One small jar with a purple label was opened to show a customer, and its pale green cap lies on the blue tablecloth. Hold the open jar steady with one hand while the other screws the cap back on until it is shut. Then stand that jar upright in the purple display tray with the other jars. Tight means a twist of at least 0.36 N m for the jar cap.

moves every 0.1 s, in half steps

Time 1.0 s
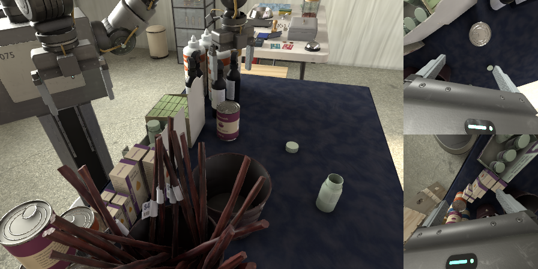C538 R430572372500600500588500548110e361491385 L518582427500600500588500548110e495503485

hold
R500494500 L500494500
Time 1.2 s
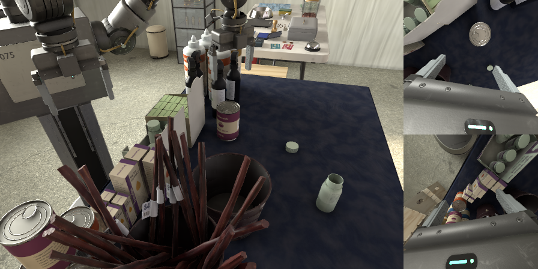C538 R430572372500600500588500548110e361491385 L518582427500600500588500548110e495503485

R500480500e500482500 L500480500e500482500
R500464500e500464500 L500464500e500464500
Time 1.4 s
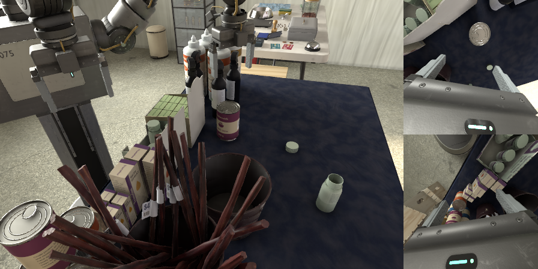C538 R431569372500600500588500548110e361490385 L519579427500600500588500548110e495501485

R498458501e500456497 L497458500e502456499
R497468500e500464497 L497466500e503464500
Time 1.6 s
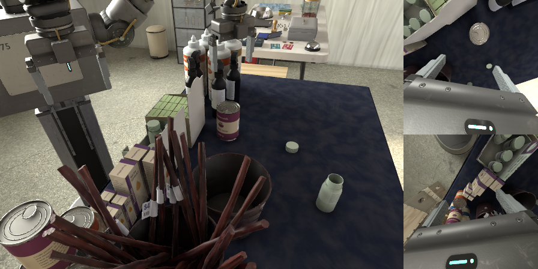C538 R430565372500600500588500548110e361485385 L518575427500600500588500548110e495496485

R499482498e499480498 L500482500e503480500
hold
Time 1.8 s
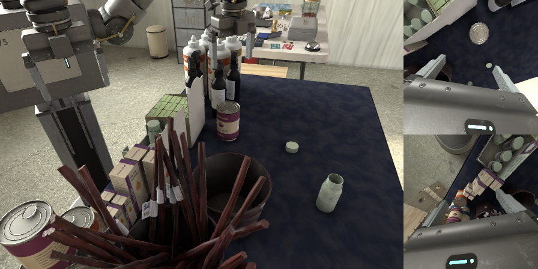C538 R430563372500600500588500548110e361482384 L518574427500600500588500548110e495494485

hold
hold
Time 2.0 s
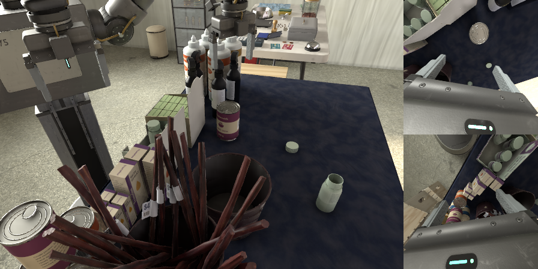C538 R431563372500600500588500548110e361482385 L519574427500600500588500548110e495494485

R498498501
hold
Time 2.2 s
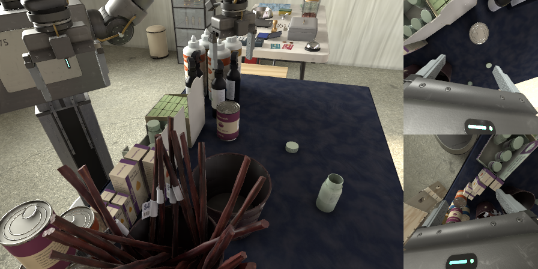C538 R430563372500600500588500548110e361482385 L519574427500600500588500548110e495494485

hold
L502496503499500498500
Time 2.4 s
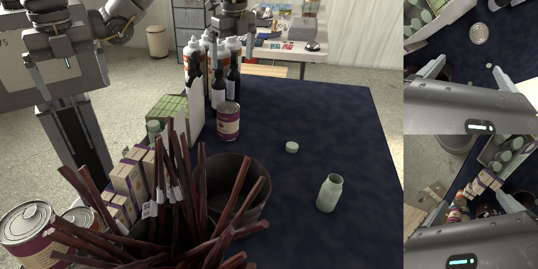C538 R430563372500600500588500548110e361482385 L519574427500600500588500548110e495494485

L507494510498498497500
L511490514495496496500
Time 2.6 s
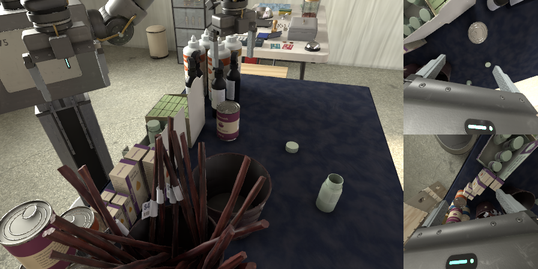C538 R430563372500600500588500548110e361482385 L520573428502600499587499549110e495494486

L514486522494496495500
L518484527491494492500e490500543
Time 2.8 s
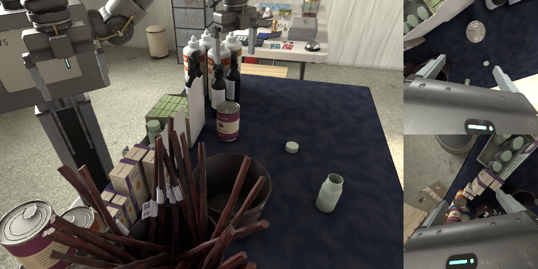C538 R430563372500600500588500548110e361482385 L521571431504600496587499550110e495495490

L521484532488492491500e489500551
L524482535488492491500e491506557
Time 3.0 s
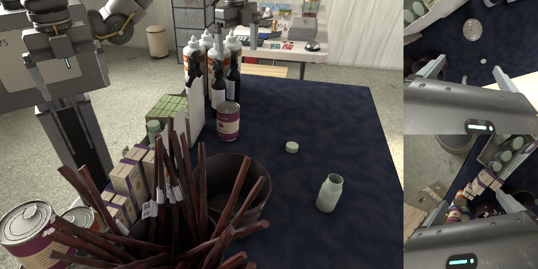C538 R430563372500600500588500548110e361482385 L524570434507599492585498553110e493495496

L526484538487492490500e491512562
L525486539486492491500e489518566
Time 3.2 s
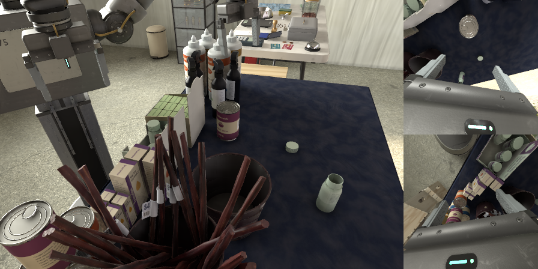C538 R430563372500600500588500548110e361482385 L527568438511598487583498556110e492496502

L523488540483492490500e490524570
L523490540483492490500e489530571
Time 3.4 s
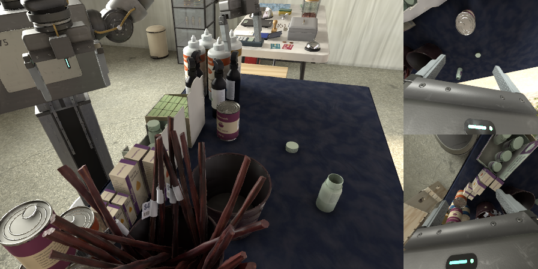C538 R430563372500600500588500548110e361482385 L529567443515597481581499558110e491499510

L521494537483492490500e491536567
L518500534483492490500e493544568
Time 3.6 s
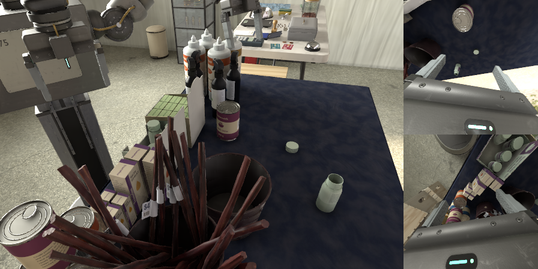C538 R430563372500600500588500548110e361483385 L531566447519595475580500560110e490503518

L516504528480494490500e495550564
L514506519480496490500
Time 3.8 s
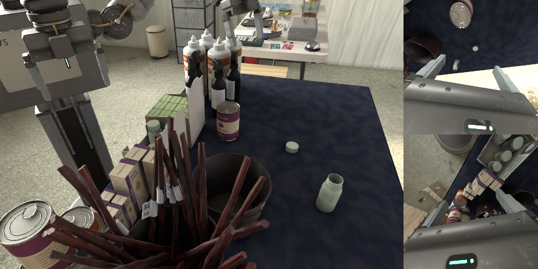C538 R430563372500600500588500548110e361482385 L533567450523592468579502562110e489508525

L512508513481496492500
L509508506481496492500
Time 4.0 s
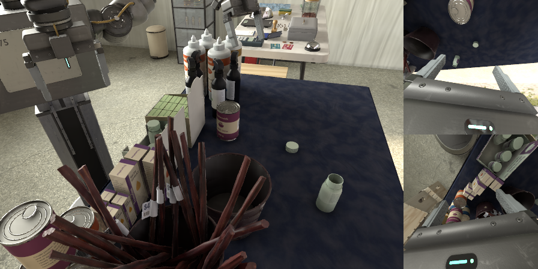C538 R430563372500600500588500548110e361482385 L534568451526588462578504563110e489514531

L508508497481498492500e505562536
L504508489481502492500e509566528
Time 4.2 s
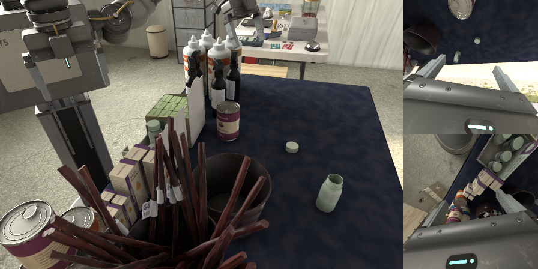C538 R430563372500600500588500548110e361482385 L535569450529585455578506563110e489521535

L502506483481502492500e511564522
L500502477483502490500e512558513
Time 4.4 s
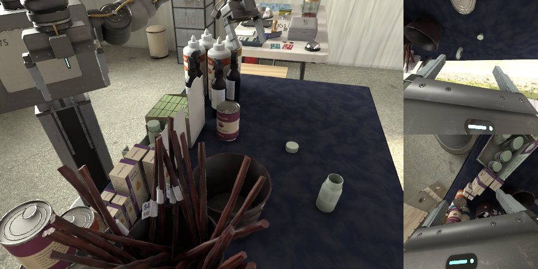C538 R430563372500600500588500548110e361482385 L535569448531580449578508561110e491528538

L499500473484502492500e513552508
L498498471484504492500e512550503
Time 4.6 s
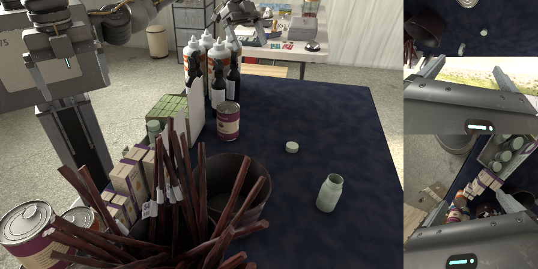C538 R430563372500600500588500548110e361482385 L535570445533576444579510560110e492534538

L497494470486504491500e513544500
L495492471488504491500e515538494
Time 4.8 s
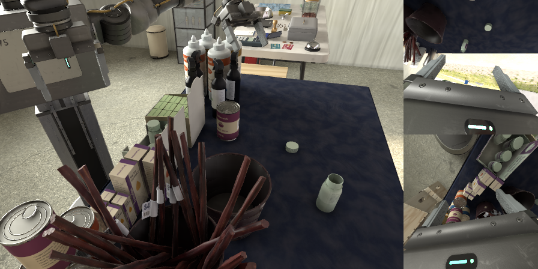C538 R430563372500600500588500548110e361482385 L535569442535572440581510558110e493539538

L494490472490504493500e514532492
L495490474491504494500e511524494
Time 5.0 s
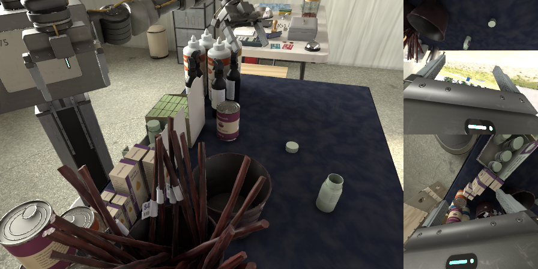C538 R430563372500600500588500548110e361482385 L535568439536569437582510557110e495542537

L495490476491504494500e509524496
L496492481494504495500e508518497
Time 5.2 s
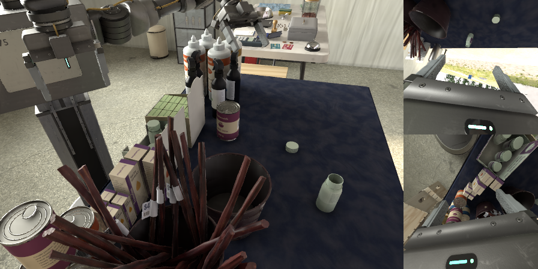C538 R430563372500600500588500548110e361482385 L534567437536566434583510555110e496544537

L496494488495502496500e505512494
L497496492
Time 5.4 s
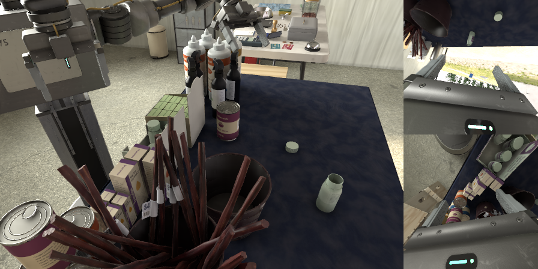C538 R430563372500600500588500548110e361482385 L534566436536564433583510555110e497546536

L499496496499500498500
hold
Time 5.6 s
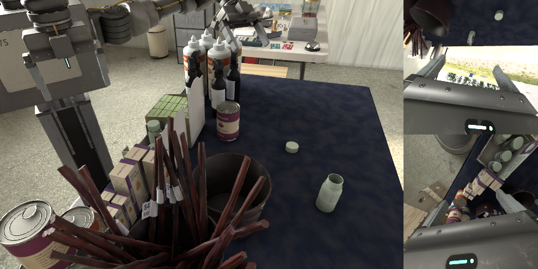C538 R430563372500600500588500548110e361482385 L534566435537564433583510555110e497546536

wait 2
L500502497
L502506489498500504500
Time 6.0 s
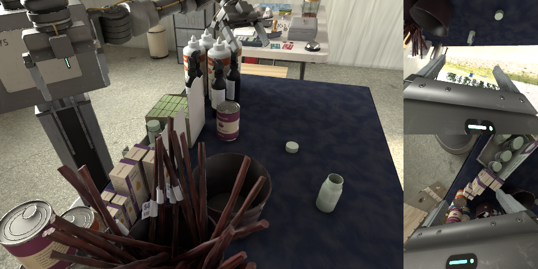C538 R430563372500600500588500548110e361482385 L534566435537564433583510555110e497546536

L506514475496502508500e513512488
L511524462496502511500e522516473
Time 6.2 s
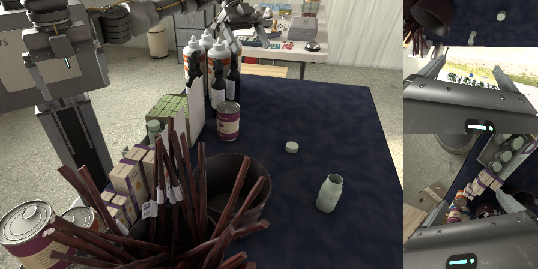C538 R430563372500600500588500548110e361482385 L535568433534564431583513554110e498547534

L516532448494502515500e529522463
L518542434493502518500e535524451
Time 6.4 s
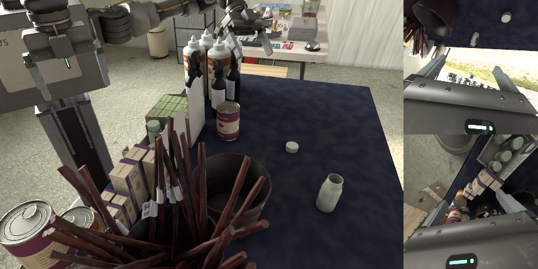C538 R430563372500600500588500548110e361482385 L536571427530564430583518553110e502549530

L519550423494500519500e540522440
L519556416496500518500e539518433
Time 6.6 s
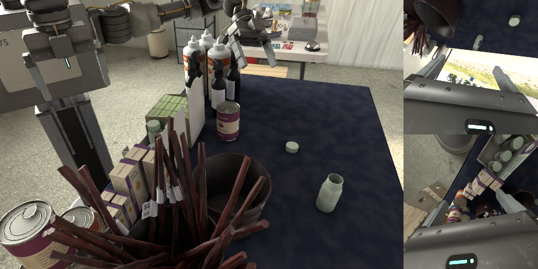C538 R430563372500600500588500548110e361482385 L539577419525565428581526552110e506552524

L519562406498500517500e539516423
Re499500498 L521566402501500514500e538510414
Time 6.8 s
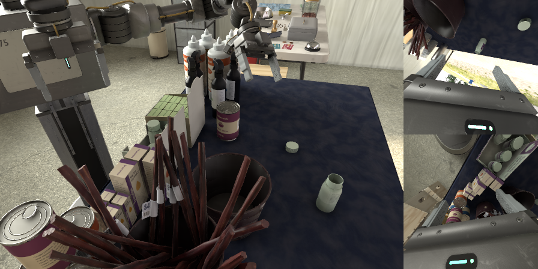C538 R430563372500600500588500548110e361482385 L541583409521566428580531552110e510554516

L520570400504498512500e534506406
Re500500500 L522564403508496507500e529494403
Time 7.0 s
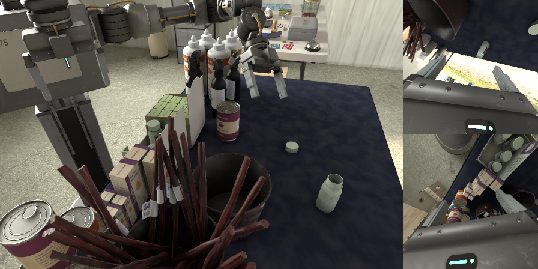C538 R430563372500600500588500548110e361482385 L543590398518568429578534552110e514554506

L524566406510496503500e522486400
L530556414511494494500e517478400
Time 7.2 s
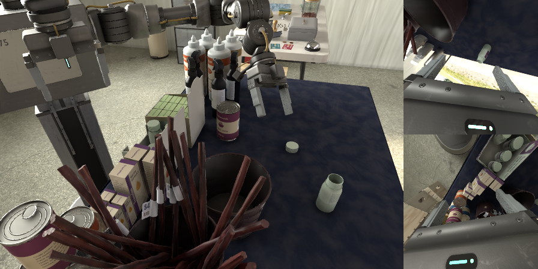C538 R431563372500600500588500548110e361483385 L546598388517571431577534554110e517553495

L537548427513494490500e510476404
L543534437512494486500e504468409
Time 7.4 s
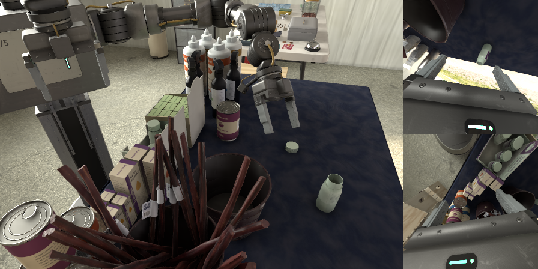C538 R430563372500600500588500548110e361483385 L550604380521573435577529558110e518550484

L547520447511492482500e498464418
L552506456509492478500e495462426
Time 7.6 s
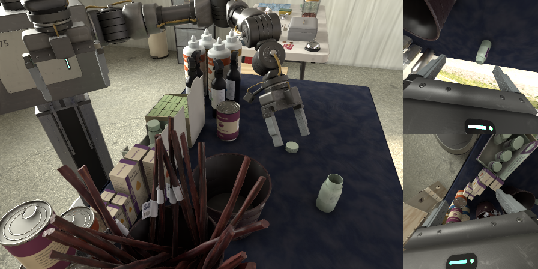C538 R431563372500600500588500548110e361483385 L555606374527575439577521561110e518547475

L552494466509492478500e492464436
L551486474509494478500e489468448
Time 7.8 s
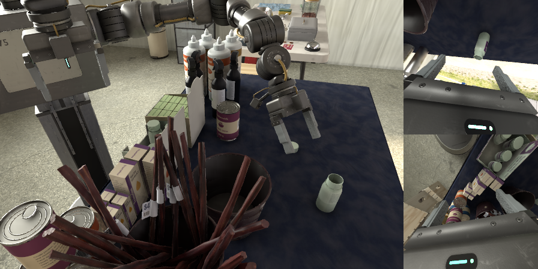C538 R430563372500600500588500548110e361482385 L561606370535574442576513563110e517543468

L546480481507494480500e489472456
L538478487504496482500e490474467
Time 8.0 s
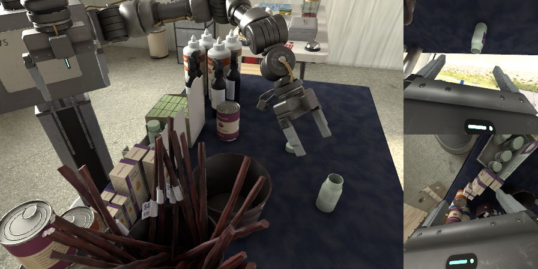C538 R430563372500600500588500548110e361482385 L566604368541573445576506565110e516539463

L526482491503496488500e492480476
L515488496501498492500
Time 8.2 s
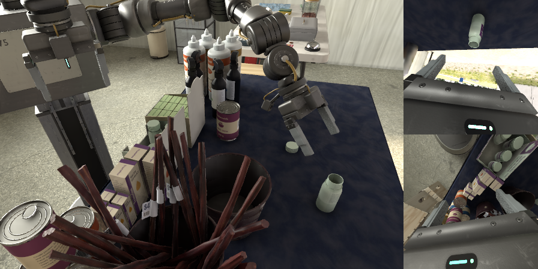C538 R430563372500600500588500548110e361482385 L569602367545571447575501566110e515537460

hold
hold
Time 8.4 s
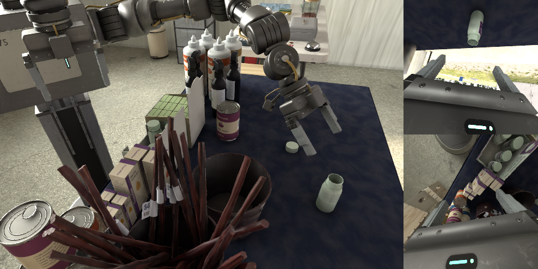C538 R430563372500600500588500548110e361482385 L570601367547571447575500566110e515537460

hold
L497504502500500500463
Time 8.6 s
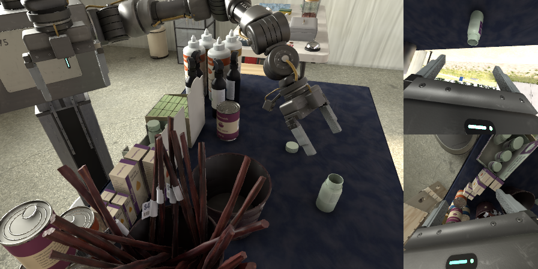C538 R430563372500600500588500548110e361482385 L570601367547571447575500566110e515537460

L493512508
L489526516e508524521
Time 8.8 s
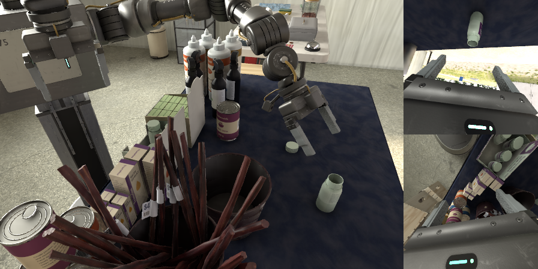C538 R430563372500600500588500548110e361482385 L569602367547571447575500566101e515538461

L488540521
L496558515
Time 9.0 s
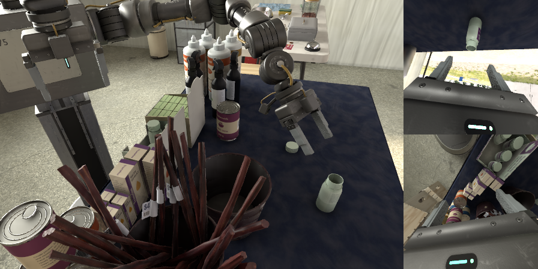C538 R430563372500600500588500548110e361482385 L568607370547571447575500566073e517541464

L507566500
L520566483
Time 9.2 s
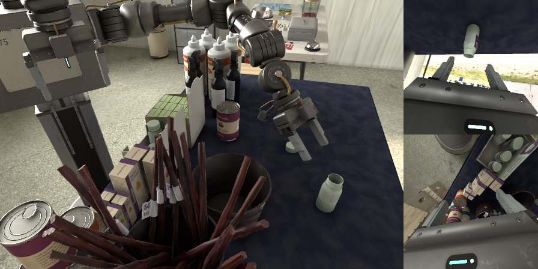C538 R430563372500600500588500548110e361482385 L569614370547571447575500566073e517545463

L526558468e496548455
L529554463e492548446
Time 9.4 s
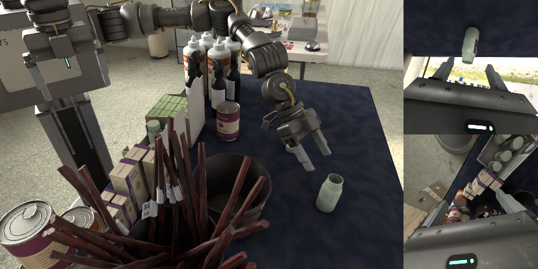C538 R430563372500600500588500548110e361482385 L572620367547571447575500566073e517550458

L534552462500500500490e486544435
L533550460e479540428
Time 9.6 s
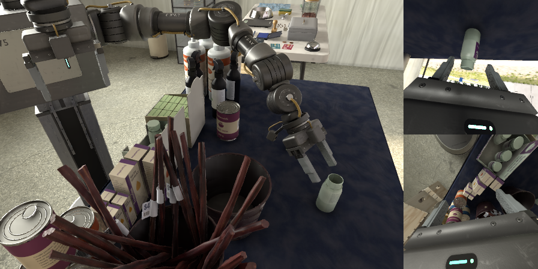C538 R430563372500600500588500548110e361482385 L576626363546571447575500566073e515555451

L531550461e473546428
L528542464
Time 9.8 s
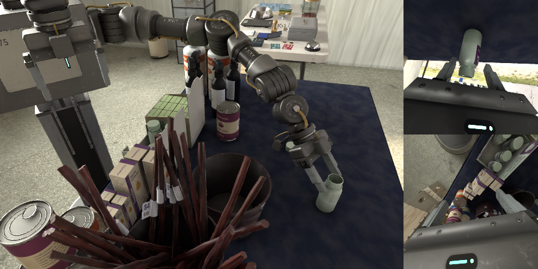C538 R430563372500600500588500548110e361482385 L579632359546571447575500566063e512560443

L522534473
L512520483
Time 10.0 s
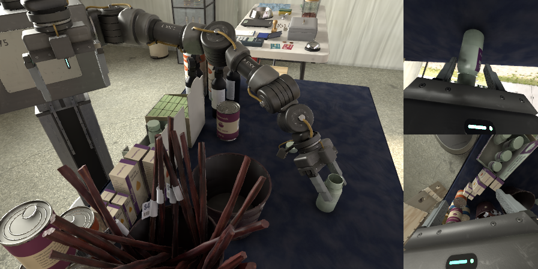C538 R430563372500600500588500548110e361482385 L582636355546571447575500566063e509565436

L507508492
hold
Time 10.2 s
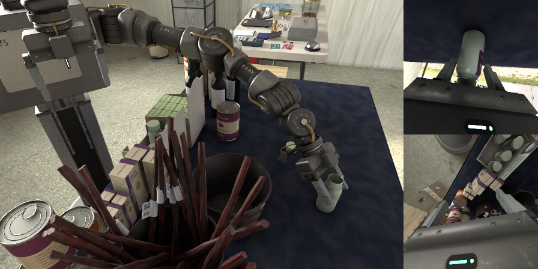C538 R430563372500600500588500548110e361482385 L582637354546571447575500566063e508567434

hold
hold
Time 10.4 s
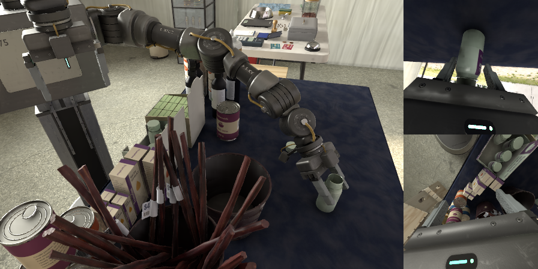C538 R430563372500600500588500548110e361482385 L583637354547571447575500566063e508567434

L500500500500500500480
hold
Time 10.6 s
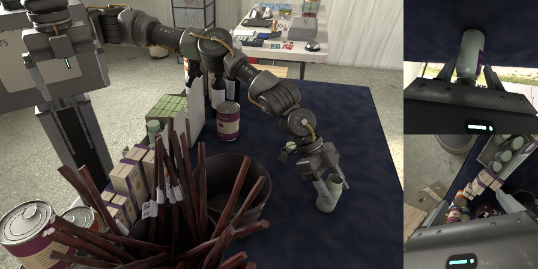C538 R430563372500600500588500548110e361482385 L583637354547571447575500566056e508567434

hold
hold
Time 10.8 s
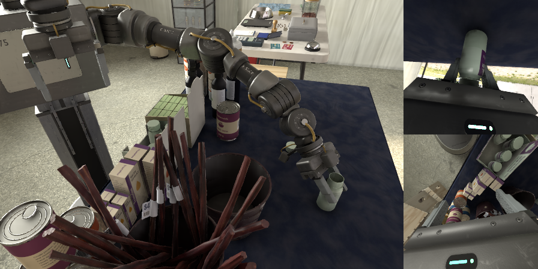C538 R430563372500600500588500548110e361482385 L583637354547571447575500566045e508567434

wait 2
L499494498500500500497
L497486500
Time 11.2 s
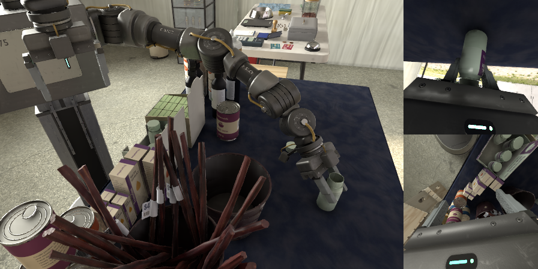C538 R430563372500600500588500548110e361482385 L583637354547571447575500566045e508567434

L498466501500500500497
L495442504
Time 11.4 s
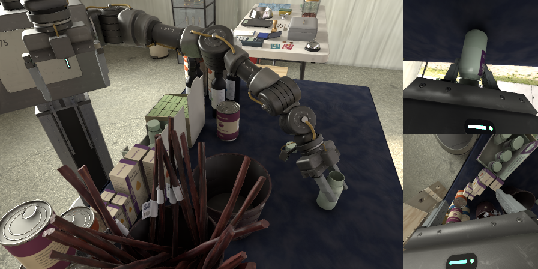C538 R431563372500600500588500548110e361482385 L582634354547571447575500566045e509564435

L483420508500504500500
L467406510500508500500
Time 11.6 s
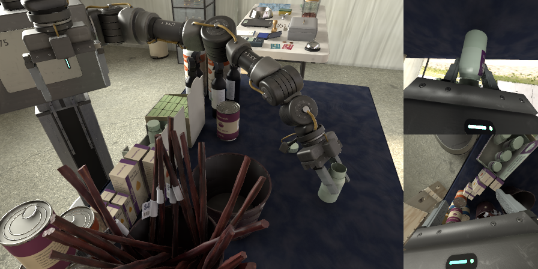C538 R431563372500600500588500548110e361482385 L581626355546571446576500565045e511558439

L446402518500512500500e526424571
L428400524500518500500e523424583
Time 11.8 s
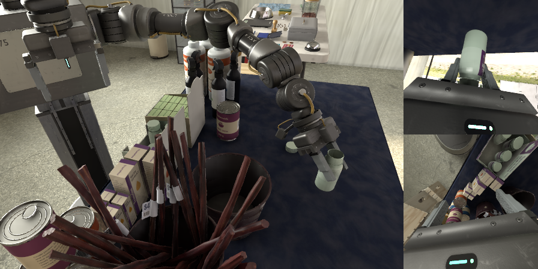C538 R431563372500600500588500548110e361482385 L576615356544570444579500562045e514550447

L416404528501520502500e514430585
R498500501500500500466 L407402530500522503500e508440584
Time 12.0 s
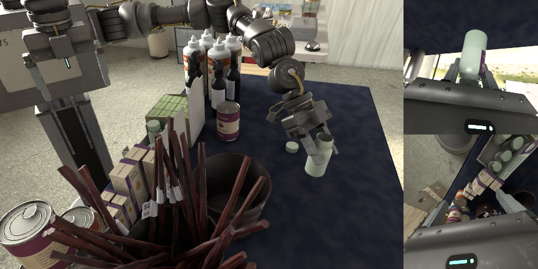C538 R430563372500600500588500548110e361482385 L567605359540571441583499556045e515542456

R501500502502502499500 L403402531498524501500e505448579
R502500503505506496500 L406404531500524500500
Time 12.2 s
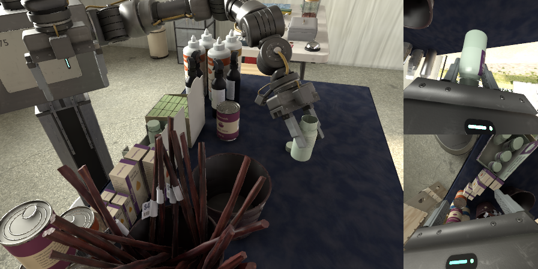C538 R431563372500600500588500547097e361483384 L557594363535570438587500549045e516537465

R510504510514516489500 L406410531501524502500
R518508517522524483500 L405422530501524502500
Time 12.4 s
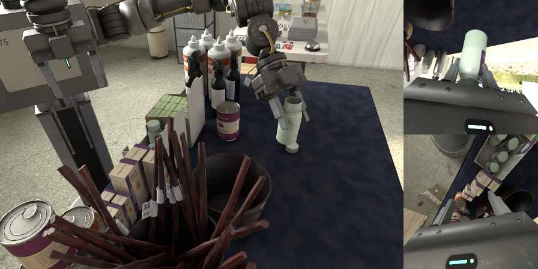C538 R432564374503600505590495542076e360483380 L547584366529570435591500541045e516533472

R524512522530534477500 L403444528501524502500
R529514525538542474500 L405466530501524502500
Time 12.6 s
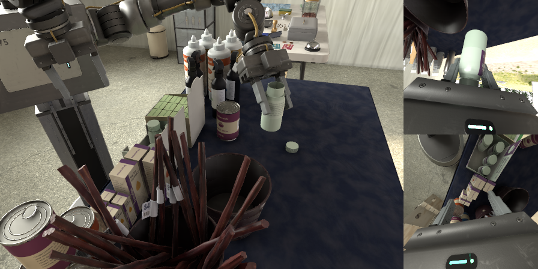C538 R434565376513598514594484530076e357486371 L536578370523570433595500533045e515531477

R532514526541544471500 L406486531501522502500e497496540
R535514526540544470500 L405496530501522502500
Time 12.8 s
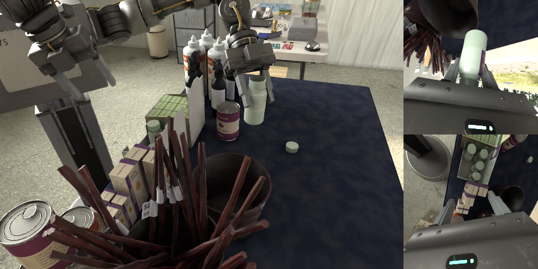C538 R438567379526593526595471511076e352492359 L526576373518570431597500525045e515531482

R533512527540544470500 L405500530500524500500
R532510526540544470500 L406500531500524500500
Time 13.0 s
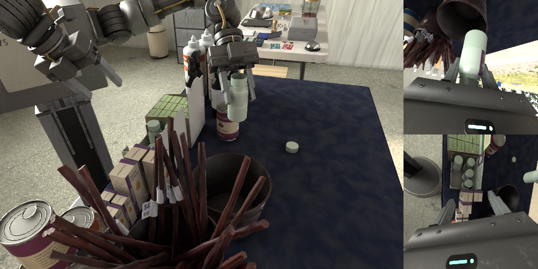C538 R442568382540585533591460490076e349499349 L516576376512570430599500517045e515531485

R534510525541544469500 L404500532501524502500
R535510523543544470500 L404500532501524502500
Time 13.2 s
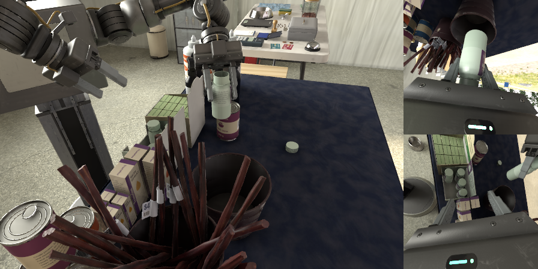C538 R445569384555574537583454469076e345508341 L506576379506570429600499508045e515532488

R534510522543544470500 L404502532501524502500e496496518
R532510519540544470500 L406502531501524502500
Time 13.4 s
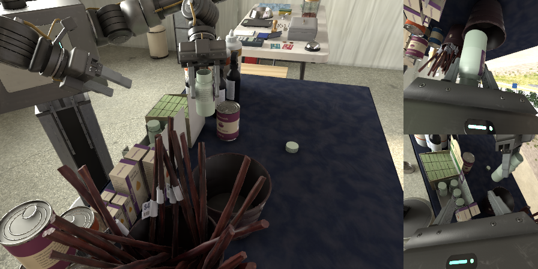C538 R449570386569562538571452449076e344516335 L496576383500570429600499500045e514532490

R532510519540544470500 L412500529501522502500
R530510517540544470500e519586478 L425500527501518502500
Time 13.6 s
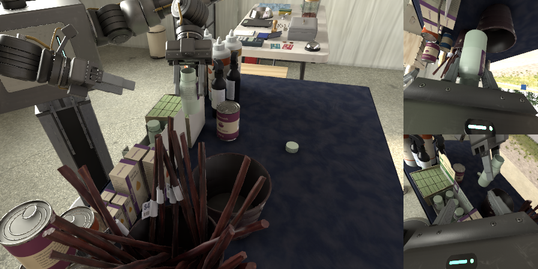C538 R452571389581548534556454431076e344526331 L486576386494570429600499491045e514532491

R531510514540544470500e526588485 L446502518501514502500
R531510514540544470500 L466500511501510502500
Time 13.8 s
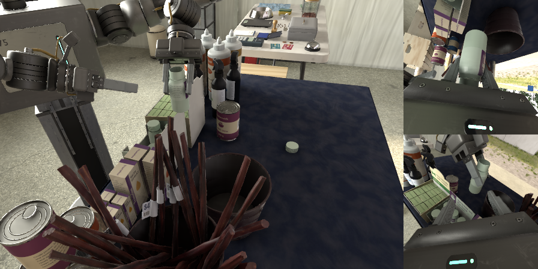C538 R456573390590534526539461417076e347535330 L480576388491571430599500486045e514531492

R530510513540544470500 L482500506
R528510511538544471500 L492500503500502500500
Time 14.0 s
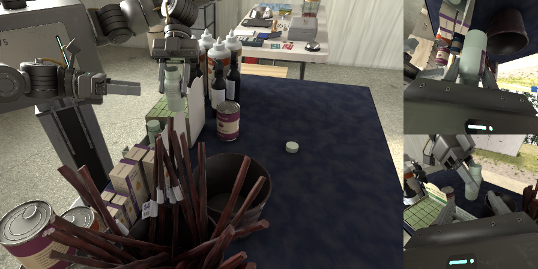C538 R459574392597521515521471407076e352547330 L478576389489571430599500484045e514531492

R523508510534540475500 L497500500
R519508508529534478500e543650540
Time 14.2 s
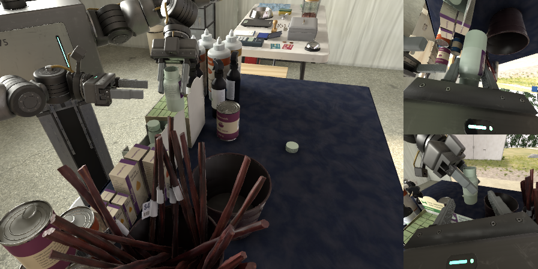C538 R462575393599511502504483402076e357562332 L478576389489571430599500484045e514531492

R515508506526528481500e541646554
R511508502521524484500e543610560
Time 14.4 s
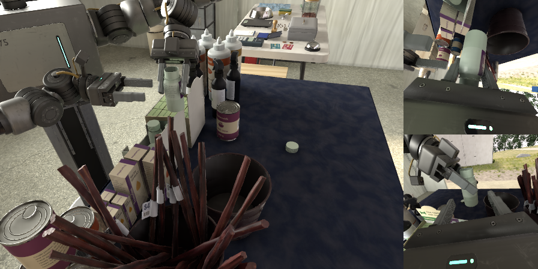C538 R463575394600504493493493400076e361578337 L478576389489571430599500484045e514531491

R507506500512518489500e540566553
R504500499505510494500
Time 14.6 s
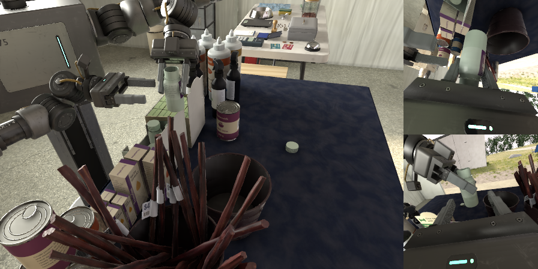C538 R464576394599501486486499401076e365585343 L478576389489571430599500484045e514531491

R504498499
R502498499
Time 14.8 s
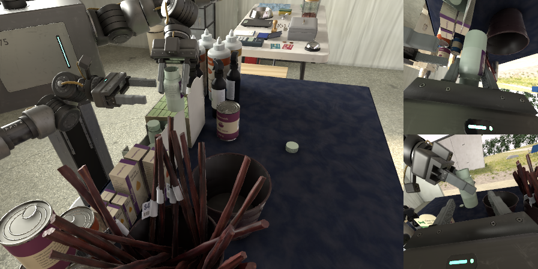C538 R464576394599501484484501401076e366586344 L478576389489571430599500484045e514531491

R500498500499500498500
hold
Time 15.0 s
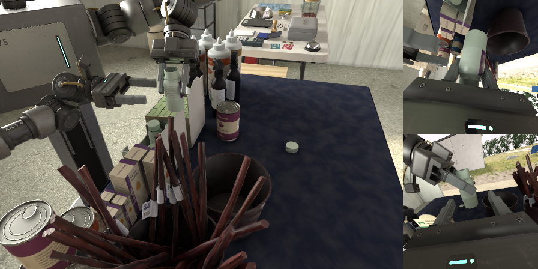C538 R464576394599500484484501401076e367586345 L478576389489571430599500484045e514531491

hold
hold
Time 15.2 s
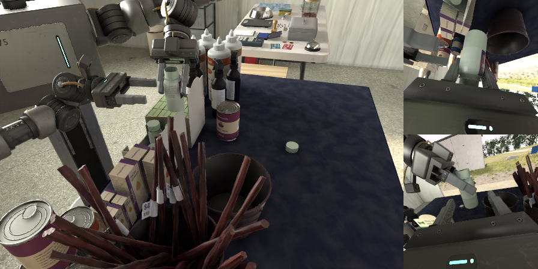C538 R464576394599500484484500401076e367587345 L478576389489571430599500484045e514531491

R504502499500500503500
R512506499501500504500
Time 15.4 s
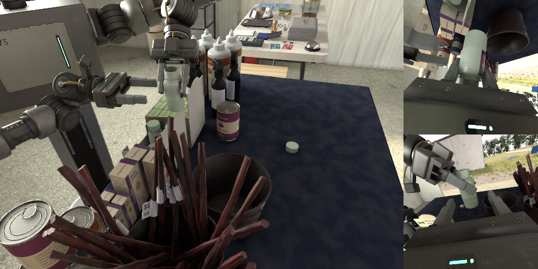C538 R465576394599501484484500401076e367586345 L478576389489571430599500484045e514531491

R528512501502500509500
R546518501502500516487
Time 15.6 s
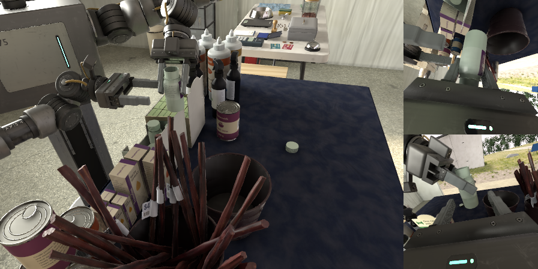C538 R467578394599503484484500401076e367586345 L478576389489571430599500484045e514531491

R559520498502500516500
R563518497502500513500
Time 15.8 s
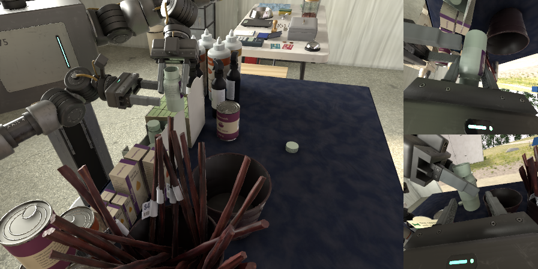C538 R474580394598509484484500401063e368588347 L478576389489571430599500484045e514531491

R554510499502500509500
R540504500
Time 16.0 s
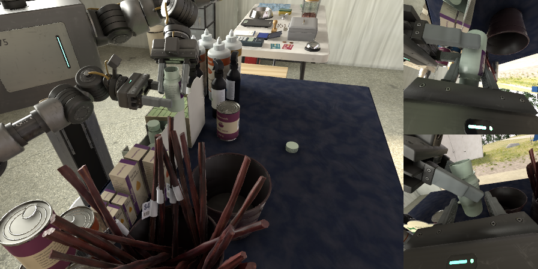C538 R480581394598513484484500401063e371590350 L478576389489571430599500484045e514531491

R521500502501498502500
R507498500
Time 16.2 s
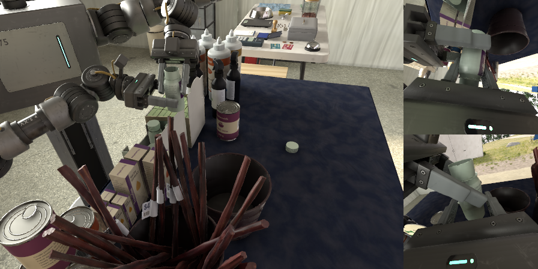C538 R483581394598514484484500401063e373590352 L478576389489571430599500484045e514531491

R499500498500500500500
hold
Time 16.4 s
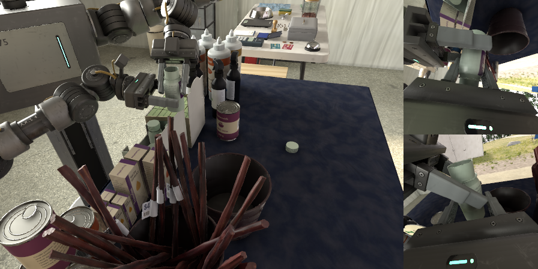C538 R483581394598514484484500401063e373590352 L478576389489571430599500484045e514531491

hold
R501498502500500500476
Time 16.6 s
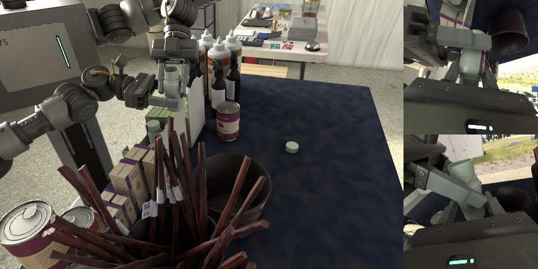C538 R483581394598514484484500401063e372590352 L478576389489571430599500484045e514531491

hold
hold
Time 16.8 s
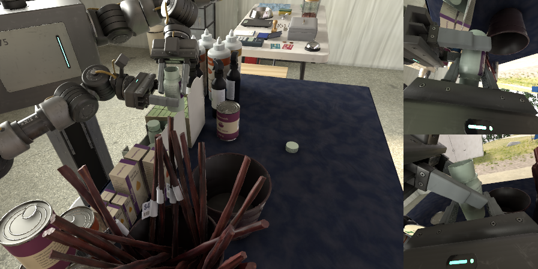C538 R483581394598514484484500401050e373590352 L478576389489571430599500484045e514531491

hold
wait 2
R500500503500500500492
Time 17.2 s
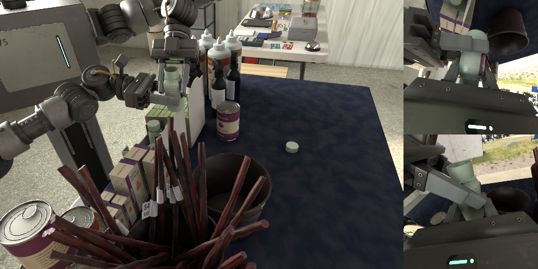C538 R483581394598514484484500401045e373590352 L478576389489571430599500484045e514531492

hold
R498500501
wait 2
L499498498500500500525
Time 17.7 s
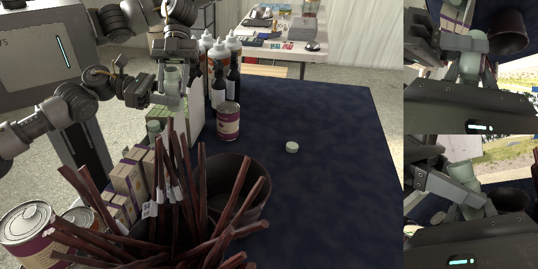C538 R483581394598514484484500401045e373590352 L478576389489571430599500484045e514531492

hold
hold
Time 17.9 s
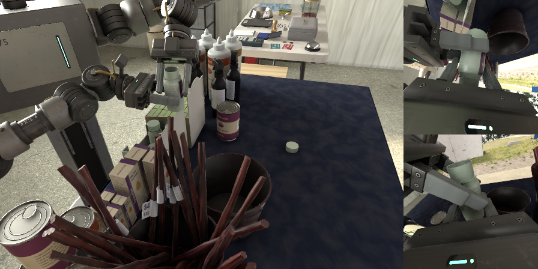C538 R483581394598514484484500401045e373590352 L478576389489571430599500484062e514531491

hold
hold
hold
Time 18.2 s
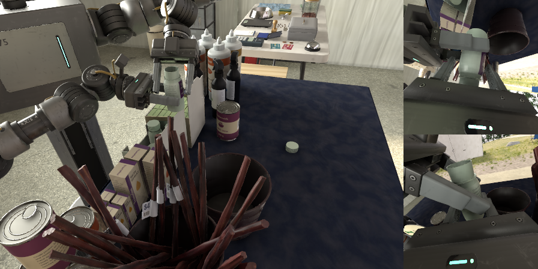C538 R483581394598514484484500401045e373590352 L478576389489571430599500484070e514531491

L500496503
L500488503
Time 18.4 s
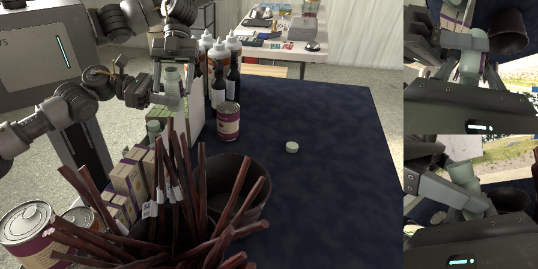C538 R483581394598514484484500401045e373590352 L478575389489571430599500484070e514531491

L500466507
L501440512
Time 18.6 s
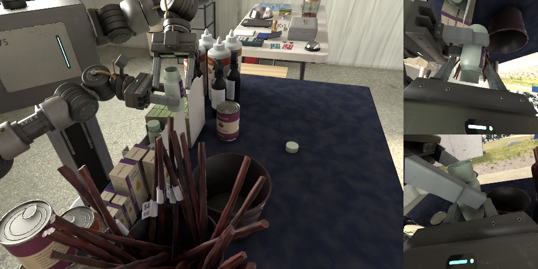C538 R483581394598514484484500401045e373590352 L478571390489571430599500484070e514530492

L502422516
L500418517
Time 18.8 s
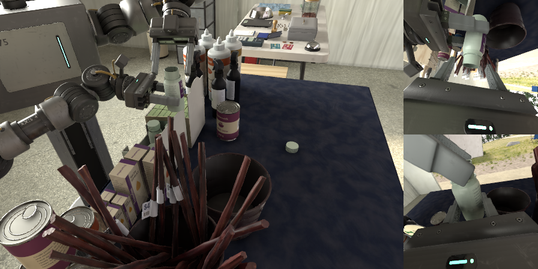C538 R483581394598514484484500401045e373590352 L478562392489571430599500484070e513527494

L506434515503500500500e486470511
L518460511507498500500
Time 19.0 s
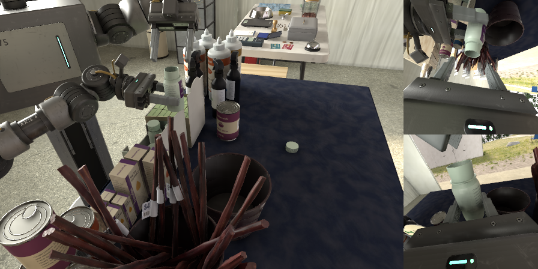C538 R483581394598514484484500401045e373590352 L479556393489572431599500484070e511524495

L541482511516496498500
L568498517526494495500
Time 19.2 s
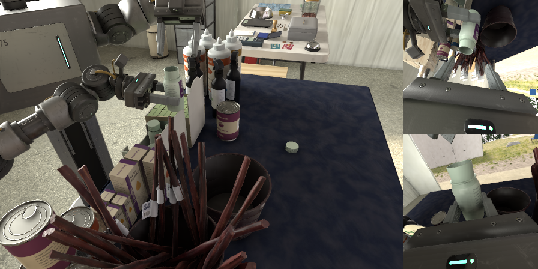C538 R483581394598514484484500401045e373590352 L485554395490577437599501486070e510522495

L587508522534492495500
L594510524536490495500e482450473
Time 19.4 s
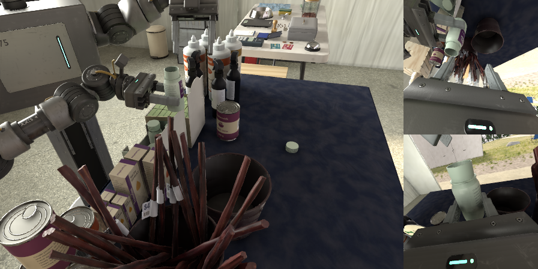C538 R483581394598514484484500401045e373590352 L494555397493584447599501489070e510519492

L599522525538488494500e478444471
L603540527538488494500e479450463
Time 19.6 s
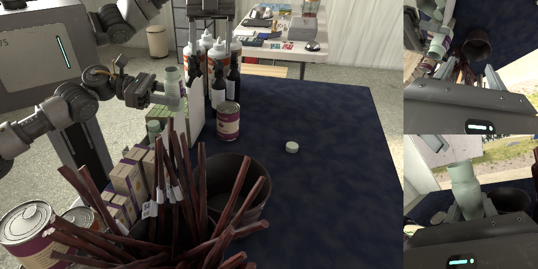C538 R483581394598514484484500401045e373590352 L505558400497591458600500493070e507513489

L603566530538488497500e491472452
L605588529538488497500e500492440
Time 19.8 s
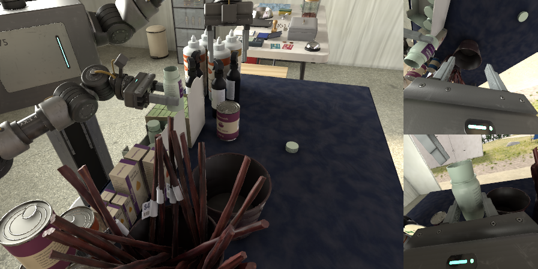C538 R483581394598514484484500401045e373590352 L516565404498596471600501497070e506510484

L605604529539488498500e507508427
L605610529539488498500e509518416
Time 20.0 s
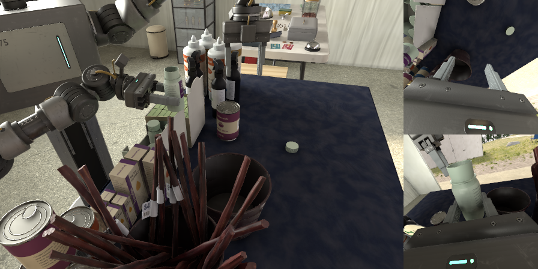C538 R483581394598514484484500401045e373590352 L527577407499599485600502502070e507511477

L603610527532490499500e510530417
L602612526523490498500e513544428
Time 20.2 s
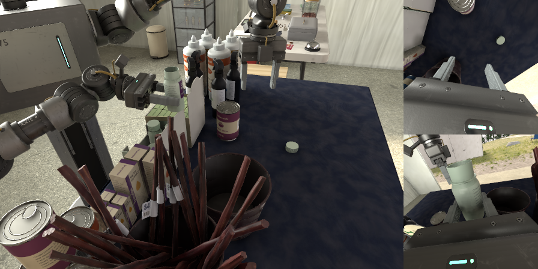C538 R483581394598514484484500401045e373590352 L538588409499600495600502505070e508513468

L602612526515488496500e519560438
L602610523506488498500e521574449
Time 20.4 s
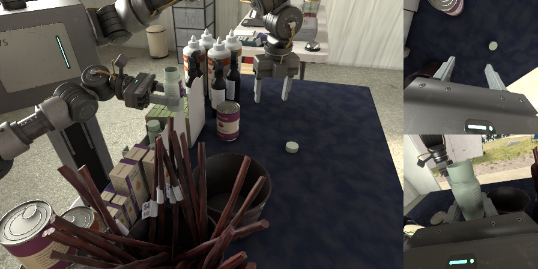C538 R483581394598514484484500401045e373590352 L548600412499600500600501510070e510519461

L601610521502490499500e519586446
L600612520500490497500e513600435
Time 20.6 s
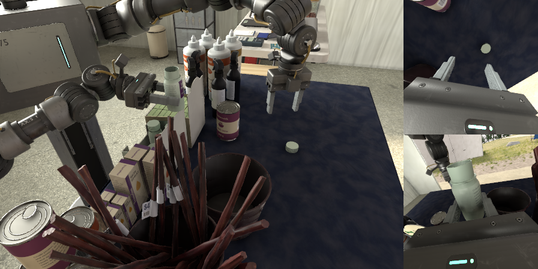C538 R483581394598514484484500401045e373590352 L559611414499600500599501514070e512528455

L588610516500490497500e506612428
L565608513500490497500
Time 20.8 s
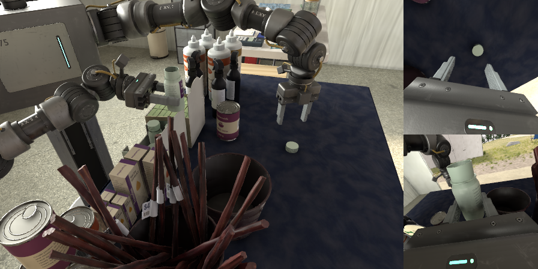C538 R483581394598514484484500401045e373590352 L568623416499600500598501518070e512540446

L542596509500492497500
L521576504
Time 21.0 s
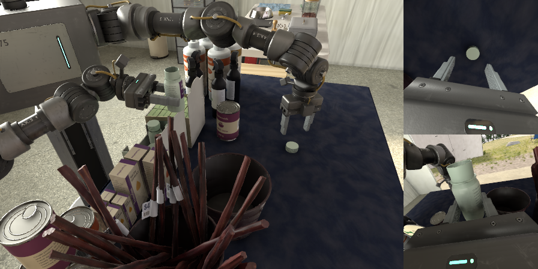C538 R483581394598514484484500401045e373590352 L571632416499600500598501520070e511551440

L507552502
L501528502
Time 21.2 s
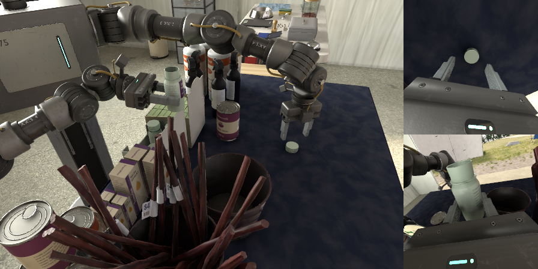C538 R483581394598514484484500401045e373590352 L572637417499600500598500520070e511556439

L500510500
hold
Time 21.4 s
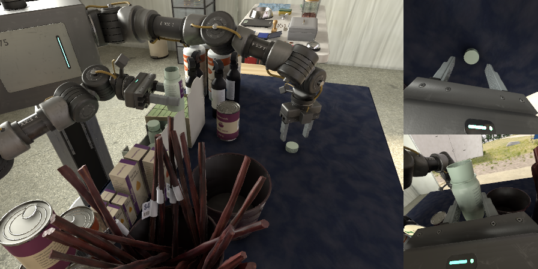C538 R483581394598514484484500401045e373590352 L572638417500600500598500520070e511557440

L500500500500498500500
hold
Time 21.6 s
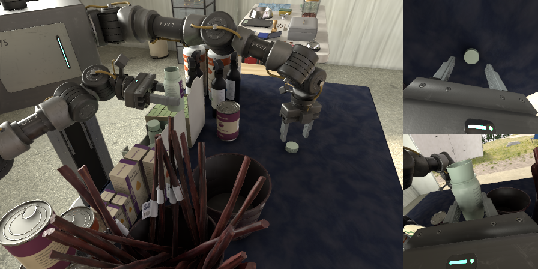C538 R483581394598514484484500401045e373590352 L572638417500600500598500521070e511557439

hold
L500502503
L500508503500500500484
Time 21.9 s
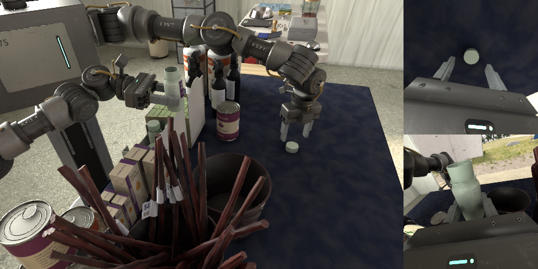C538 R483581394598514484484500401045e373590352 L572638417500600500598500521070e511557439

L501522502
L500536500
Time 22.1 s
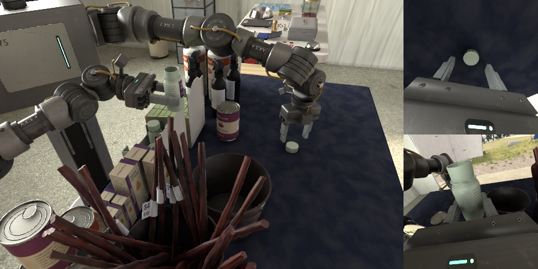C538 R483581394598514484484500401045e373590352 L572640417500600500598500521064e511559439

L500544500
L500544500
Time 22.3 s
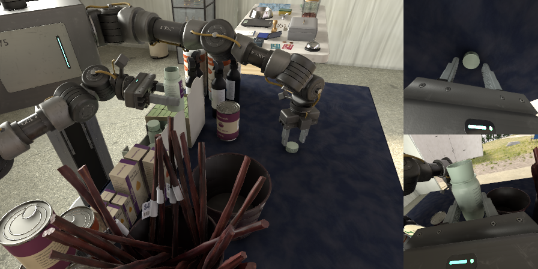C538 R483581394598514484484500401045e373590352 L572645417500600500598500521054e511563439

L500534500
L500522500
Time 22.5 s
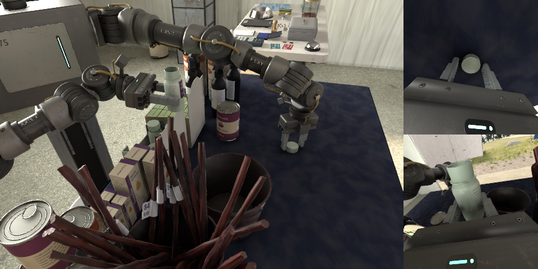C538 R483581394598514484484500401045e373590352 L572649417500600500598500521054e510566438

hold
L499502498
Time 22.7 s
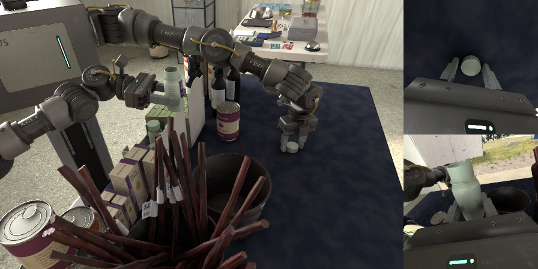C538 R483581394598514484484500401045e373590352 L572650417500600500598500521054e510567438

L500500500
L500500500500500500481
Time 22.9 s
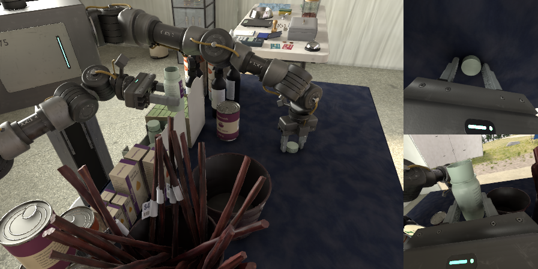C538 R483581394598514484484500401045e373590352 L572650417500600500598500521054e510567438

hold
hold
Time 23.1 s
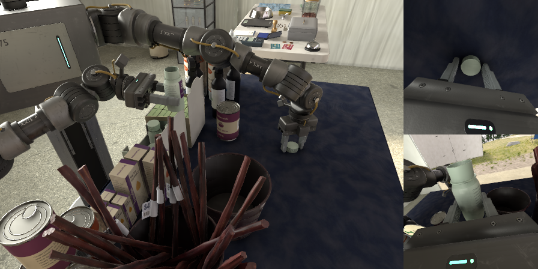C538 R483581394598514484484500401045e373590352 L572651417500600500598500521045e510567438

hold
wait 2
L500500500500500500494
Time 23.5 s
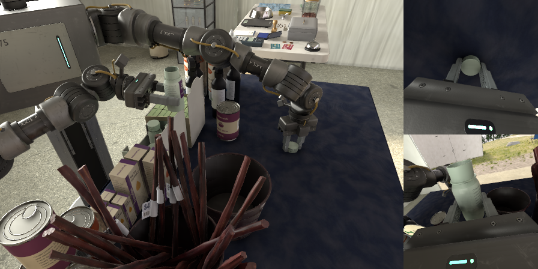C538 R483581394598514484484500401045e373590352 L572651417500600500598500521040e510567438

hold
hold
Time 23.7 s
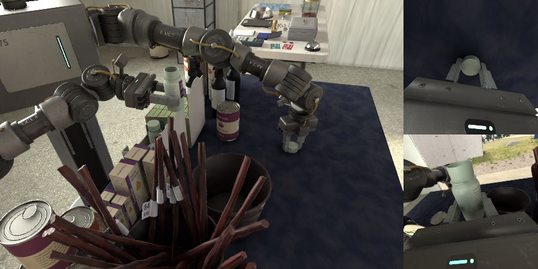C538 R483581394598514484484500401045e373590352 L572651417500600500598500521039e510568438

L498492501
L498482501
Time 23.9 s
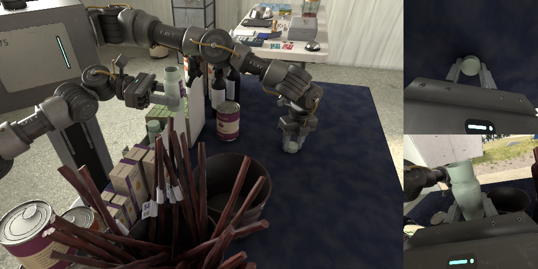C538 R483581394598514484484500401045e373590352 L572650417500600500598500521039e510567438

L497456500
L493430498
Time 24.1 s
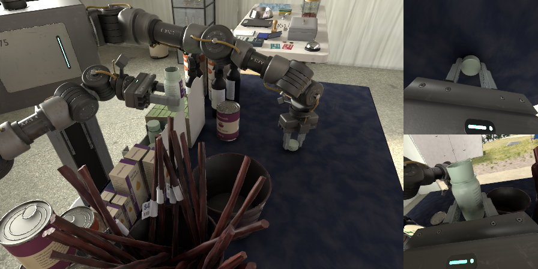C538 R483581394598514484484500401045e373590352 L572646417500600500598500521039e510563439

L479408496500498500500
L461396492500496500500
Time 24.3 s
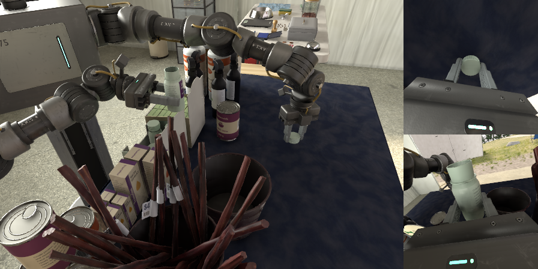C538 R483581394598514484484500401045e373590352 L570637416500600500598500522039e512555441

L438388487501494502500e517394575
L420388483501494502500
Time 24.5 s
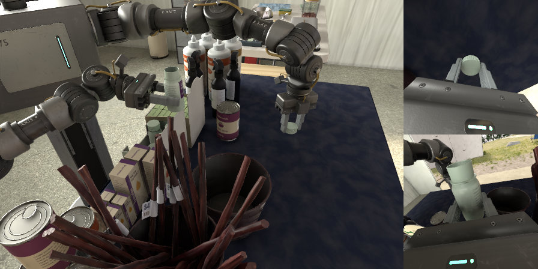C538 R483581394598514484484500401045e373590352 L565625415500600500597500524039e514544449

L409388479500492500500e501414567
L405390477501492502500e488414547
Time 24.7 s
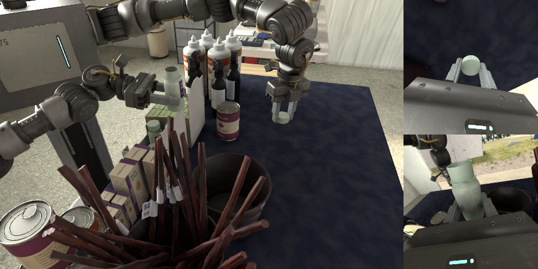C538 R483581394598514484484500401045e373590352 L555613412501600499596499526039e514534457

L402390476501492502500e477408530
L402390476501490502500e468404517
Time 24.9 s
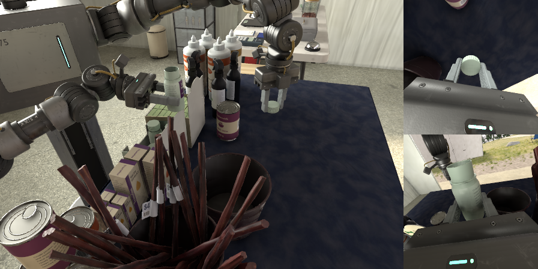C538 R483581394598514484484500401045e373590352 L545601410501600499596499529039e512524461

L402392479501490502500e459404509
L400390478501490502500e448402501
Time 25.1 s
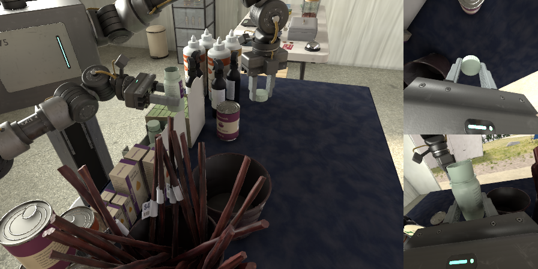C538 R483581394598514484484500401045e373590352 L535590407501600500595499532039e508514462

L402390476501490502500e442406496
L402392476500492503500e437408493
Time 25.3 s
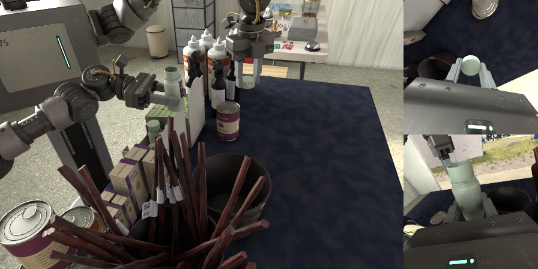C538 R483581394598514484484500401045e373590352 L525578405501600500594499535039e502504462

L404396475500492503500e433416491
L402404476501490502500e430424487
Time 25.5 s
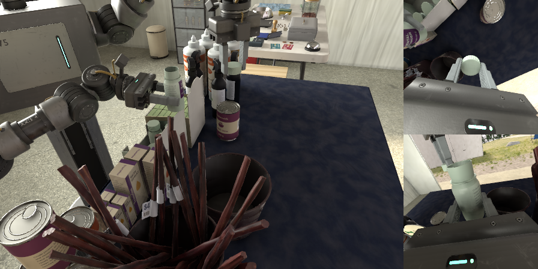C538 R483581394598514484484500401045e373590352 L515566402501600499593499538039e495495462

L402428476501490502500e443444488
L402454476501492502500e462464489
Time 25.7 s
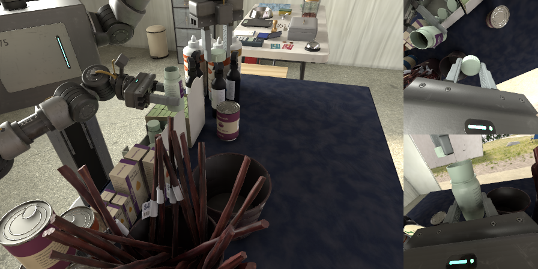C538 R483581394598514484484500401045e373590352 L504558400501600500591499541039e488488461

L406480476500492503500e477482490
L410496478500492503500
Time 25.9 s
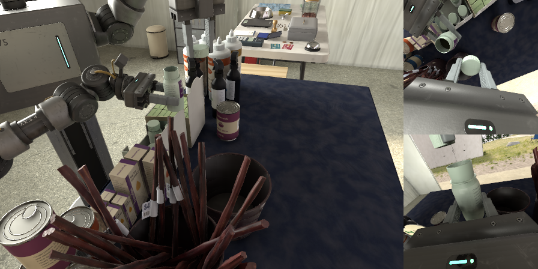C538 R483581394598514484484500401045e373590352 L494555397501600500590499544039e485486460

L420508480500494503500
L435516484501496502500
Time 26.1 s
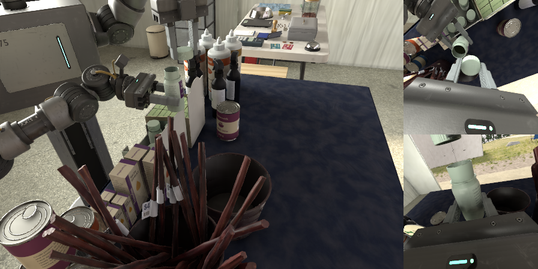C538 R483581394598514484484500401045e373590352 L485556395501600500589499546039e484486458

L456516488
L477512492
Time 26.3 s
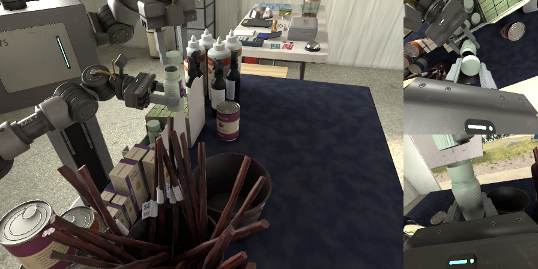C538 R483581394598514484484500401045e373590352 L480557394501600500588499547039e484486457

L492508499
L498504501498498501500
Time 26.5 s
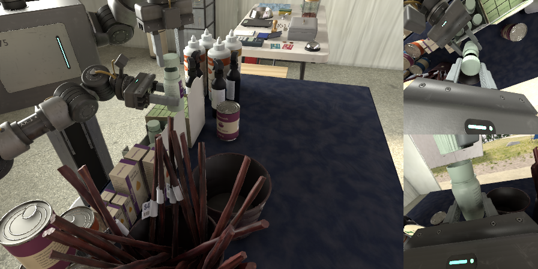C538 R483581394598514484484500401045e373590352 L479558393500600500588500547039e485487456

hold
hold
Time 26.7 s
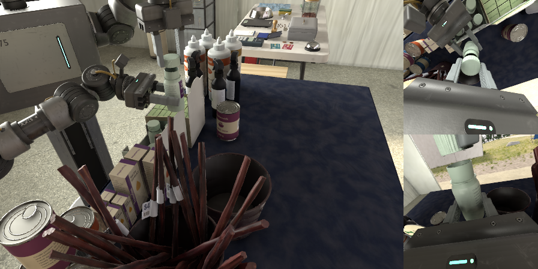C538 R483581394598514484484500401045e373590352 L479559394500600500588500547039e485487457

hold
hold
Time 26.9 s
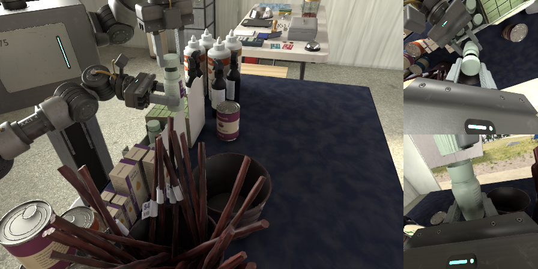C538 R483581394598514484484500401045e373590352 L479559393500600500588500547039e485487457

L498502501
L496508505
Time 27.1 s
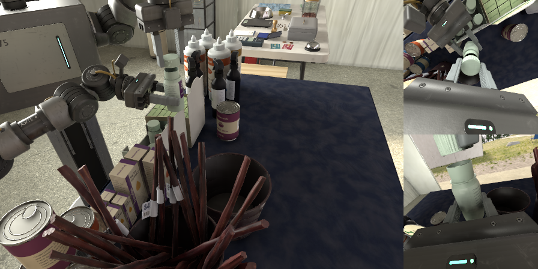C538 R483581394598514484484500401045e373590352 L479559393500600500588500547039e485487457

L495512506
L495516504
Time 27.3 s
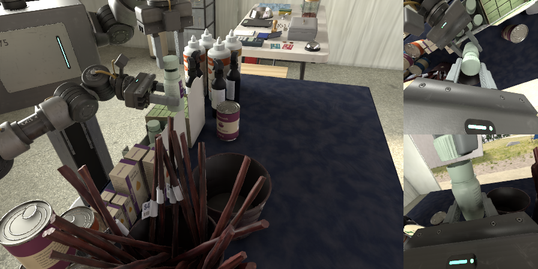C538 R483581394598514484484500401045e373590352 L479560394500600500588500548039e486488457

L498516501
L500516500500502500500
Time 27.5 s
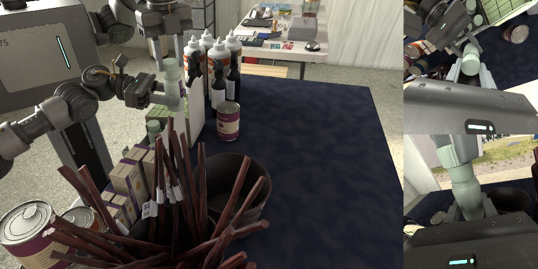C538 R483581394598514484484500401045e373590352 L478562394500600500588500547039e487489457

L500516500500506500500
L498516501501520502500e502502499
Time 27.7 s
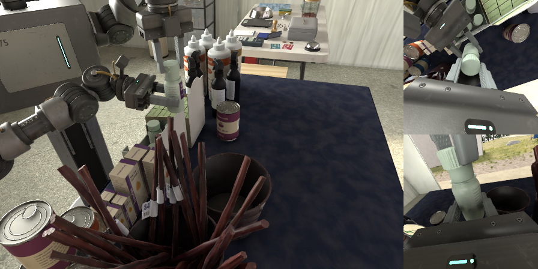C538 R483582394598515484484500401045e373591352 L479563394501600499589500546039e488489457

L498516501501536502500e499500498
L498514501501558502500e500500497
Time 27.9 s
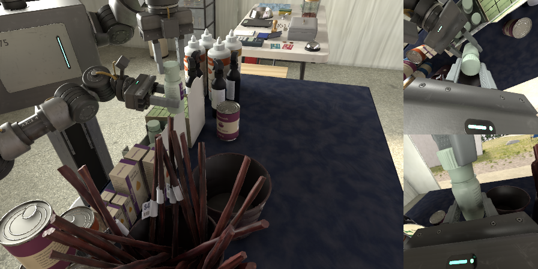C538 R483583394597515484483500401045e373591352 L479563394501600499594500535039e487488457

L497514502503580500500e499498498
L498508501500594500500e494494499
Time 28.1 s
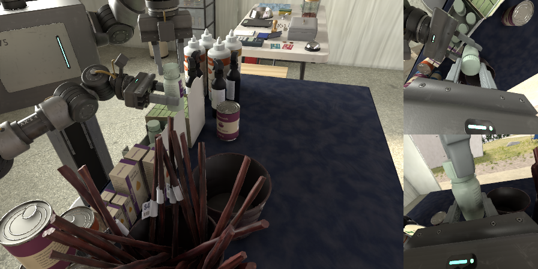C538 R483581394598513484484500401045e373590352 L478565394500600500600500507039e487488457

L497502500500600500500e491492502
L497502500500604500500
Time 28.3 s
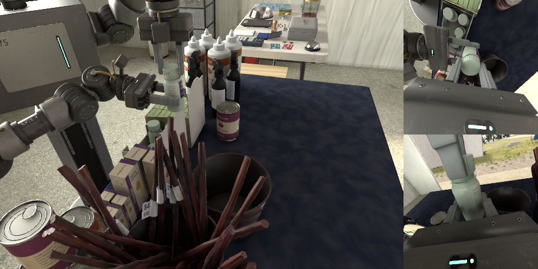C538 R483581394598513484484500401045e373590352 L478565394500600500596500470039e486487457

L498502501500606500500
L498502501500606500500e504504499
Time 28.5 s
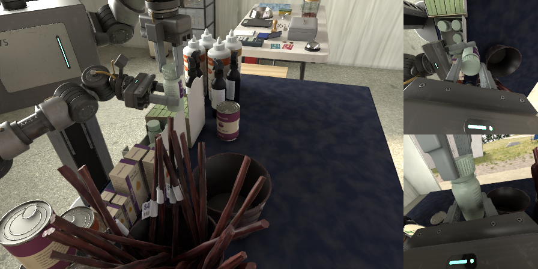C538 R483581394598513484484500401045e373590352 L478565394500600500577500436039e486487458

L498502501500606500500
L498502501500606500500
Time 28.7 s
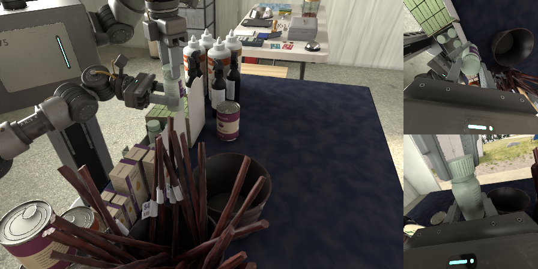C538 R483581394598513484484500401045e373590352 L478565394500600500547500411039e486487457

L498502501500604500500e503502500
L498502501500604500500
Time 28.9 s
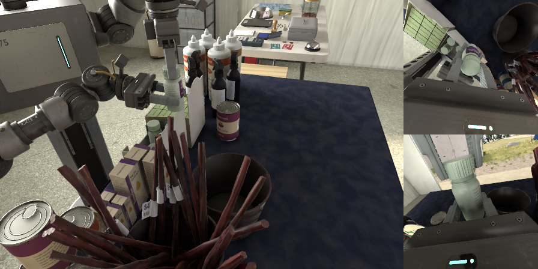C538 R483581394598513484484500401045e373590351 L478565395500600500510500401039e486487457

L498502501500606500500
L500502500500606500500
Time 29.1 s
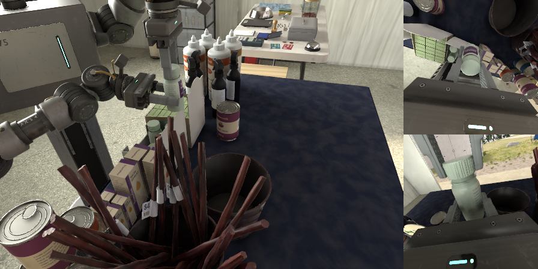C538 R483581394598513484484500401045e373590352 L478565395500600500471500404039e486487457

L498500501500606500500e506504501
L498500501500606500500
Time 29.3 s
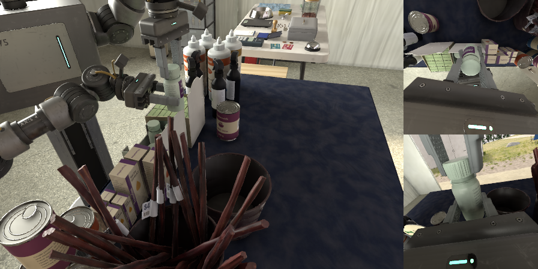C538 R483581394598513484484500401045e373590352 L478565395500600500437500423039e486487457

L500502500498604501500
L500502500498606501500
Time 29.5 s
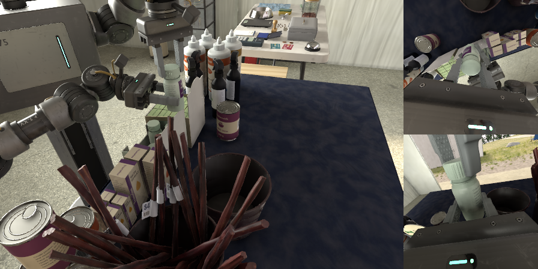C538 R483581394598513484484500401045e373590352 L478565395500600500412500452039e486487457

L498500501500606500500e506506501
L498500501500606500500
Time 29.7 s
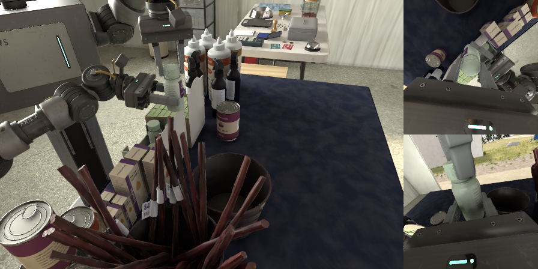C538 R483581394598513484484500401045e373590352 L478565395500600500401500490039e486487457

L500500500500604500500
L500500500500602500500
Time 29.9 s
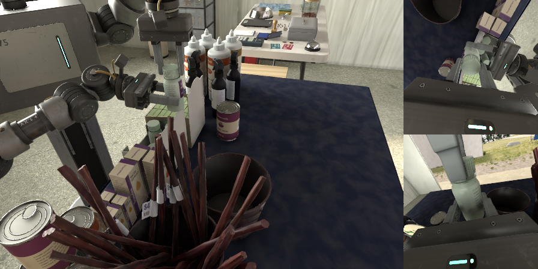C538 R483581394598514484484500401045e373590352 L479565395500600500404500528039e486487457

L498500501500604500500e506504501
L498500501500604500500
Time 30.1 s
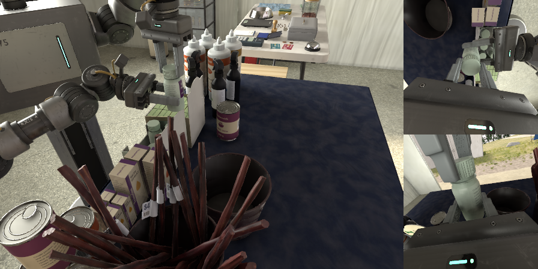C538 R483581394598513484484500401045e373590352 L478565395501600500422500562039e486487457

L500500500501598502500
L500500500501584502500
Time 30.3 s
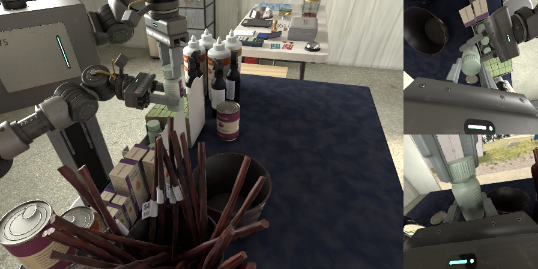C538 R483581394598514484484500401045e373590352 L479566395500600500449500586039e486487457

L500500500500564500500
L498500501500542500500e506506498
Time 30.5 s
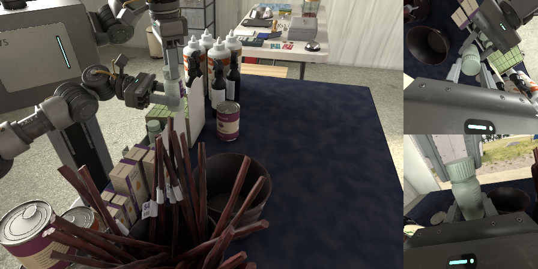C538 R483581394598514484484500401045e373590352 L479566394500600500472500596039e486487458

L498498501500522500500
L500500500500510500500
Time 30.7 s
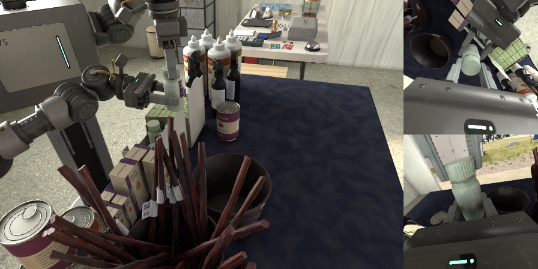C538 R483581394598514484484500401045e373590352 L479566395500600500481500598039e487488457

hold
hold
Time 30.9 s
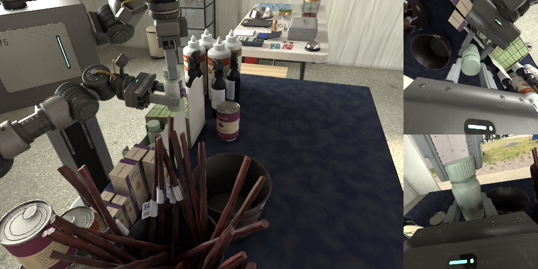C538 R483581394598514483483500401045e373589352 L479566394500600500482500598039e487488457

hold
L498498501500512500500
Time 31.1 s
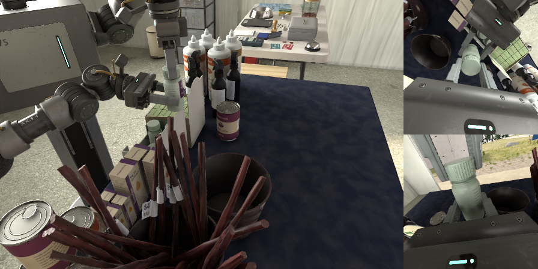C538 R483581394598514483483500401045e373589352 L479566394500600500482500598039e487488457

L498500501500526500500
L498500501500552500500
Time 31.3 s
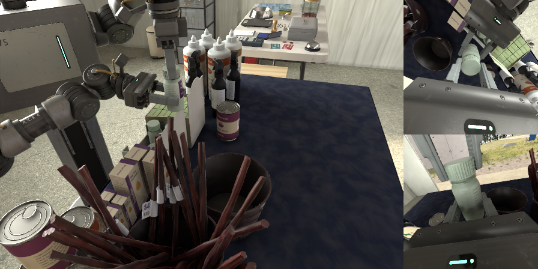C538 R483581393597514480480500402045e374589352 L479566394500600500490501600040e487488457

L498500501500574500500
L496500501501568502492
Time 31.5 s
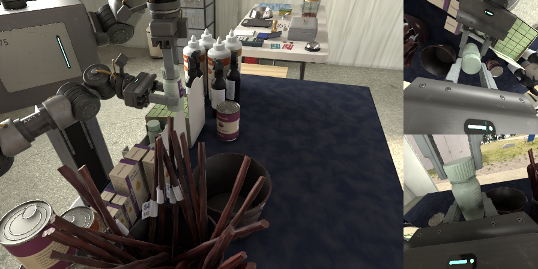C538 R483581394597513480480499402045e374588352 L479566394500600499514501599040e486487458

L496500501501548502500
L496500501501530502500
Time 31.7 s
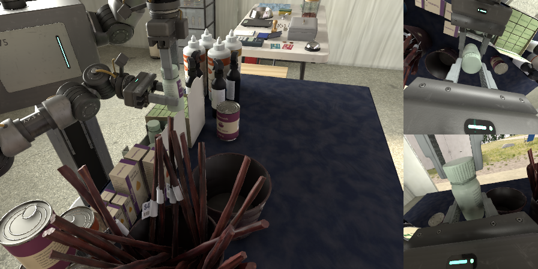C538 R483581393597514479479499402046e374588352 L479566394500600499524501597040e486487458

L497500502
hold
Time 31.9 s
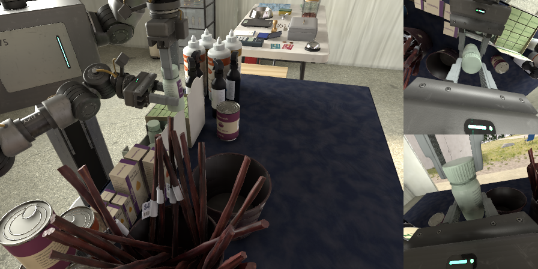C538 R483581394597514480479499402045e374588352 L479566394500600499526501597040e486487458

hold
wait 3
R501500504502490499531
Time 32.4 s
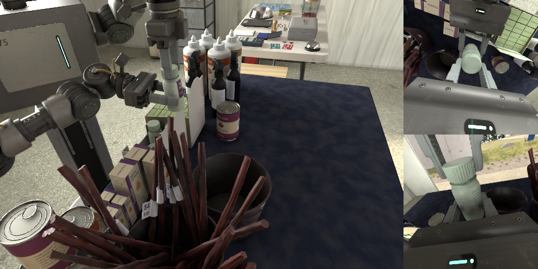C538 R483581394597514480480499402045e374588352 L479566394500600499526500597040e486487458

hold
hold
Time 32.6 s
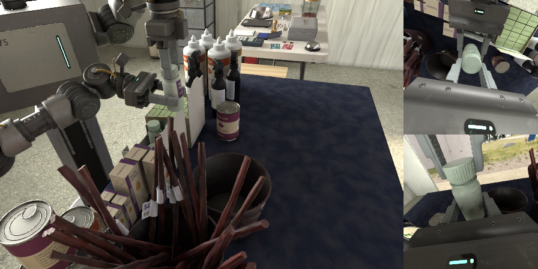C538 R483581394597514481481500402060e374589352 L479566394500600500530500595040e486487458

R500502500
hold
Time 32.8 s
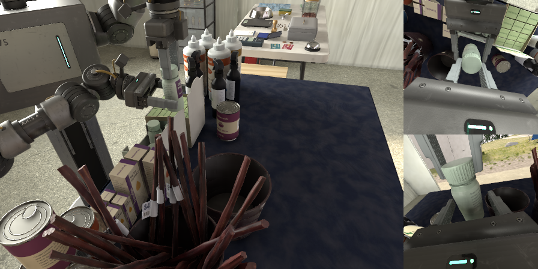C538 R483581394598514483483500401076e373590352 L479566394500600500531500595040e486487458

hold
R494498502500498500500
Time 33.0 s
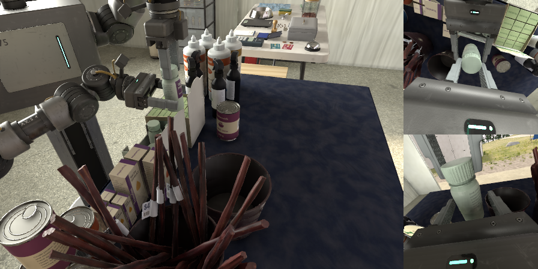C538 R483581394598514484484500401076e373590352 L479566394500600500531500595040e486487458

R485498504
R464494505
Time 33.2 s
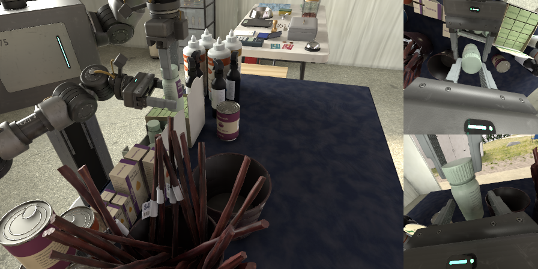C538 R482581394598514484484500401076e372590351 L479566395500600500531500595040e486487458

R436490508
R411484502499496498500 L493498500
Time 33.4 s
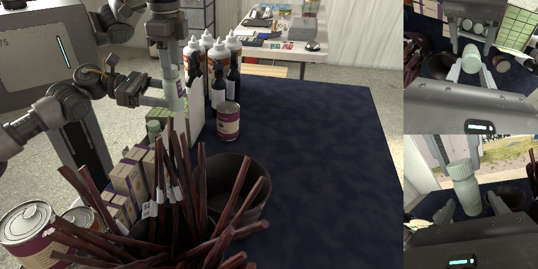C538 R476580395598514484484500401076e369590348 L479566394499600500531500595040e486487458

R393480491500494497500 L485498504
R389476476501492494500 L469500509502502499500
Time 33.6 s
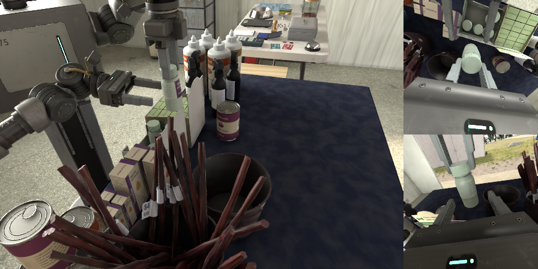C538 R465578394598513487486500401076e363590343 L478566395500600500531500595040e486487458

R395474461500488493500 L446500515500504500500
R404474452500484493500 L426500521500506500500
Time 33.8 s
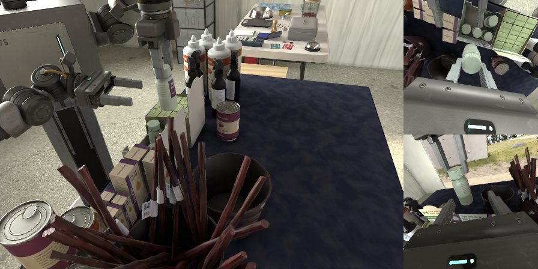C538 R453575390599510491491500400076e352590336 L472566396500600500532500595040e485486458

R406474448500484493500 L409502526500506500500e497498500
R406472448498484491500 L405516527500506500500e504508485
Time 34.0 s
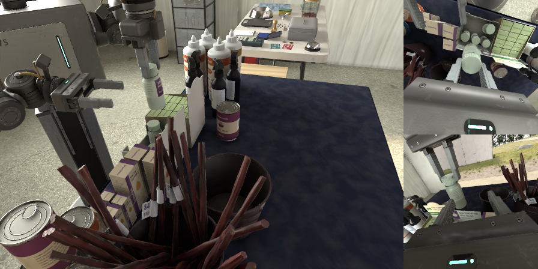C538 R443572385600507497496501400076e339586329 L463566399501600500534500594040e485486458

R406472448498484491500 L411536528501506502500
R413474451500486493500 L427556523501504502500
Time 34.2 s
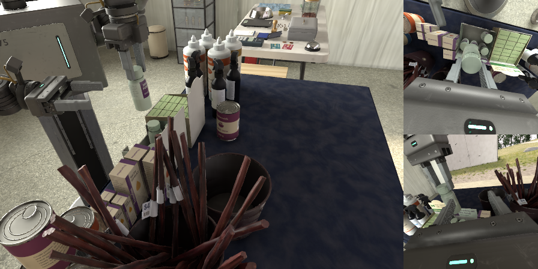C538 R433569379600504502502500400076e324582324 L453570402501600500536500593040e485487456

R422478456501488494500 L451570515
R440484467501490494500 L473574508500502503500
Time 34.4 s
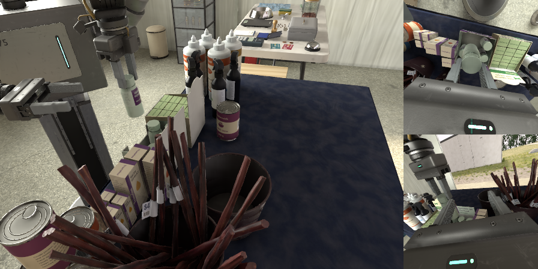C538 R424567374600502507507500400076e310579322 L447577404501600500537500593040e486489451

R466488478499492496500 L490564503
R484494489 L498544501e504516475
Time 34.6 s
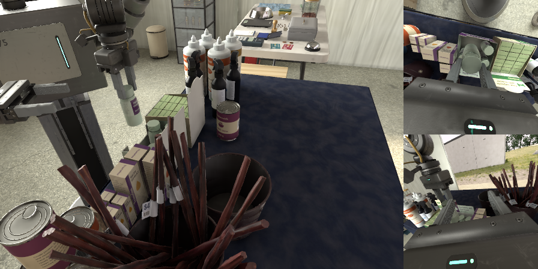C538 R420566371600500510510500400076e302578322 L445584404500600500538500593040e487492447

L501522502e499504488
Le499502496
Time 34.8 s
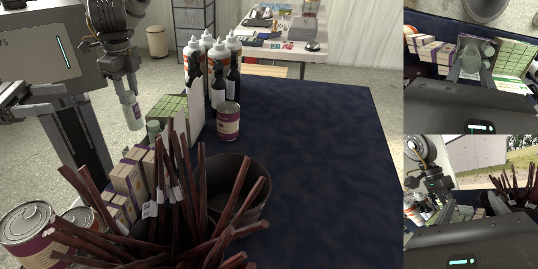C538 R419566371599500510510500401076e301578322 L446587404500600500538500593040e487493445

L498500501
hold
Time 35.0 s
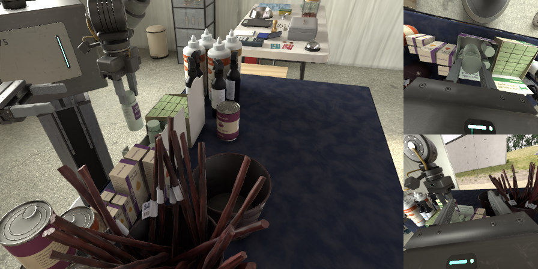C538 R419566371599500510510500401076e301578322 L445587404500600500538500593040e487493445

hold
hold
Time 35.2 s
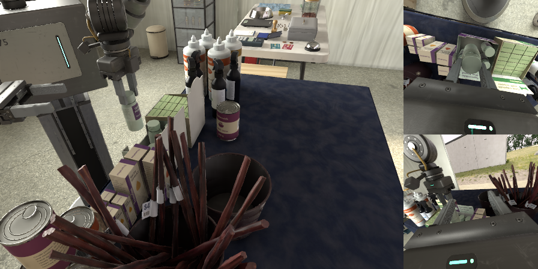C538 R419566371599500510510500401076e301578322 L446587404500600500538500593040e487493445

hold
hold
L503504500
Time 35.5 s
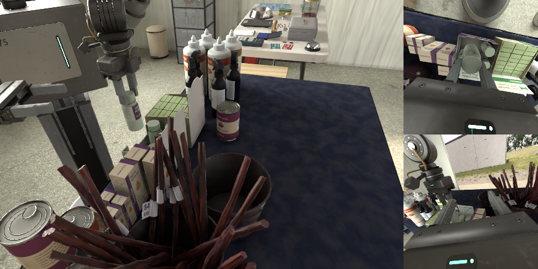C538 R419566371599500510510500401076e301578322 L446587404500600500538500593040e487493445

L504512499501500502500
L509530498502500503500
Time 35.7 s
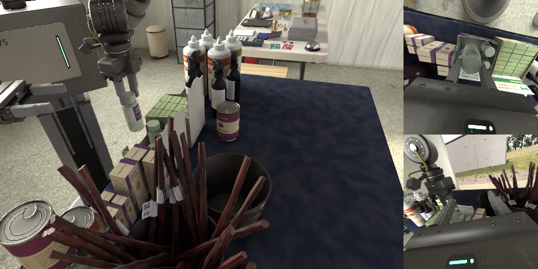C538 R419566371599500510510500401076e301578322 L446589404499600500538500593040e488494444

L512550499502500506500
L510566500
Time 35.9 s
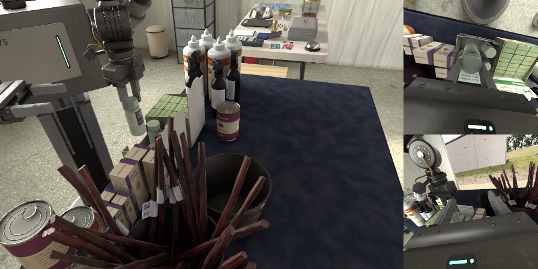C538 R419566371599500510510500401076e301578322 L447594404497600501538500593040e491498442

L506574501e515544464
L501576502e509546456
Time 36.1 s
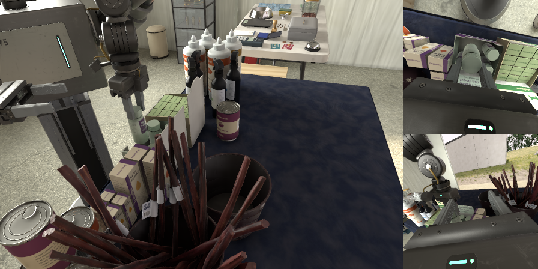C538 R419566371599500510510500401076e301578322 L448602404496600501538500593040e493503438

L500576500e509552456
L500574500e510554457
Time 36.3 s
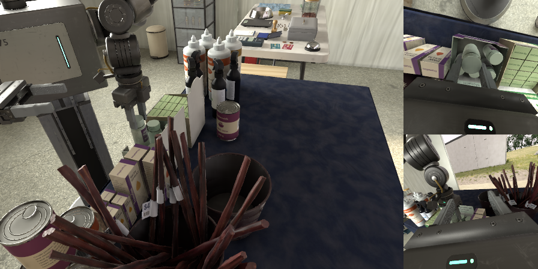C538 R419566371599500510510500401076e301578322 L448610404497600501538500593040e494509433

L500570500e508554461
L500558500e506546468
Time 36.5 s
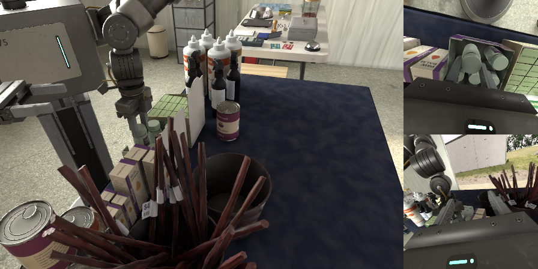C538 R419566371599500510510500401076e301578322 L448618404497600501538500593040e495515429

L500546500e505538476
L500530500e502524486
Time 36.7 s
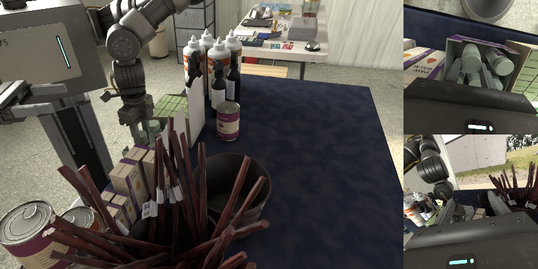C538 R419566371599500510510500401076e301578322 L448623404497600501538500593040e495519426

L498520501
L498510501
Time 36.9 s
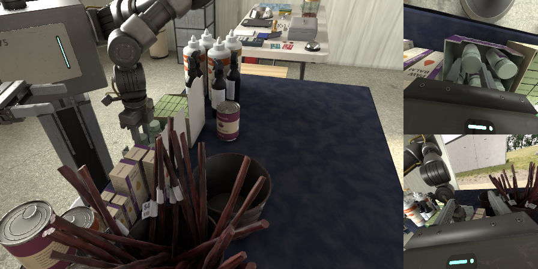C538 R419566371599500510510500401076e301578322 L448626404497600501538500593040e495521425

L500504500
hold
hold
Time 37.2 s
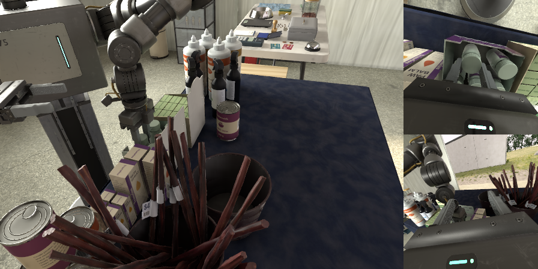C538 R419566371599500510510500401076e301578322 L448626404497600501538500593040e495521425

L500504500500500500511
hold
hold
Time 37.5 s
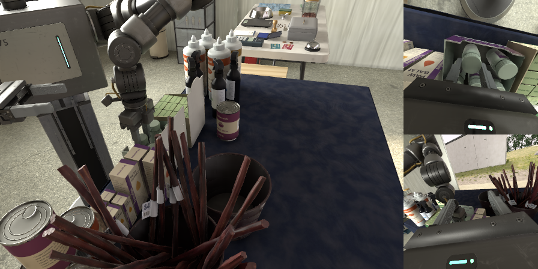C538 R419566371599500510510500401076e301578322 L448626404497600501538500593042e495521425

hold
hold
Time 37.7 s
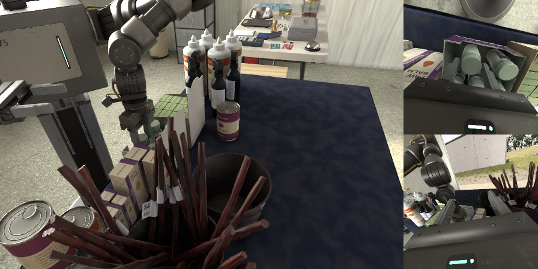C538 R419566371599500510510500401076e301578322 L448627404497600501538500593051e495522425

L498492501
L500480503
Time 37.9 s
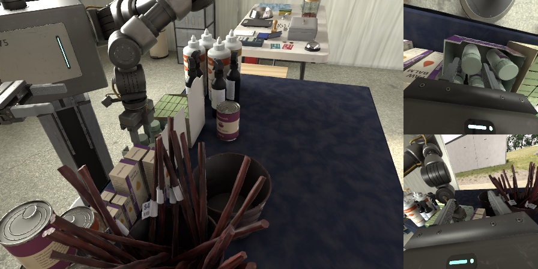C538 R419566371599500510510500401076e301578322 L448626404497600501538500593051e495521425

L501458502
L500436500
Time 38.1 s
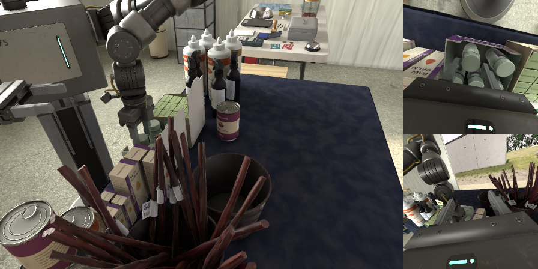C538 R419566371599500510510500401076e301578322 L448622404497600501538500593051e495518427

L500418500
L500412500e487432550
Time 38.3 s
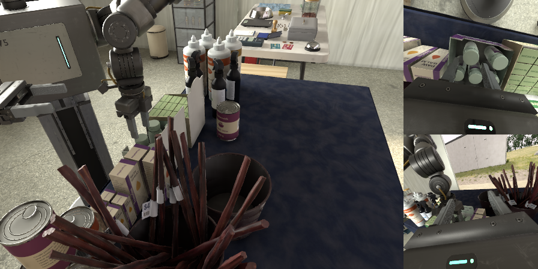C538 R419566371599500510510500401076e301578322 L448613404497600501538500593051e494512432

L500422500e487440545
L500436500
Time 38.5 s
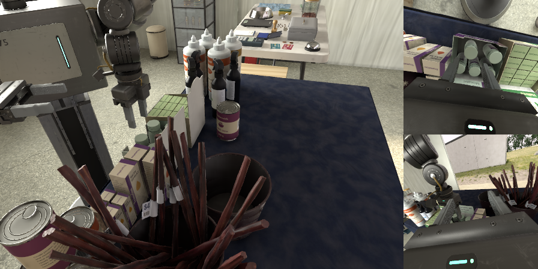C538 R419565371599500510510500401076e301578322 L448604404497600501538500593051e493505437

L500460500
L500482500
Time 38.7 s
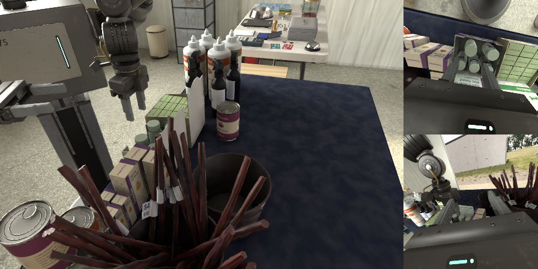C538 R419566371599500510510500401076e301578322 L448600404497600501538500593051e492502440

hold
hold
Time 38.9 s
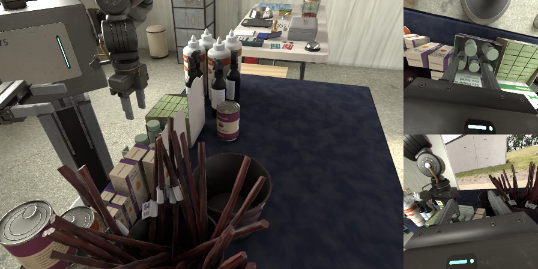C538 R419566371599500510510500401076e301578322 L448599404497600501538500593051e492501440

hold
L500500500
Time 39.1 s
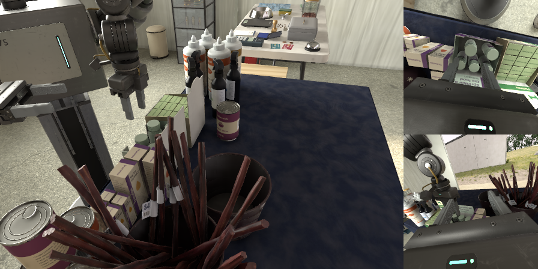C538 R419566371599500510510500401076e301578322 L448599404497600501538500593051e492501440

hold
hold
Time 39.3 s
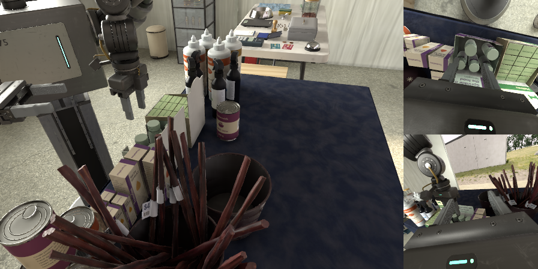C538 R419566371599500510510500401076e301578322 L448599404497600501538500593051e492501440

hold
hold
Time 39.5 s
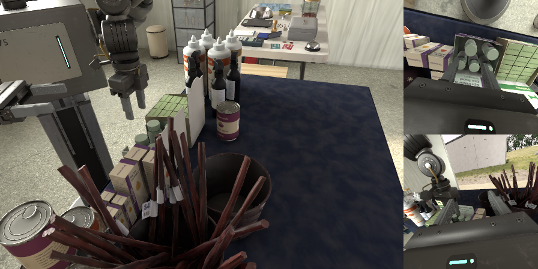C538 R419566371599500510510500401076e301578322 L448599404497600501538500593051e492501440

done
